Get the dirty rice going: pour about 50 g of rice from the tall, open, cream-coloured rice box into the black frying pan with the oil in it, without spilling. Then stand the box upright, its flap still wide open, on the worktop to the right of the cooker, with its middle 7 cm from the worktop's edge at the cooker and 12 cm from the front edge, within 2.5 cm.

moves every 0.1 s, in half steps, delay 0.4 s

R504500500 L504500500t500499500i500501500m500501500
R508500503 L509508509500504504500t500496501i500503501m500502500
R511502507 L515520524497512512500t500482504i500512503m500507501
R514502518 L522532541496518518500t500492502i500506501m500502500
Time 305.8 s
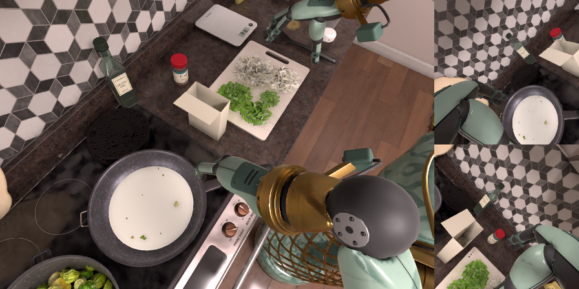C564 R542583343500600500417500555081t513490603i518589604m503590605e613562341 L512586273500600500584500445081t513510603i518411604m503411605e548571215

R519500526 L526542555496524522500t500501500i500499500m500502500
R527500533 L525546561495528526500
R530500538 L525548561495528526500i500496499
R532502542 L526548559495528526500
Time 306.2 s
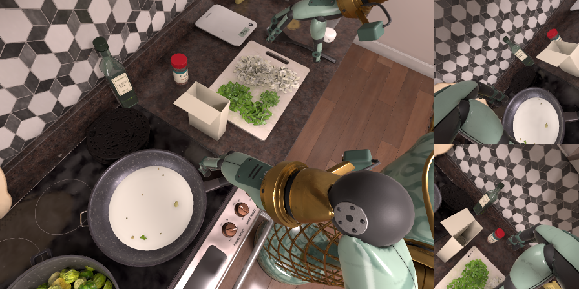C564 R543583344501600500416501555081t513490603i518589604m503590605e613562342 L513589277494600499580504441074t513502606i518418606m504414606e548572215

R533502544 L524546557495528526500
R532500542 L522546557495528526500
R532500540 L520546557495528526500
R528500537 L518544554495528526500
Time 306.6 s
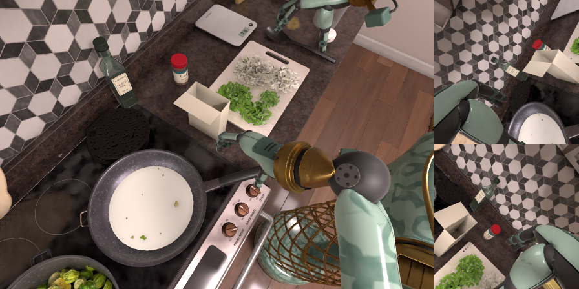C564 R548583352500600500416501555081t513490603i518589604m503590605e618562346 L518599290475597498565515425079t513506605i518415605m504415605e546572218

R525500533 L518542554495530526500
R519500524 L516542552495530526500
R514500516 L513542550495528526500
R509500507 L511540545497528526500
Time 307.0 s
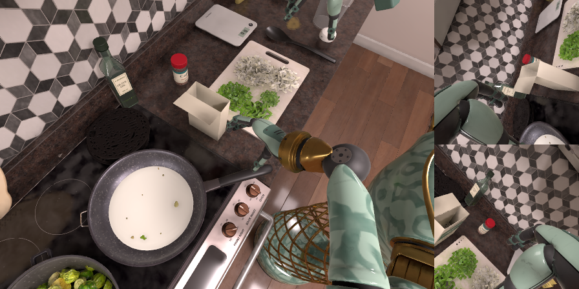C564 R554583361500600500416501555081t513490603i518589604m503590605e623564352 L521609302456590501544522413079t513507604i518415605m504415605e544571225

L509540543497528526500e481528542
L510538541495528526500e481532540
L506536539495528526500
L504534537495528526500
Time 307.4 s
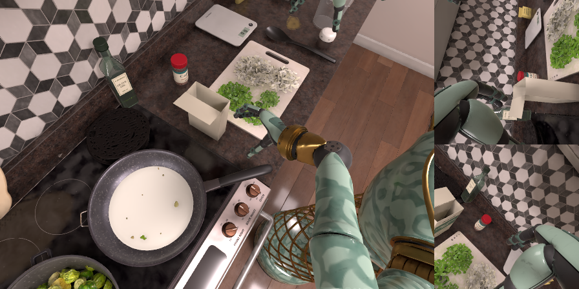C564 R558583367500600500416501555081t513490603i518589604m503590605e626565354 L523618315440580508519524405079t513507604i518415605m504415605e541572235

L504534533495528526500
L503532530495528526500
L501530526495530526500
L498528522495528526500
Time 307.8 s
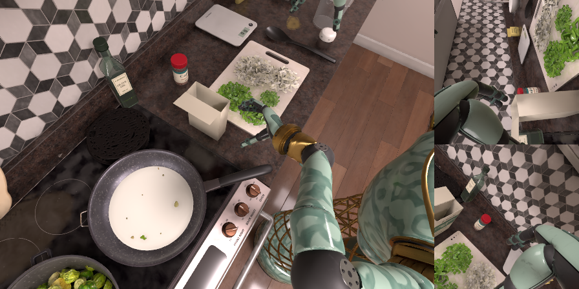C564 R558583367501600500417501555081t513490603i518589604m503590605e627566354 L524626325429568520494522403079t513507604i518415605m504415605e538578244

L496528520495528526500
L494526515495528526500
L495522510495526524500
L495516506496520518500
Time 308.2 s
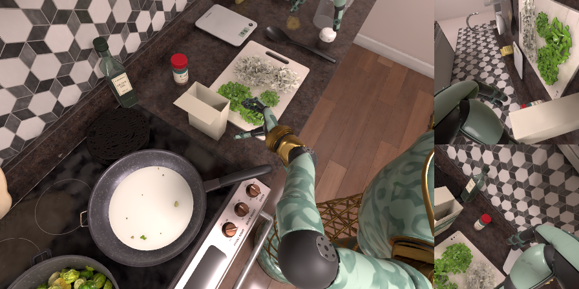C564 R558583367501600500417501555081t513490603i518589604m503590605e627565354 L524632331423556532472516405079t513507604i518415605m504415605e536584249

L496512502496516514500
L498508498499510510500
hold
hold
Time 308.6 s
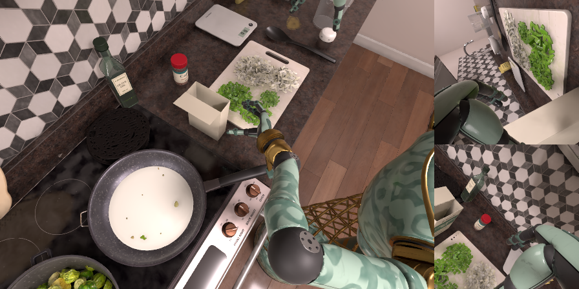C564 R558583367501600500416501555081t513490603i518589604m503590605e627565354 L523638336422541547450504413079t513507604i518415605m504415605e534589251

hold
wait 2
R503500494 L502498496
hold
R505500494
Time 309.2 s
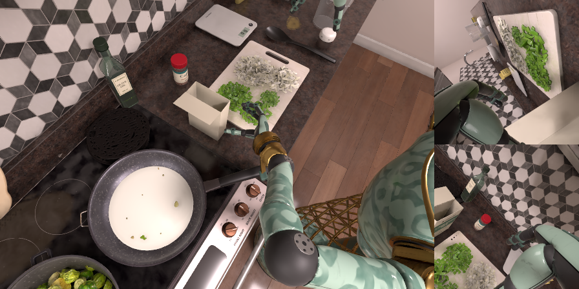C564 R558583367501600500417501555081t513490603i518589604m503590605e627565354 L522639337423537551445500417079t513507604i518415605m504415605e533591250

hold
hold
L490508503502500502500
L477518508503500506500e491536505
L466522514505500509500e491546507
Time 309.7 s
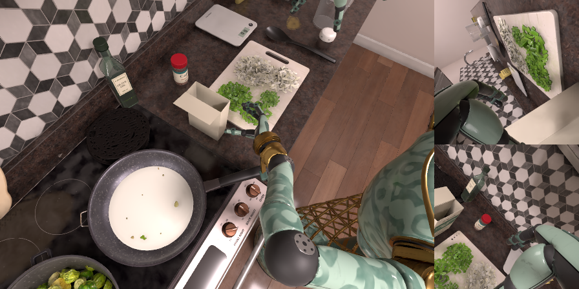C564 R558583366501600500417501555081t513490603i518589604m503590605e627565354 L522639337423537551445500417079t513507604i518415605m504415605e533591250

L460522520505500509500e495548511
L459520522504500504500
L461514522
R502500496 L468510519
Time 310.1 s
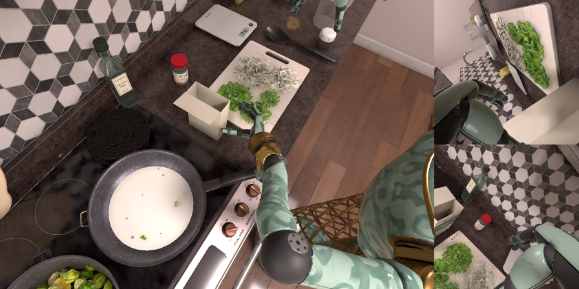C564 R558583366500600500417501555081t513490603i518589604m503590605e627565354 L519641338422534552445500416079t513507604i518415605m504415605e532594250

L474508515t500496500i500504500m500504500
L481504512t500494501i500505501m500502500
L487502507t500497500i500503500m500503500
L494500501t500494501i500504501m500502500
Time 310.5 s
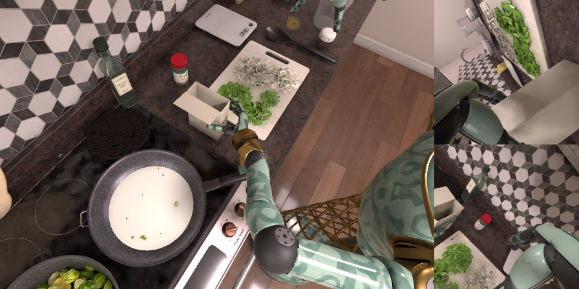C564 R558583366501600500417501555081t513490603i518589604m503590605e627565354 L510645343421531552445500416079t513507604i518415605m504415605e532602253

Lt500486501i500509501m500505500
Lt501481501i500512501m500506500
Lt500502499i500496499m500503500
Lt500505499m500505500
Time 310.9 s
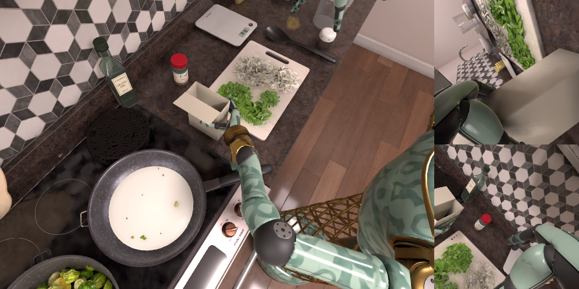C564 R558583366501600500417501555081t513490603i518589604m503590605e627565354 L505646347421531552445500416071t513502605i518419606m504417605e532606256

Lt499512499m500505500
Lt500507499
Lm500505500
Lt500503499m500505500
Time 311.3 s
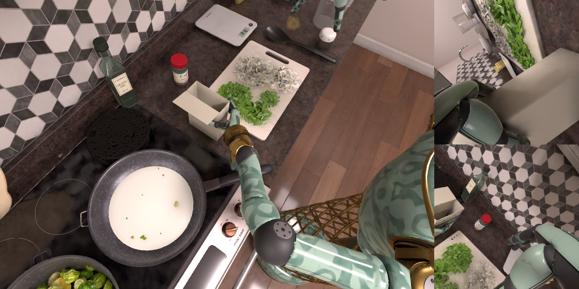C564 R558583366501600500417501555081t513490603i518589604m503590605e627565354 L505646347421531552445500416056t513491606i518424606m504423605e532606256

Lm500505500
Lt500492501i500506501m500502500
Lt501481501i500512502m500504499
Lt501473499i499518501m500506498
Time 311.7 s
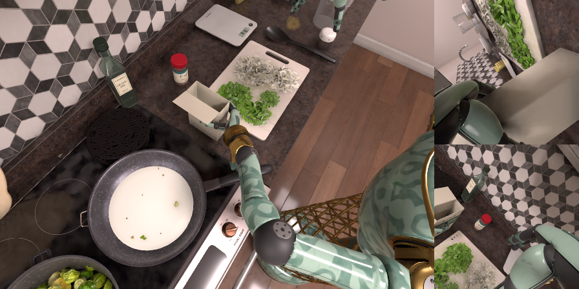C564 R558583366501600500416501555081t513490603i518589604m503590605e627565354 L505646347421531552445500416065t513501605i518418605m504428605e532606256

hold
Lt501484497i500513498m500512498
Lt501482495i500513497m500517497
Lt501481495i500513497
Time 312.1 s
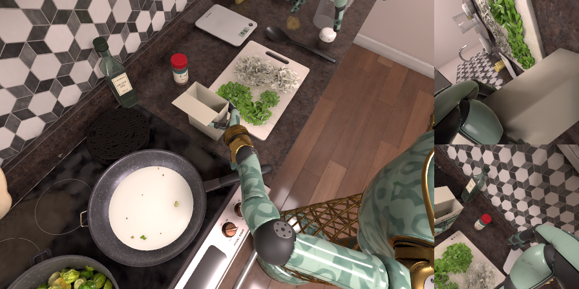C564 R558583366501600500417501555081t513490603i518589604m503590605e627565354 L505646347421531552445500416050t513491606i518425607m504431605e532606256

Lt501477494i500513497m500517496
Lm501515497
Li500511498
L500496496
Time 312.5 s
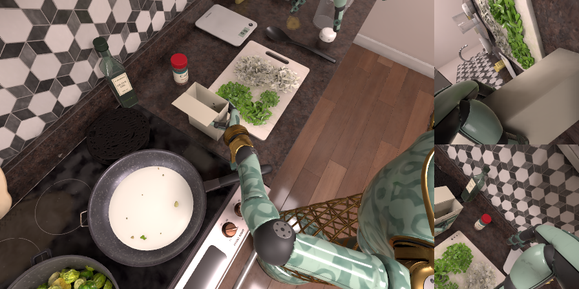C564 R558583366501600500417501555081t513490603i518589604m503590605e627565354 L505646347421531552445500416042t513488605i517433606m503434605e532606256

L502482496500498500500
L503462494502494502500
L507440491502486502500
L510426485502478502500
L508428481502470502500e523432515
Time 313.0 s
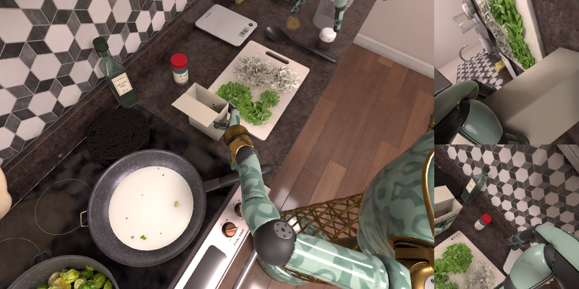C564 R558583366501600500417501555081t513490603i518589604m503590605e627565354 L505646347420531552445500416040t514488605i518434605m504435606e532606256

L504440478500464502500t498476495
L501450476500462500500
L499458476500462498500
L499464476500462498500
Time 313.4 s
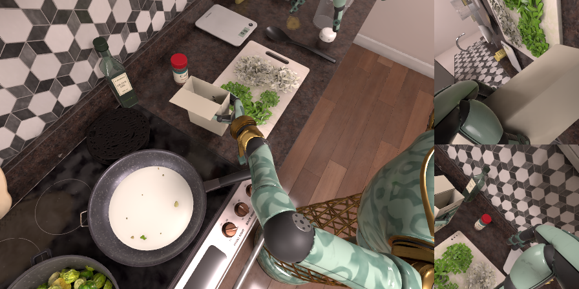C564 R558583366501600500417501555081t513490603i518589604m503590605e627565354 L505633344414529542456500410040t515488605i518435605m504435606e534593257

L498468478500462498500
L498470478500462496500e523486527
L499472476500462496500e519494524
L497474473500462496500
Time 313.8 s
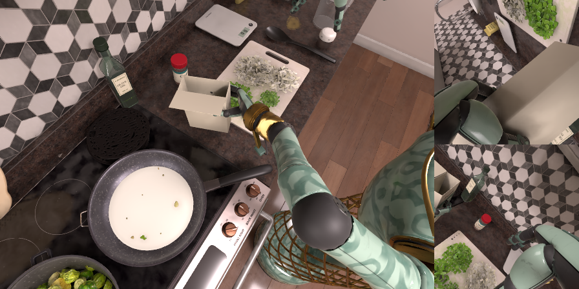C564 R558583366501600500416501555081t513490603i518589604m503590605e627565354 L505623339406530516483500401040t514488605i518435605m504435606e541581261

L495476473500462496500
L491480473502462496500
L489482473502462496500
L489484471502462496500
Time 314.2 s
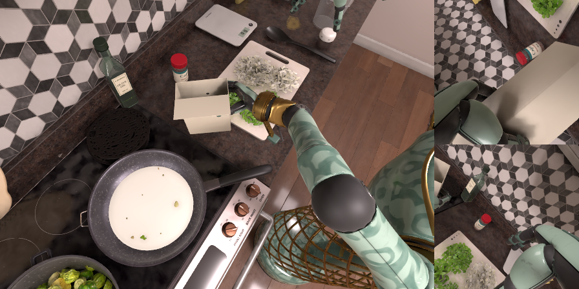C564 R558583367501600500417501555081t513490603i518589604m503590605e627565354 L504617334406532488512500401040t513488605i518435605m504435606e547576265

L489484471503462494500
L487486468505464492500
L485490468507464493500
L483492468509464493500t499476494i500509499m500515495
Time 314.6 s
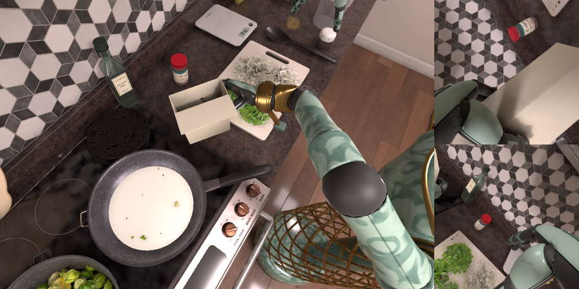C564 R558583366501600500417501555081t513490603i518589604m503590605e627565354 L502613328415536462540500408040t513488605i518435605m504435606e551575270

L483492468509466491500
L482496466511466489500
L482498466515468488500
L481498468519470488500
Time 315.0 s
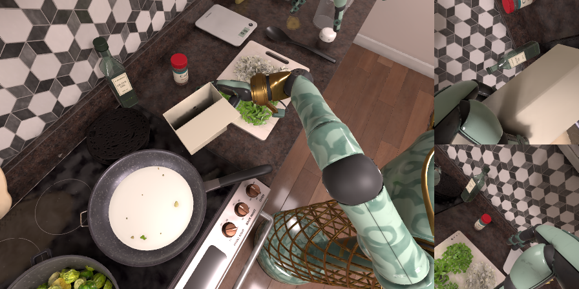C564 R558583366501600500417501555081t513490603i518589604m503590605e627565354 L499610321430542442564500423040t513488605i518435605m504435606e553577274

L479498468522472486500
L481502468524474487500
L483502470526478487500
L483502470528480487500e508542521
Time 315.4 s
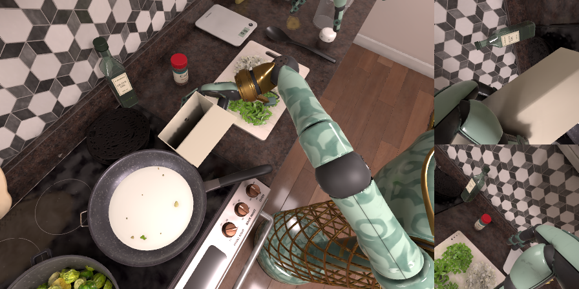C564 R558583367501600500417501555081t513490603i518589604m503590605e627565354 L495610315451554432581500442040t513488604i518435605m504435606e553582277

L485504468532482487500e504530517
L486510466531482489500e490510497
L485506472533484492500e473490473
L485508474535486490500e466484466
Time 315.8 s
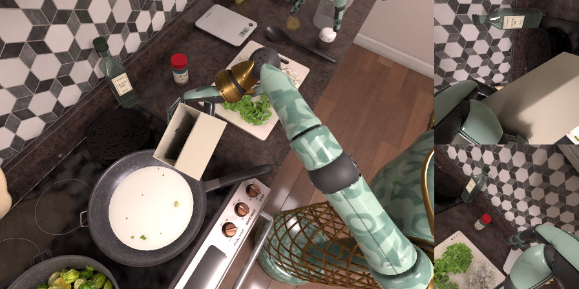C564 R558583366501600500417501555081t513490603i518589604m503590605e627565354 L491611311470571436591500458040t513488604i518435605m504436606e553587280

L485510476535488490500e468488464
L484510480535488492500e467490456
L486514482537490492500e460488447
L486516484537492492500
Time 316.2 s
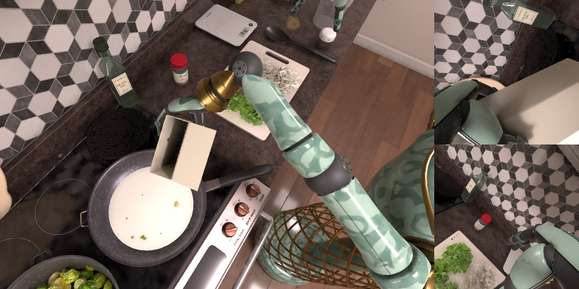C564 R558583367500600500417501555081t513490603i518589604m503590605e627565354 L487613307485586452595500470040t513488604i518435605m504436605e551589280

L485518486537492492500
L483520490539494492500
L483524492539496492500
L481526494537496494500
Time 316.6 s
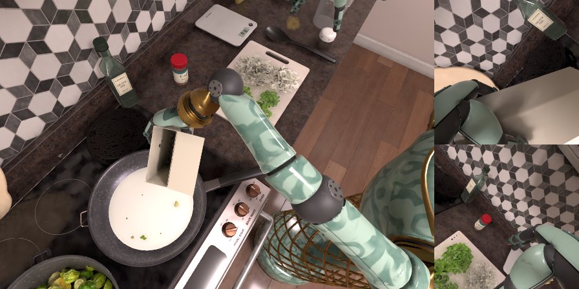C564 R558583366501600500416501555081t513490603i518589604m503590605e627565354 L482616306494597476597500478040t512488604i518435605m504436605e543585269

L478528498537496494500t502476495m500515495
L480526502535498494500
L482524502531498495500
L488522503525498497500
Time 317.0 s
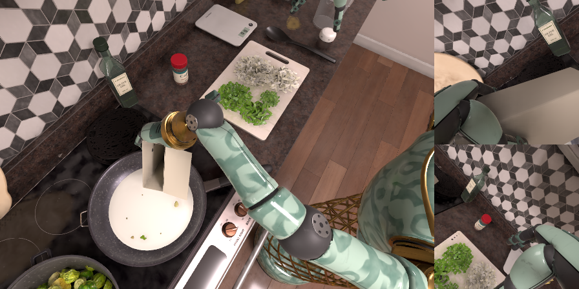C564 R558583366501600500416501555081t513490603i518589604m503590605e627565354 L477620305500600500598500481040t512488604i518435605m504436605e537586258

L492518501518500498500
L498508500510500499500
hold
L510500497502500500500
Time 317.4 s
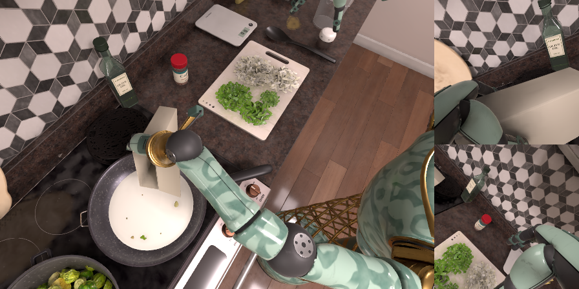C564 R558583366501600500417501555081t513490603i518589604m503590605e627565354 L471626307505596527599500484040t512488604i518435605m503436605e534592253

hold
hold
hold
hold
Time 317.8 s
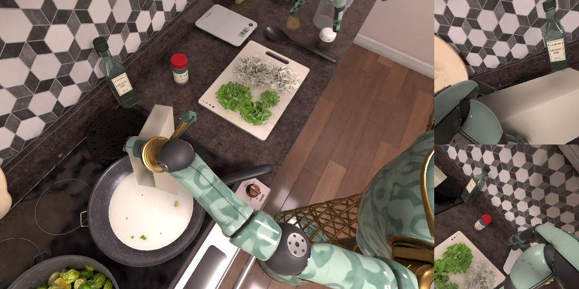C564 R558583366501600500417501555081t513490603i518589604m503590605e627565354 L469628308506594533599500484040t512488604i518435605m503436605e533594253

hold
hold
L511498495
hold
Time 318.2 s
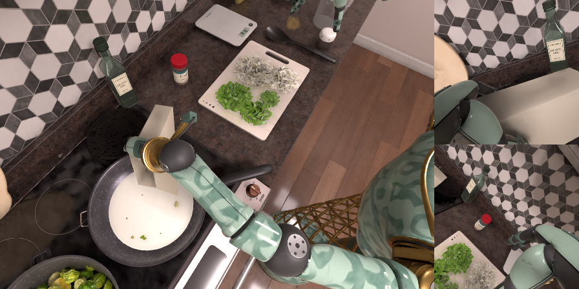C564 R558583366501600500417501555081t513490603i518589604m503590605e627565354 L469628308506594533599500484040t512488604i518435605m503436605e533594252

hold
L506508487514500498500
L504518478529500495500
L505524472533500496500
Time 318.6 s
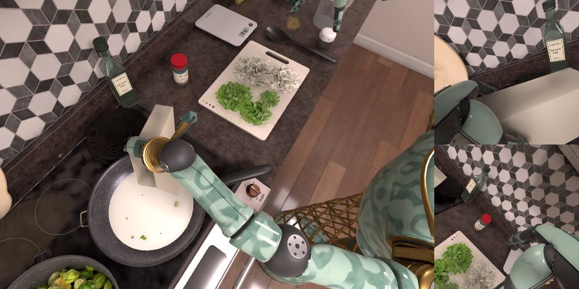C564 R558583366501600500417501555081t513490603i518589604m503590605e627565354 L469628308506594533599500484040t512488604i518435605m503436605e533594252

L505522472533500496500
L503516474535500494500
L503508476535500494500
L505500476533500496500
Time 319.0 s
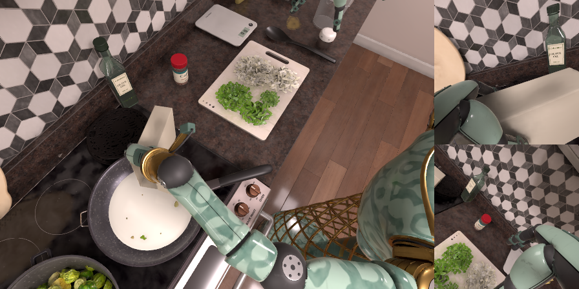C564 R558583366501600500416501555081t513490603i518589604m503590605e627565354 L469631306508589545599500484040t512488604i518435605m503436605e531596245

L504496478531500495500
L504494478529500495500
L504494480525500497500
L504494486518500498500
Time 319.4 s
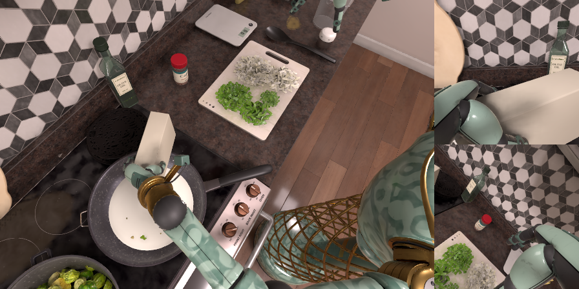C564 R558583366501600500416501555081t513490603i518589604m503590605e627565354 L468634301511574566599500484040t512488604i518435605m503436605e530602233

L505496490512500497500
hold
hold
L508496501502500500500t503475495m501515494
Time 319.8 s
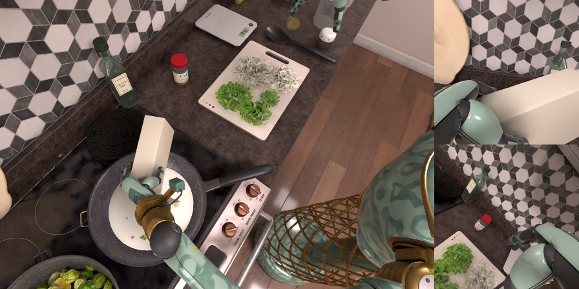C564 R558583366501600500416501555081t513490603i518589604m503590605e627565354 L468633297513560579599500484040t512488604i518435605m503436605e531608226

hold
hold
hold
hold
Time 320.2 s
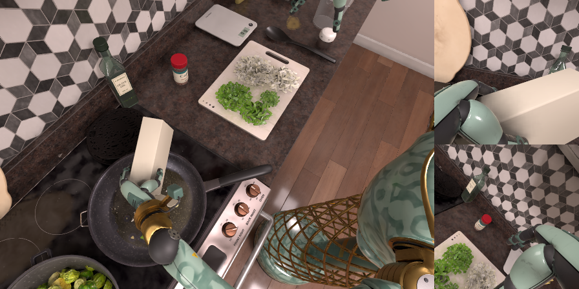C564 R558583366501600500417501555081t513490603i518589604m503590605e627565354 L468632297514557581599500484040t512488604i518435605m503436605e531609225

L508498501
L512498503
hold
hold
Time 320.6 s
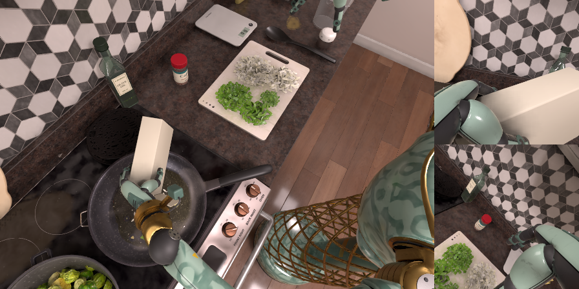C564 R558583366501600500417501555081t513490603i518589604m503590605e627565354 L468632297514556582599500484040t513488605i518435605m504436605e531609225

hold
hold
hold
hold
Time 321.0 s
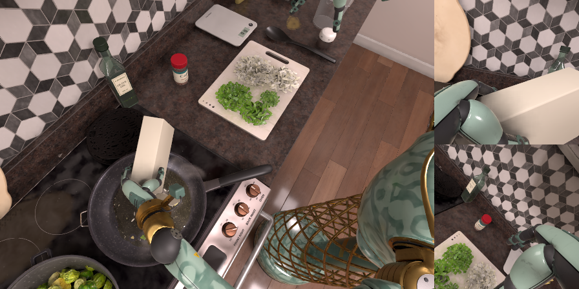C564 R558583366501600500416501555081t513490603i518589604m503590605e627565354 L468632297513556582599500484040t513488605i518435605m504436605e531609224

hold
hold
hold
hold
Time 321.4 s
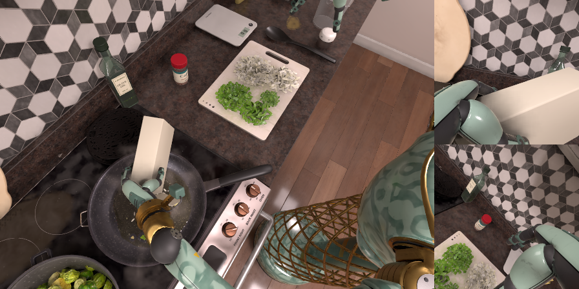C564 R558583366501600500417501555081t513490603i518589604m503590605e627565354 L468632297514556582599500484040t513488605i518435605m504436605e531609224

hold
hold
hold
hold
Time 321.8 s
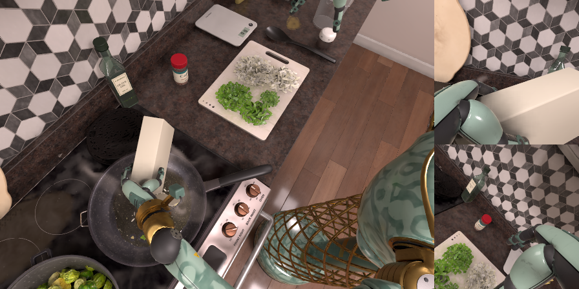C564 R558583366501600500416501555081t513490603i518589604m503590605e627565354 L468632297514556582599500484040t513488605i518435605m504436605e531609224

hold
hold
hold
hold
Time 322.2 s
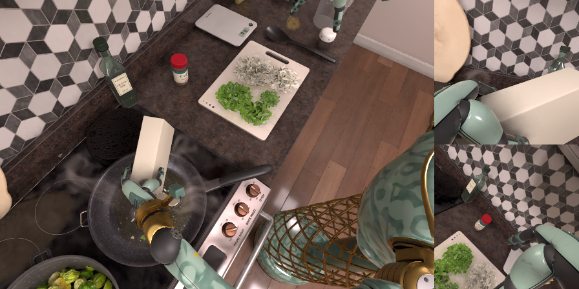C564 R558583366501600500417501555081t513490603i518589604m503590605e627565354 L468632297514556582599500484040t513488605i518435605m504436605e531609224

hold
hold
hold
hold
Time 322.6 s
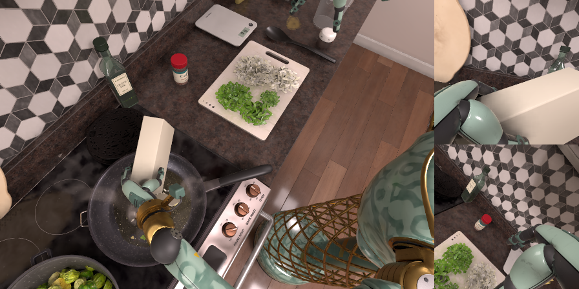C564 R558583366501600500417501555081t513490603i518589604m503590605e627565354 L468632297514556582599500484040t513488605i518435605m504436605e531609224

hold
hold
hold
hold
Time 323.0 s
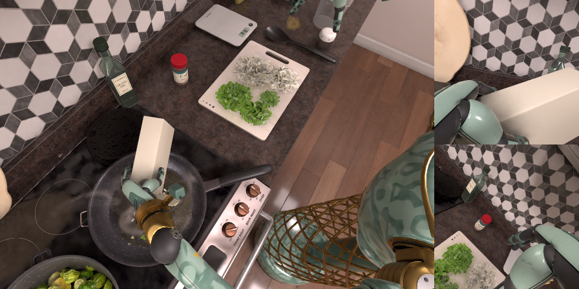C564 R558583366501600500417501555081t513490603i518589604m503590605e627565354 L468632297514556582599500484040t513488605i518435605m504436605e531609224

hold
hold
hold
hold
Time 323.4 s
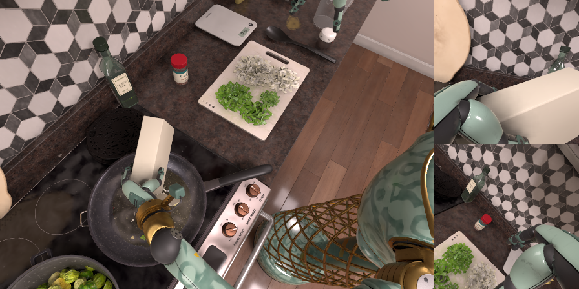C564 R558583366501600500417501555081t513490603i518589604m503590605e627565354 L468632297514556582599500484040t513488605i518435605m504436605e531609224

Lt501475494
hold
hold
hold
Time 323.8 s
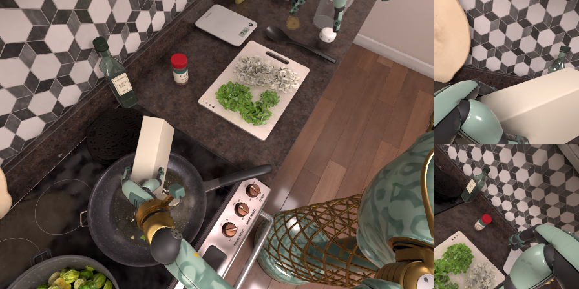C564 R558583366501600500417501555081t513490603i518589604m503590605e627565354 L468632297514556582599500484040t513488605i518435605m504436605e531609224

hold
hold
hold
hold
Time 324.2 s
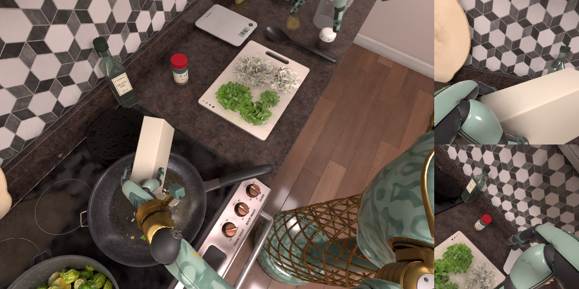C564 R558583366501600500417501555081t513490603i518589604m503590605e627565354 L468632297514556582599500484040t513488604i518435605m504436605e531609224

hold
hold
hold
hold
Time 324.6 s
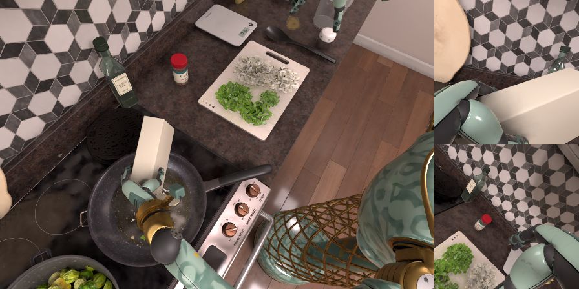C564 R558583366501600500417501555081t513490603i518589604m503590605e627565354 L468632297514556582599500484040t513488604i518435605m504436605e531609224

hold
hold
hold
hold
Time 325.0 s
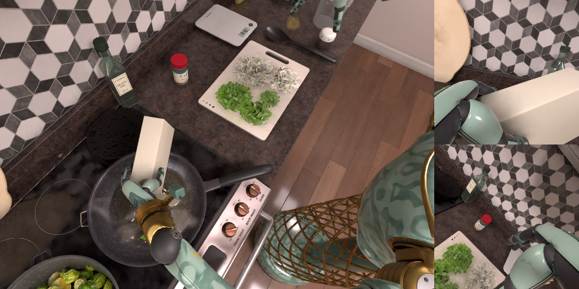C564 R558583366501600500417501555081t513490603i518589604m503590605e627565354 L468632297514556582599500484040t513488604i518435605m504436605e531609224

hold
hold
hold
hold
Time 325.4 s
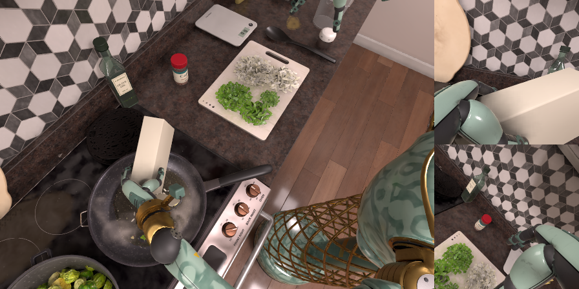C564 R558583366501600500417501555081t513490603i518589604m503590605e627565354 L468632297514556582599500484040t513488604i518435605m504436605e531609224

hold
hold
hold
hold
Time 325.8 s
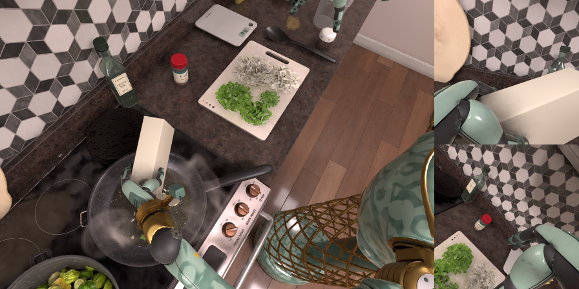C564 R558583366501600500417501555081t513490603i518589604m503590605e627565354 L468632297514556582599500484040t513488604i518435605m504436605e531609224

hold
hold
hold
hold
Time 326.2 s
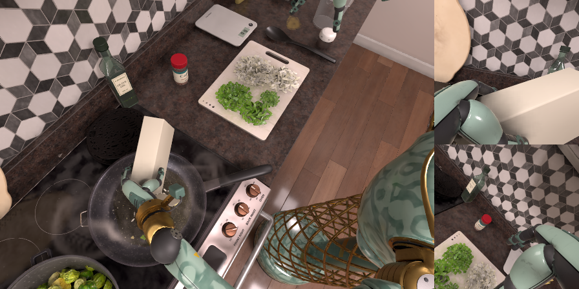C564 R558583366501600500417501555081t513490603i518589604m503590605e627565354 L468632297514556582599500484040t513488604i518435605m504436605e531609224

hold
hold
hold
hold
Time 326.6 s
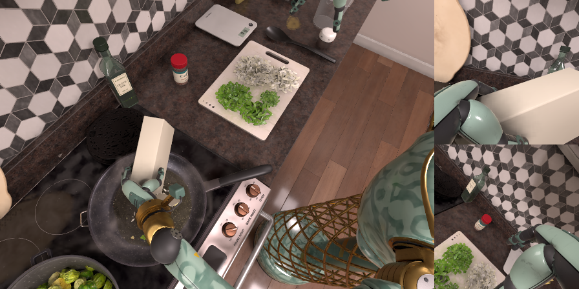C564 R558583366501600500417501555081t513490603i518589604m503590605e627565354 L468632297514556582599500484040t513488604i518435605m504436605e531609224

hold
hold
hold
hold
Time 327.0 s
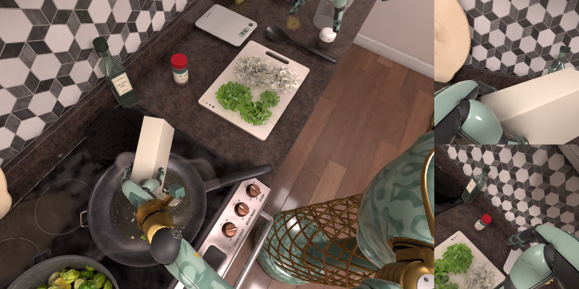C564 R558583366501600500417501555081t513490603i518589604m503590605e627565354 L468632297514556582599500484040t513488604i518435605m504436605e531609224

hold
hold
hold
hold
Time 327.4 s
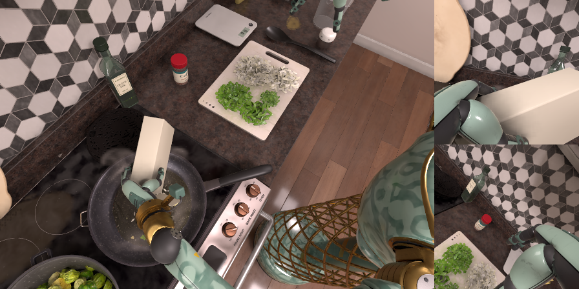C564 R558583366501600500417501555081t513490603i518589604m503590605e627565354 L468632297514556582599500484040t513488604i518435605m504436605e531609224

hold
hold
hold
hold
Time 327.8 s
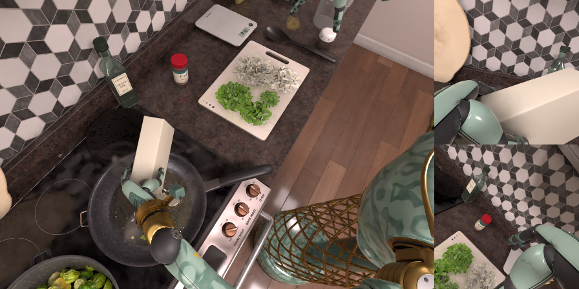C564 R558583366501600500417501555081t513490603i518589604m503590605e627565354 L468632297514556582599500484040t513488604i518435605m504436605e531609224

hold
hold
hold
hold
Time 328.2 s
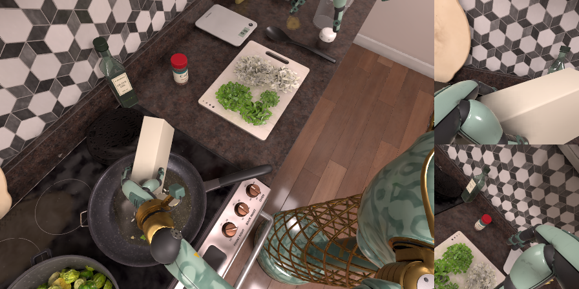C564 R558583366501600500417501555081t513490603i518589604m503590605e627565354 L468632297514556582599500484040t513488604i518435605m504436605e531609224

Lt503475494
L506496501500498500500
L506498501498492500500
L504498502498484500500
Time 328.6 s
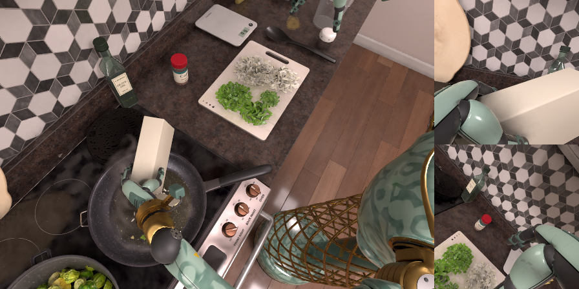C564 R558583366501600500417501555081t513490603i518589604m503590605e627565354 L468632297514556582599500484040t513488604i518435605m504436605e531609224

L504498504498476502500
L504498504496472502500
L504496502498472500500
L504496502500472498500
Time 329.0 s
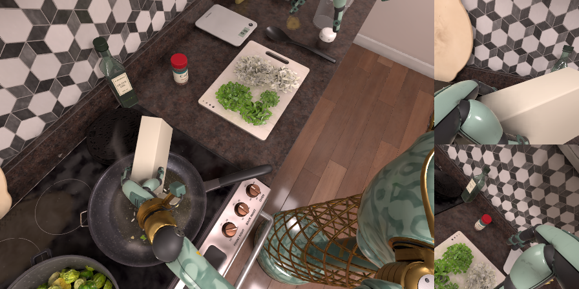C564 R558583366501600500417501555081t513490603i518589604m503590605e627565354 L468632297510557581599500488040t513488604i518435605m504436605e531608224

L502498500500472500500
L502498498502476500500
L502498498502482500500
L502498500502488500500
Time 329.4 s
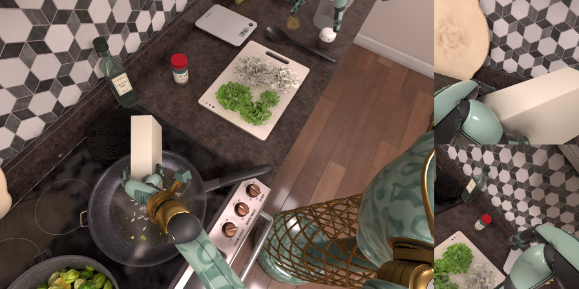C564 R558583366501600500417501555081t513490603i518589604m503590605e627565354 L467632298494560580600500508040t514488604i518435605m504436605e532602224

L504498500t501476494
L506498501500498500500
L506498499
hold
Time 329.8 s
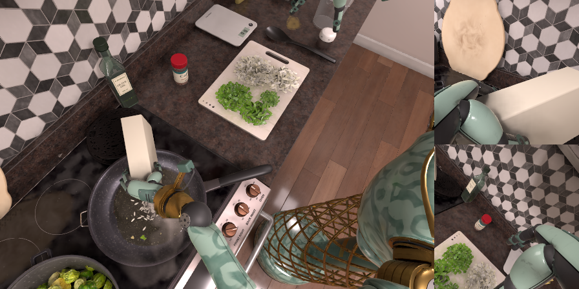C564 R558583366501600500417501555081t513490603i518589604m503590605e627565354 L465632297481559578597500524040t514488604i518435605m504436605e532602224

hold
hold
hold
hold
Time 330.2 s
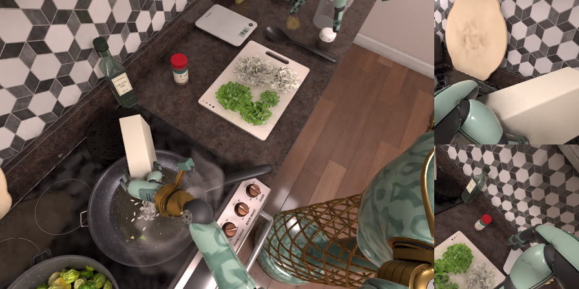C564 R558583366501600500417501555081t513490603i518589604m503590605e627565354 L465632298480559578597500525040t514488604i518435605m504436605e531602225

hold
L503492510508500503500
L502488514512500503500
L510500483510500503500
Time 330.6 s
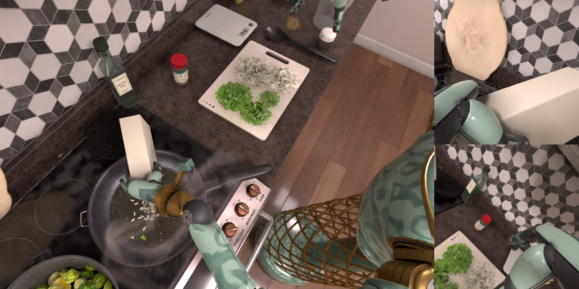C564 R558583366501600500417501555081t513490603i518589604m503590605e627565354 L465632297480559578597500525040t514488604i518435605m504436605e531602225

L517512456
L507502489
L496486532
L503496510
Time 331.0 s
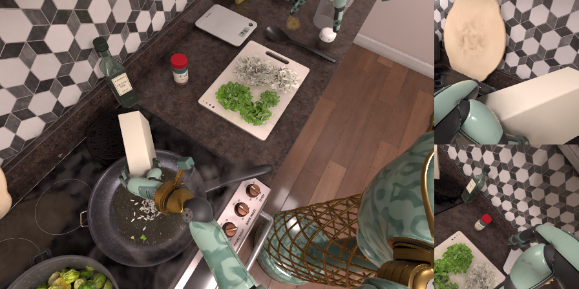C564 R558583366501600500417501555081t513490603i518589604m503590605e627565354 L465631299479555581597500525040t513488604i518435605m504436605e531602225

L514514467
L511508475
L503492508t500476495
L500490518
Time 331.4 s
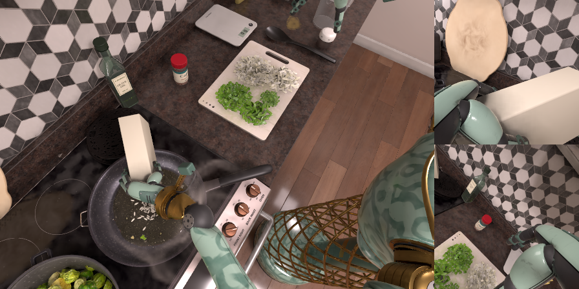C564 R558583365501600500416500555081t513490603i518589604m503590605e627565354 L465631298479554581597500525040t513488604i518435605m504436605e532603224

hold
hold
L506498501
hold
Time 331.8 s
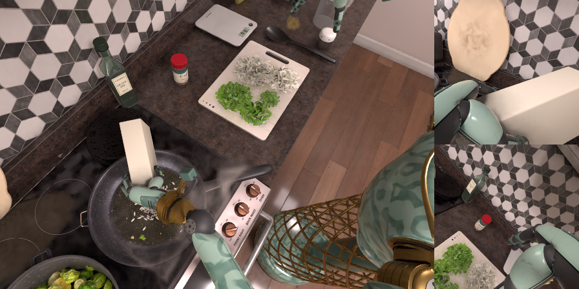C564 R558583366501600500416501555081t513490603i518589604m503590605e627565354 L466632296479554581597500525040t513488604i518435605m504436605e532603221

hold
hold
hold
hold
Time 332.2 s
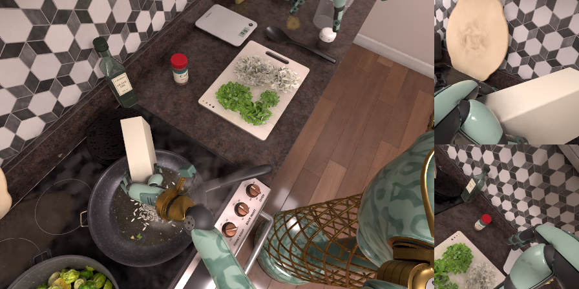C564 R558583366501600500417501555081t513490603i518589604m503590605e627565354 L466632297479554581597500525040t512488604i518435605m504436605e532603222

hold
hold
Lt502475494
hold
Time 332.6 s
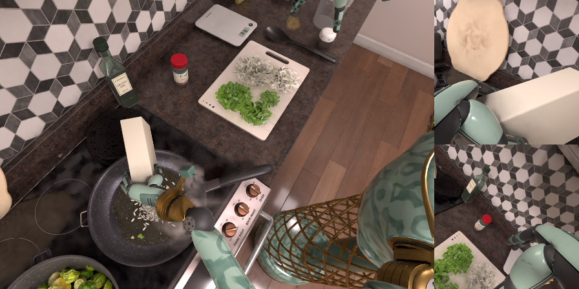C564 R558583366501600500416501555081t513490603i518589604m503590605e627565354 L466632296479554581597500525040t512488604i518435605m504436605e532603222

hold
hold
L505496507488504497500
L506494517476510495500e492482537
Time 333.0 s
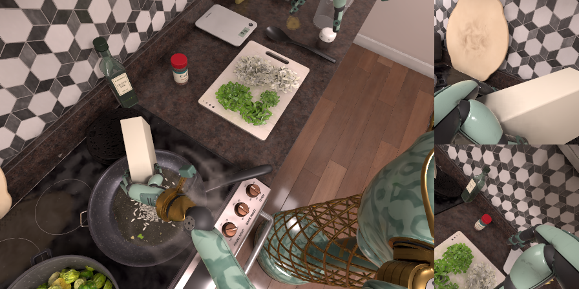C564 R558583366501600500417501555081t513490603i518589604m503590605e627565354 L466632296479554581597500525040t512488604i518435605m504436605e532603222

L508490521470512495500
L510490521468514495500
L512486519466514494500
L514484518466514496500
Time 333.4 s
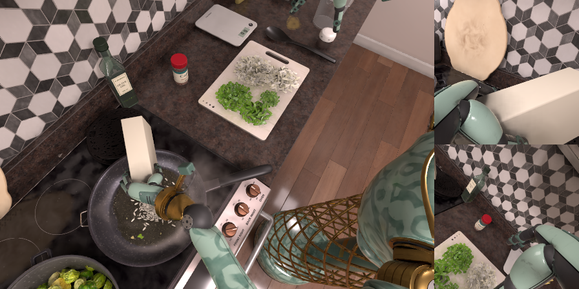C564 R558583366501600500416501555081t513490603i518589604m503590605e627565354 L466632297481560578597500523040t512488604i518435605m504436605e532602223

L519484514466514498500
L521482512466514498500
L521480510466514498500
L523480509466514498500
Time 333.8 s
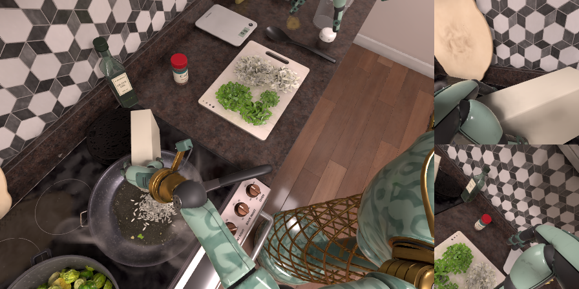C564 R558583366501600500417501555081t513490603i518589604m503590605e627565354 L467630301492578562599500513040t512488604i518435605m504436605e531596232

L525478507466514500500
L528476505466512502500
L530474503466512502500
L530474501464512502500
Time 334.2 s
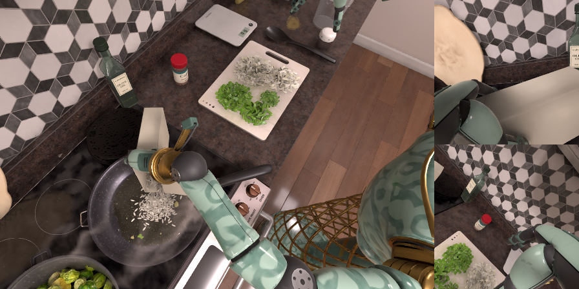C564 R558583366501600500417501555081t513490603i518589604m503590605e627565354 L470627304499591541600500502040t513488604i518435605m504436605e532592241

L530476499463512504500
L532478500465510504500
L530478497465510504500
L530480499465510506500
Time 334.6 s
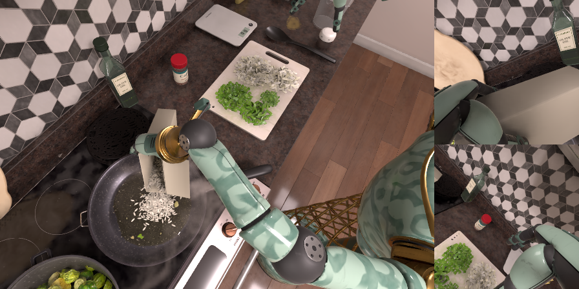C564 R558583366501600500417501555081t513490603i518589604m503590605e627565354 L475622304501599515600500493040t513488604i518435605m504436605e534587251

L530484501465510506500
L528486499465510506500
L528488501465510508500
L530490499465510508500
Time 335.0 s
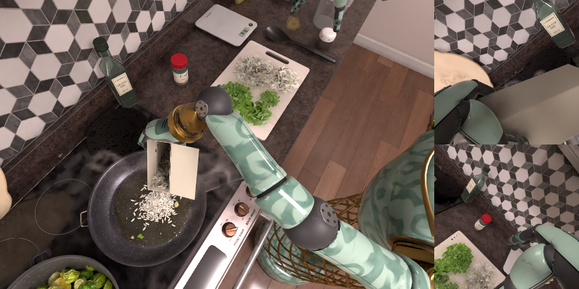C564 R558583366501600500417501555081t513490603i518589604m503590605e627565354 L480618304499600491599500485040t513488604i518435605m504436605e539584261

L532492500467510508500
L530494499467512510500e528520537
L532494500467512510500e519512526
L532496504467514510500e516510518
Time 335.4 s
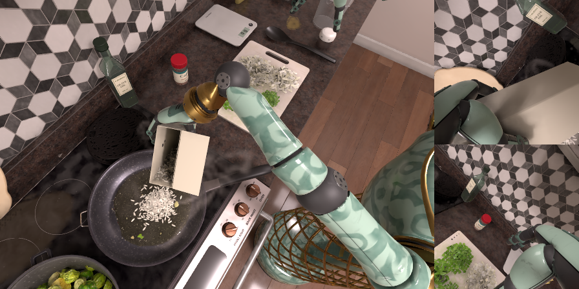C564 R558583366501600500417501555081t513490603i518589604m503590605e627565354 L485614305491592462597500477040t513488604i518435605m504436605e546586273

L530496505466514512500e513508513
L531498509468516513500e506498503
L537498510470518513500e499484492
L539498510472522513500e499482492
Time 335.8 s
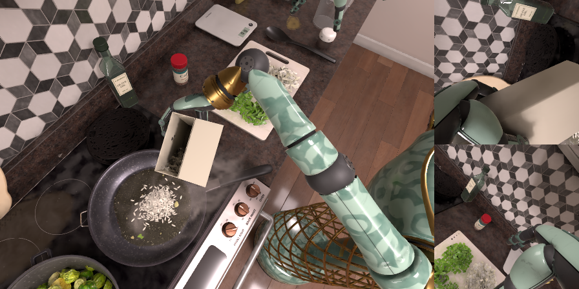C564 R558583367501600500417501555081t513490603i518589604m503590605e627565354 L490611307480578441595500468040t513488604i518435605m504436605e552589280

L541498515477524512500e507484495
L544500519479526512500
L548502521481528512500
L548502523485530510500
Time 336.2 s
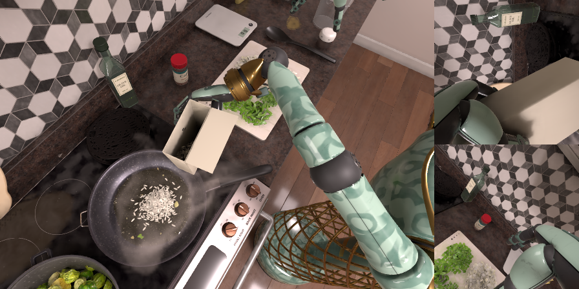C564 R558583367501600500417501555081t513490603i518589604m503590605e627565354 L496610311464560428590500456040t514488604i518435605m504436605e553586280

L548504523487534511500
L548506523489534511500
L546506521491534509500
L546508517493534507500
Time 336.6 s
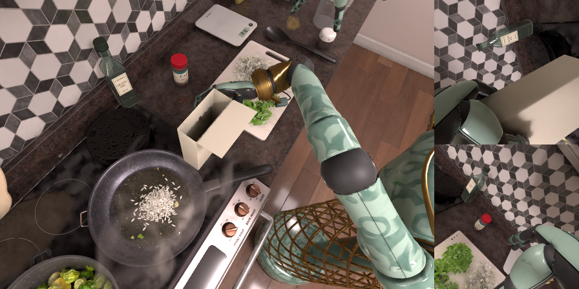C564 R558583366501600500417501555081t513490603i518589604m503590605e627565354 L504609317444544430579500438040t514488604i518435605m504436605e555581278

L547512515495536506500
L547516513497536506500
L545518511497536506500
L543520509498536504500
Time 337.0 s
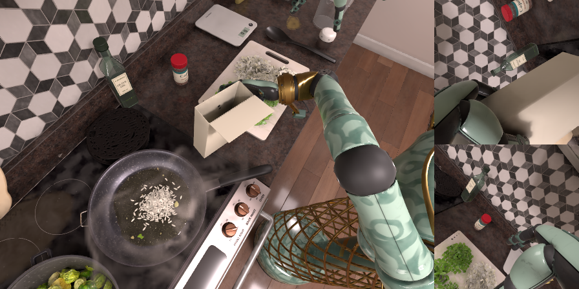C564 R558583366501600500417501555081t513490603i518589604m503590605e627565354 L514610323424534444560500420040t514488604i518435605m504436605e557576277

L542522507500536504500
L542528505500538504500
L540534500500538502500e485508494
L538540498500536502500
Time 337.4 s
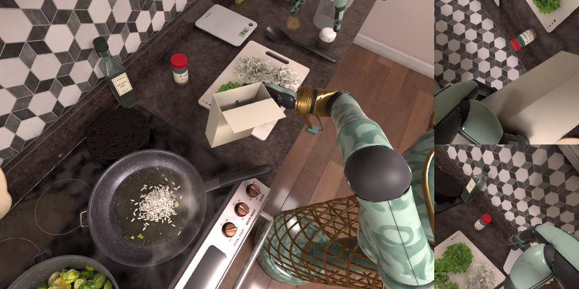C564 R558583366501600500417501555081t513490603i518589604m503590605e627565354 L523614328410529466535500406040t514488604i518435605m504436605e558572274

L536552498500534502500
L534562498500532502500
R502500496 L527562497500524500500
L517558496500514500500t499476495
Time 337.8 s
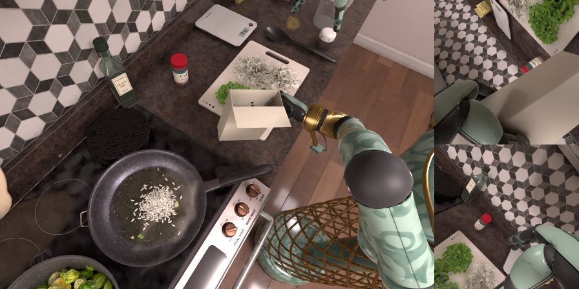C564 R558583366501600500416501555081t513490603i518589604m503590605e627565354 L532620330404527493507500400040t514488604i518435605m504436605e557571272

L509546495500508500500
L504532496e491530513
L502516496
hold
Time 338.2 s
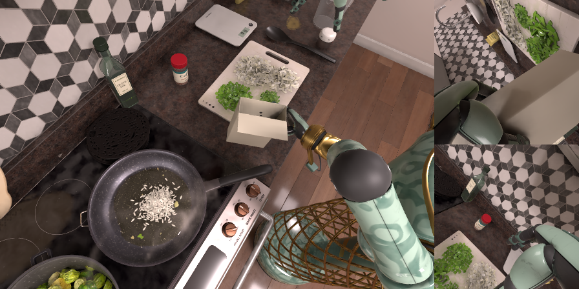C564 R558583366501600500417501555081t513490603i518589604m503590605e627565354 L538633331404526513486500401040t514488604i518435605m504436605e555576275

hold
hold
hold
hold
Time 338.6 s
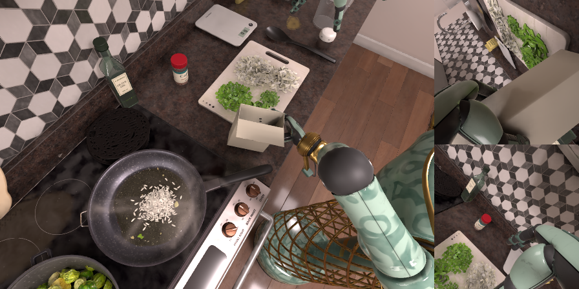C564 R558583366501600500417501555081t513490603i518589604m503590605e627565354 L539639331405526516484500401040t514488604i518435605m504436605e554582278

L498500496t498475494
L497500494
L497500494
hold
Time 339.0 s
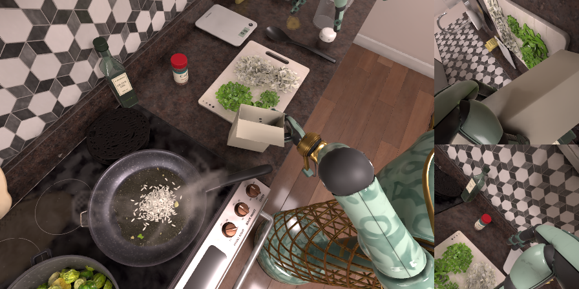C564 R558583366501600500417501555081t513490603i518589604m503590605e627565354 L539639331405526516484500401040t514488604i518435605m504436605e554582278

hold
hold
hold
hold
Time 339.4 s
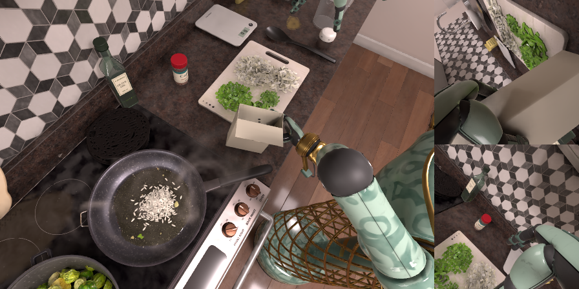C564 R558583366501600500417501555081t513490603i518589604m503590605e627565354 L538640331405526516484500401040t513488604i518435605m504436605e554582278

hold
hold
hold
hold
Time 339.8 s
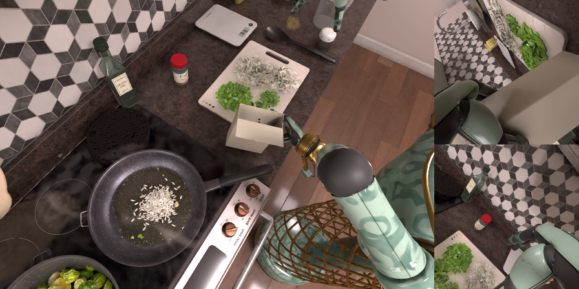C564 R558583366501600500417501555081t513490603i518589604m503590605e627565354 L538640331405526516484500401040t513488604i518435605m504436605e554582278

hold
hold
hold
hold
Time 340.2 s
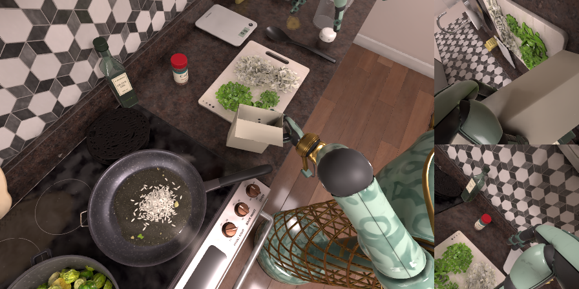C564 R558583366501600500417501555081t513490603i518589604m503590605e627565354 L538640331405526516484500401040t513488604i518435605m504436605e554582278

hold
hold
hold
hold
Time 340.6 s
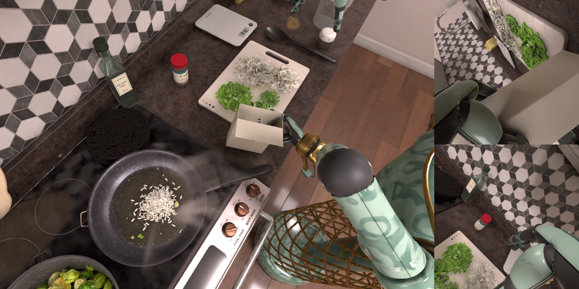C564 R558583366501600500417501555081t513490603i518589604m503590605e627565354 L538640331405526516484500401040t513488604i518435605m504436605e554582278

hold
hold
hold
hold
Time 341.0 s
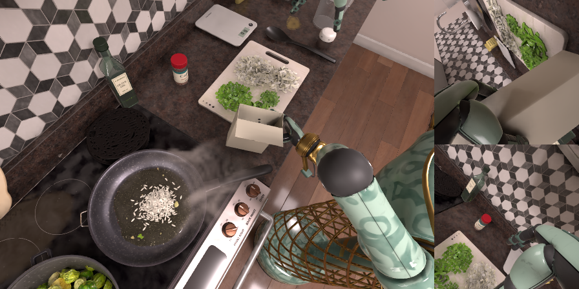C564 R558583366501600500417501555081t513490603i518589604m503590605e627565354 L538640331405526516484500401040t513488604i518435605m504436605e554582278

hold
hold
hold
hold
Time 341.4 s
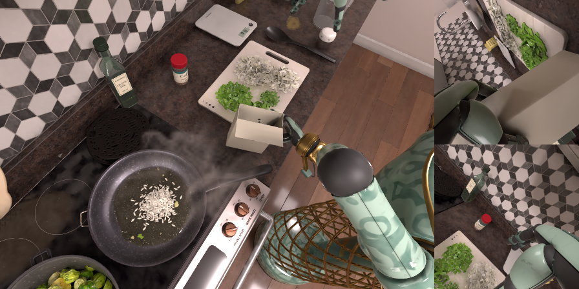C564 R558583366501600500417501555081t513490603i518589604m503590605e627565354 L538640331405526516484500401040t513488604i518435605m504436605e554582278

hold
hold
hold
hold
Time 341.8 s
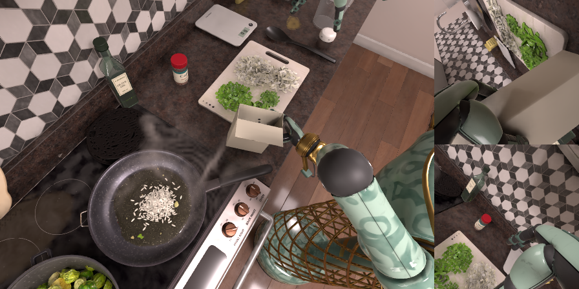C564 R558583366501600500417501555081t513490603i518589604m503590605e627565354 L538640331405526516484500401040t513488604i518435605m504436605e554582278

hold
hold
L502516496497500492500
L502534496496500483500
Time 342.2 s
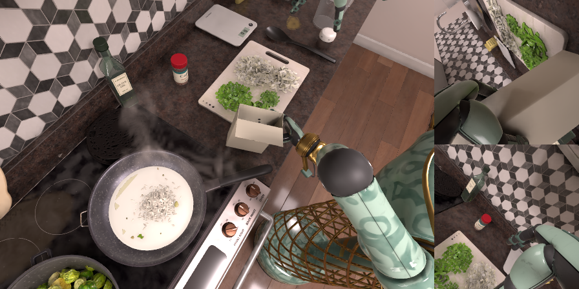C564 R558583366501600500417501555081t513490603i518589604m503590605e627565354 L538640331405526516484500401040t513488604i518435605m504436605e554582278

L500532496500500486500
L500520496
L500508496500500500500
L502502496
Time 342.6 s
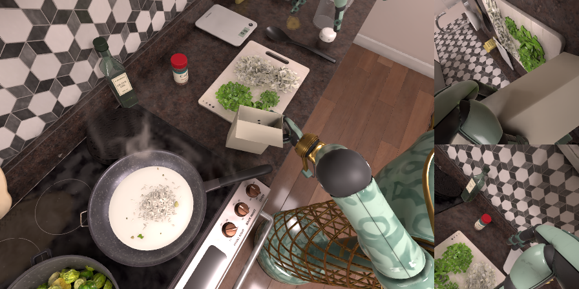C564 R558583366501600500417501555081t513490603i518589604m503590605e627565354 L538642331406530515484499401040t513488604i518435605m504436605e553582278

hold
L502500496
hold
Lt501476494
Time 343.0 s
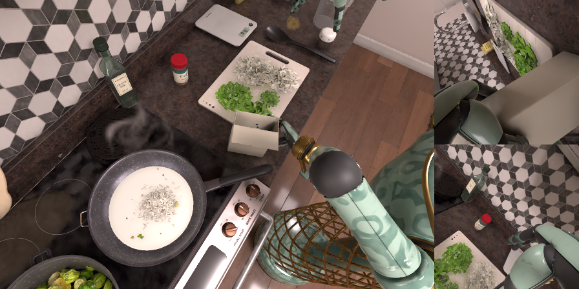C564 R558583366501600500416501555081t513490603i518589604m503590605e627565354 L538646331407534515484500401040t513488604i518435605m504436605e552585278

hold
hold
Lt500481496i500506499m500512496
Lt500494500i500502500m500504499
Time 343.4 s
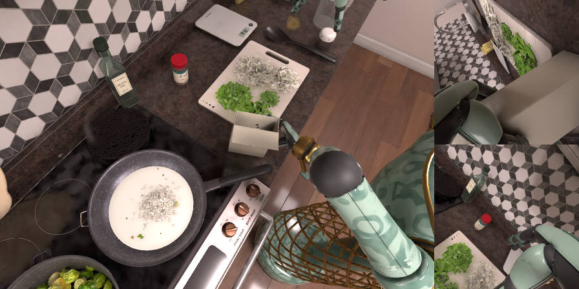C564 R558583366501600500417501555081t513490603i518589604m503590605e627565354 L538646331407534515484500401040t513488604i518435605m504436605e552585278

Lt500501500i500499500m500499500
Lt500502500i500498500m500498500
Lt500502500i500497500m500497500
Lt500503500i500496500m500496500
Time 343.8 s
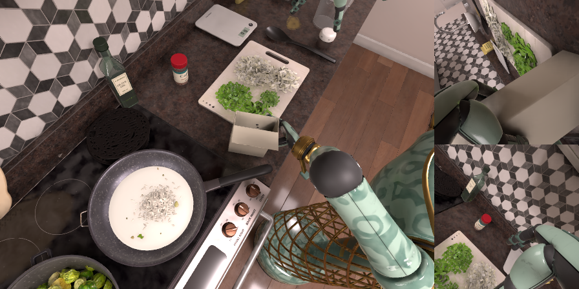C564 R558583366501600500417501555081t513490603i518589604m503590605e627565354 L538646331407534515484500401040t513488604i518435605m504436605e552585278

Lt499511500i500489500m500487500
Lt500517499i500484500m500482500
Lt500514500i500487500
Li500491500
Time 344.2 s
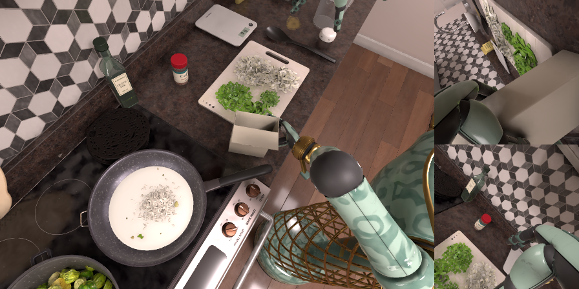C564 R558583366501600500417501555081t513490603i518589604m503590605e627565354 L538646331407534515484500401045t513491604i518433605m504433605e552585278

Lt500502500
hold
L502500496t500503499i499497499m499496500
L511498495500500498500
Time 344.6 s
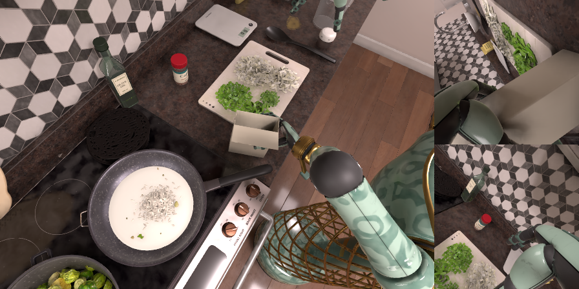C564 R558583366501600500417501555081t513490603i518589604m503590605e627565354 L538646331407534515484500401078t513507604i518417606m504416605e552585278

L523494494500500496500
L537490492499500494500m500499500
L549484489497500490500i500499500
L556472486498500484500e503480490
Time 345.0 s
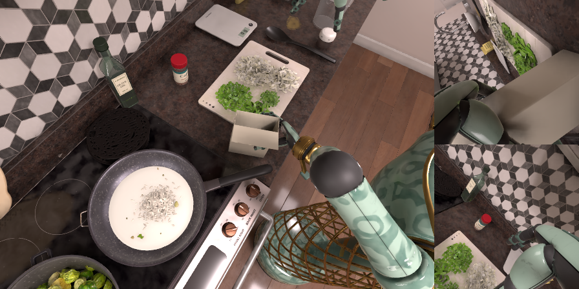C564 R558583366501600500417501555081t513490603i518589604m503590605e627565354 L538646331407534515484500401081t513508604i518414605m504414605e552585278

L556462486498500478500
L547456489497500475500
L537454492495500475500
L525456493496500477500
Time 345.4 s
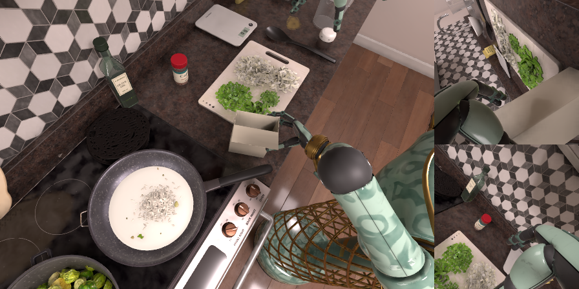C564 R558583366501600500417501555081t513490603i518589604m503590605e627565354 L548644329410541515484500401081t513511603i517411604m503411605e554583279

L517460494498500482500
L508470497500500486500
L504478496499500490500
L502488496
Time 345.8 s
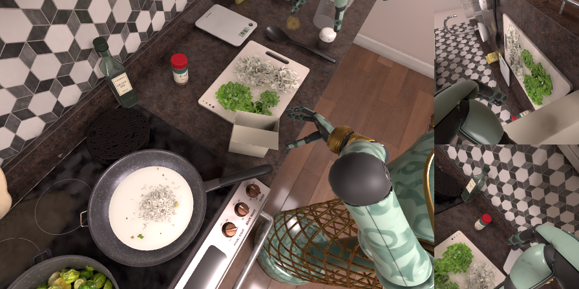C564 R558583366501600500416501555081t513490603i518589604m503590605e627565354 L557635328419557513484499401081t513511603i517412605m503411605e554576273

hold
hold
hold
hold
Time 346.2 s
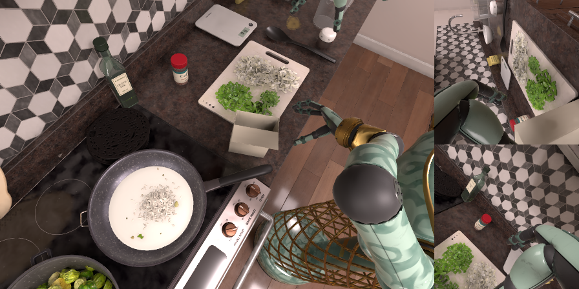C564 R558583366501600500416501555081t513490603i518589604m503590605e627565354 L559629327425564512484500401081t513511603i517412605m503411605e552571268

L502502496
hold
hold
hold
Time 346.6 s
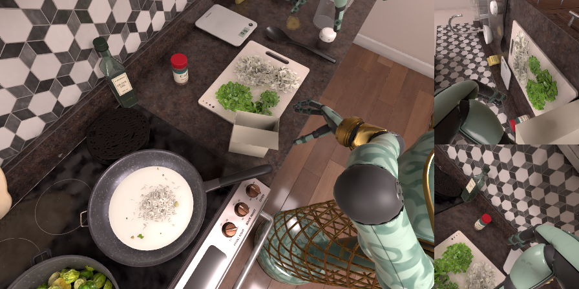C564 R558583366501600500417501555081t513490603i518589604m503590605e627565354 L559629327424564512484500401081t513511603i517412605m503411605e552571267

hold
hold
hold
hold
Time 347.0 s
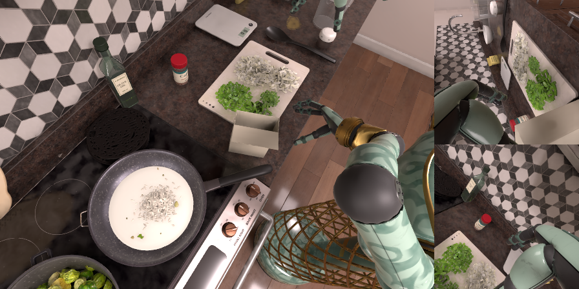C564 R558583366501600500417501555081t513490603i518589604m503590605e627565354 L559629327424564512484500401081t513511603i517412605m503411605e552571268

hold
hold
hold
hold
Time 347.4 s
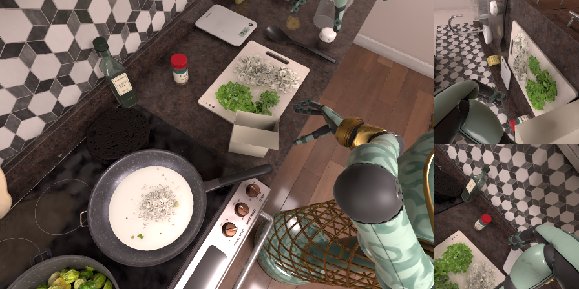C564 R558583366501600500417501555081t513490603i518589604m503590605e627565354 L559629327424564512484500401081t513511603i517412605m503411605e552571268

hold
hold
hold
hold
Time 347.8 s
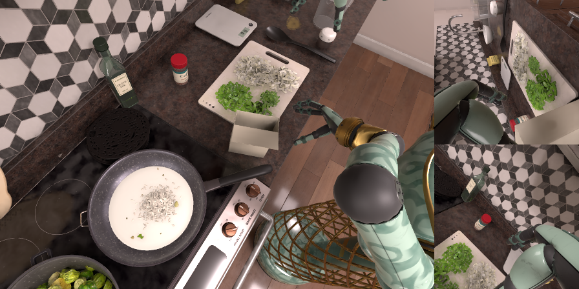C564 R558583366501600500417501555081t513490603i518589604m503590605e627565354 L559629327424564512484500401081t513511603i517412605m503411605e552571268

hold
hold
hold
hold
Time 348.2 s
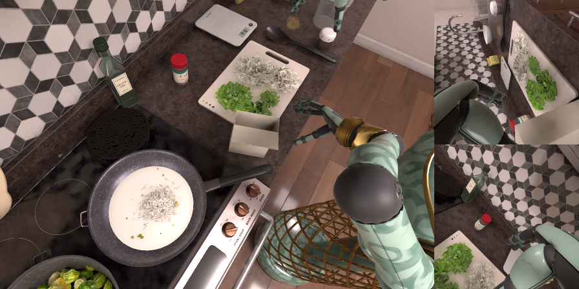C564 R558583366501600500417501555081t513490603i518589604m503590605e627565354 L559629327424564512484500401081t513511603i517412605m503411605e552571268

hold
hold
hold
hold
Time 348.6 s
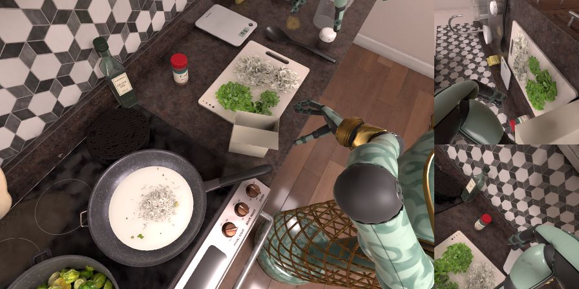C564 R558583366501600500417501555081t513490603i518589604m503590605e627565354 L559629327424564512484500401081t513511603i517412605m503411605e552571268

done
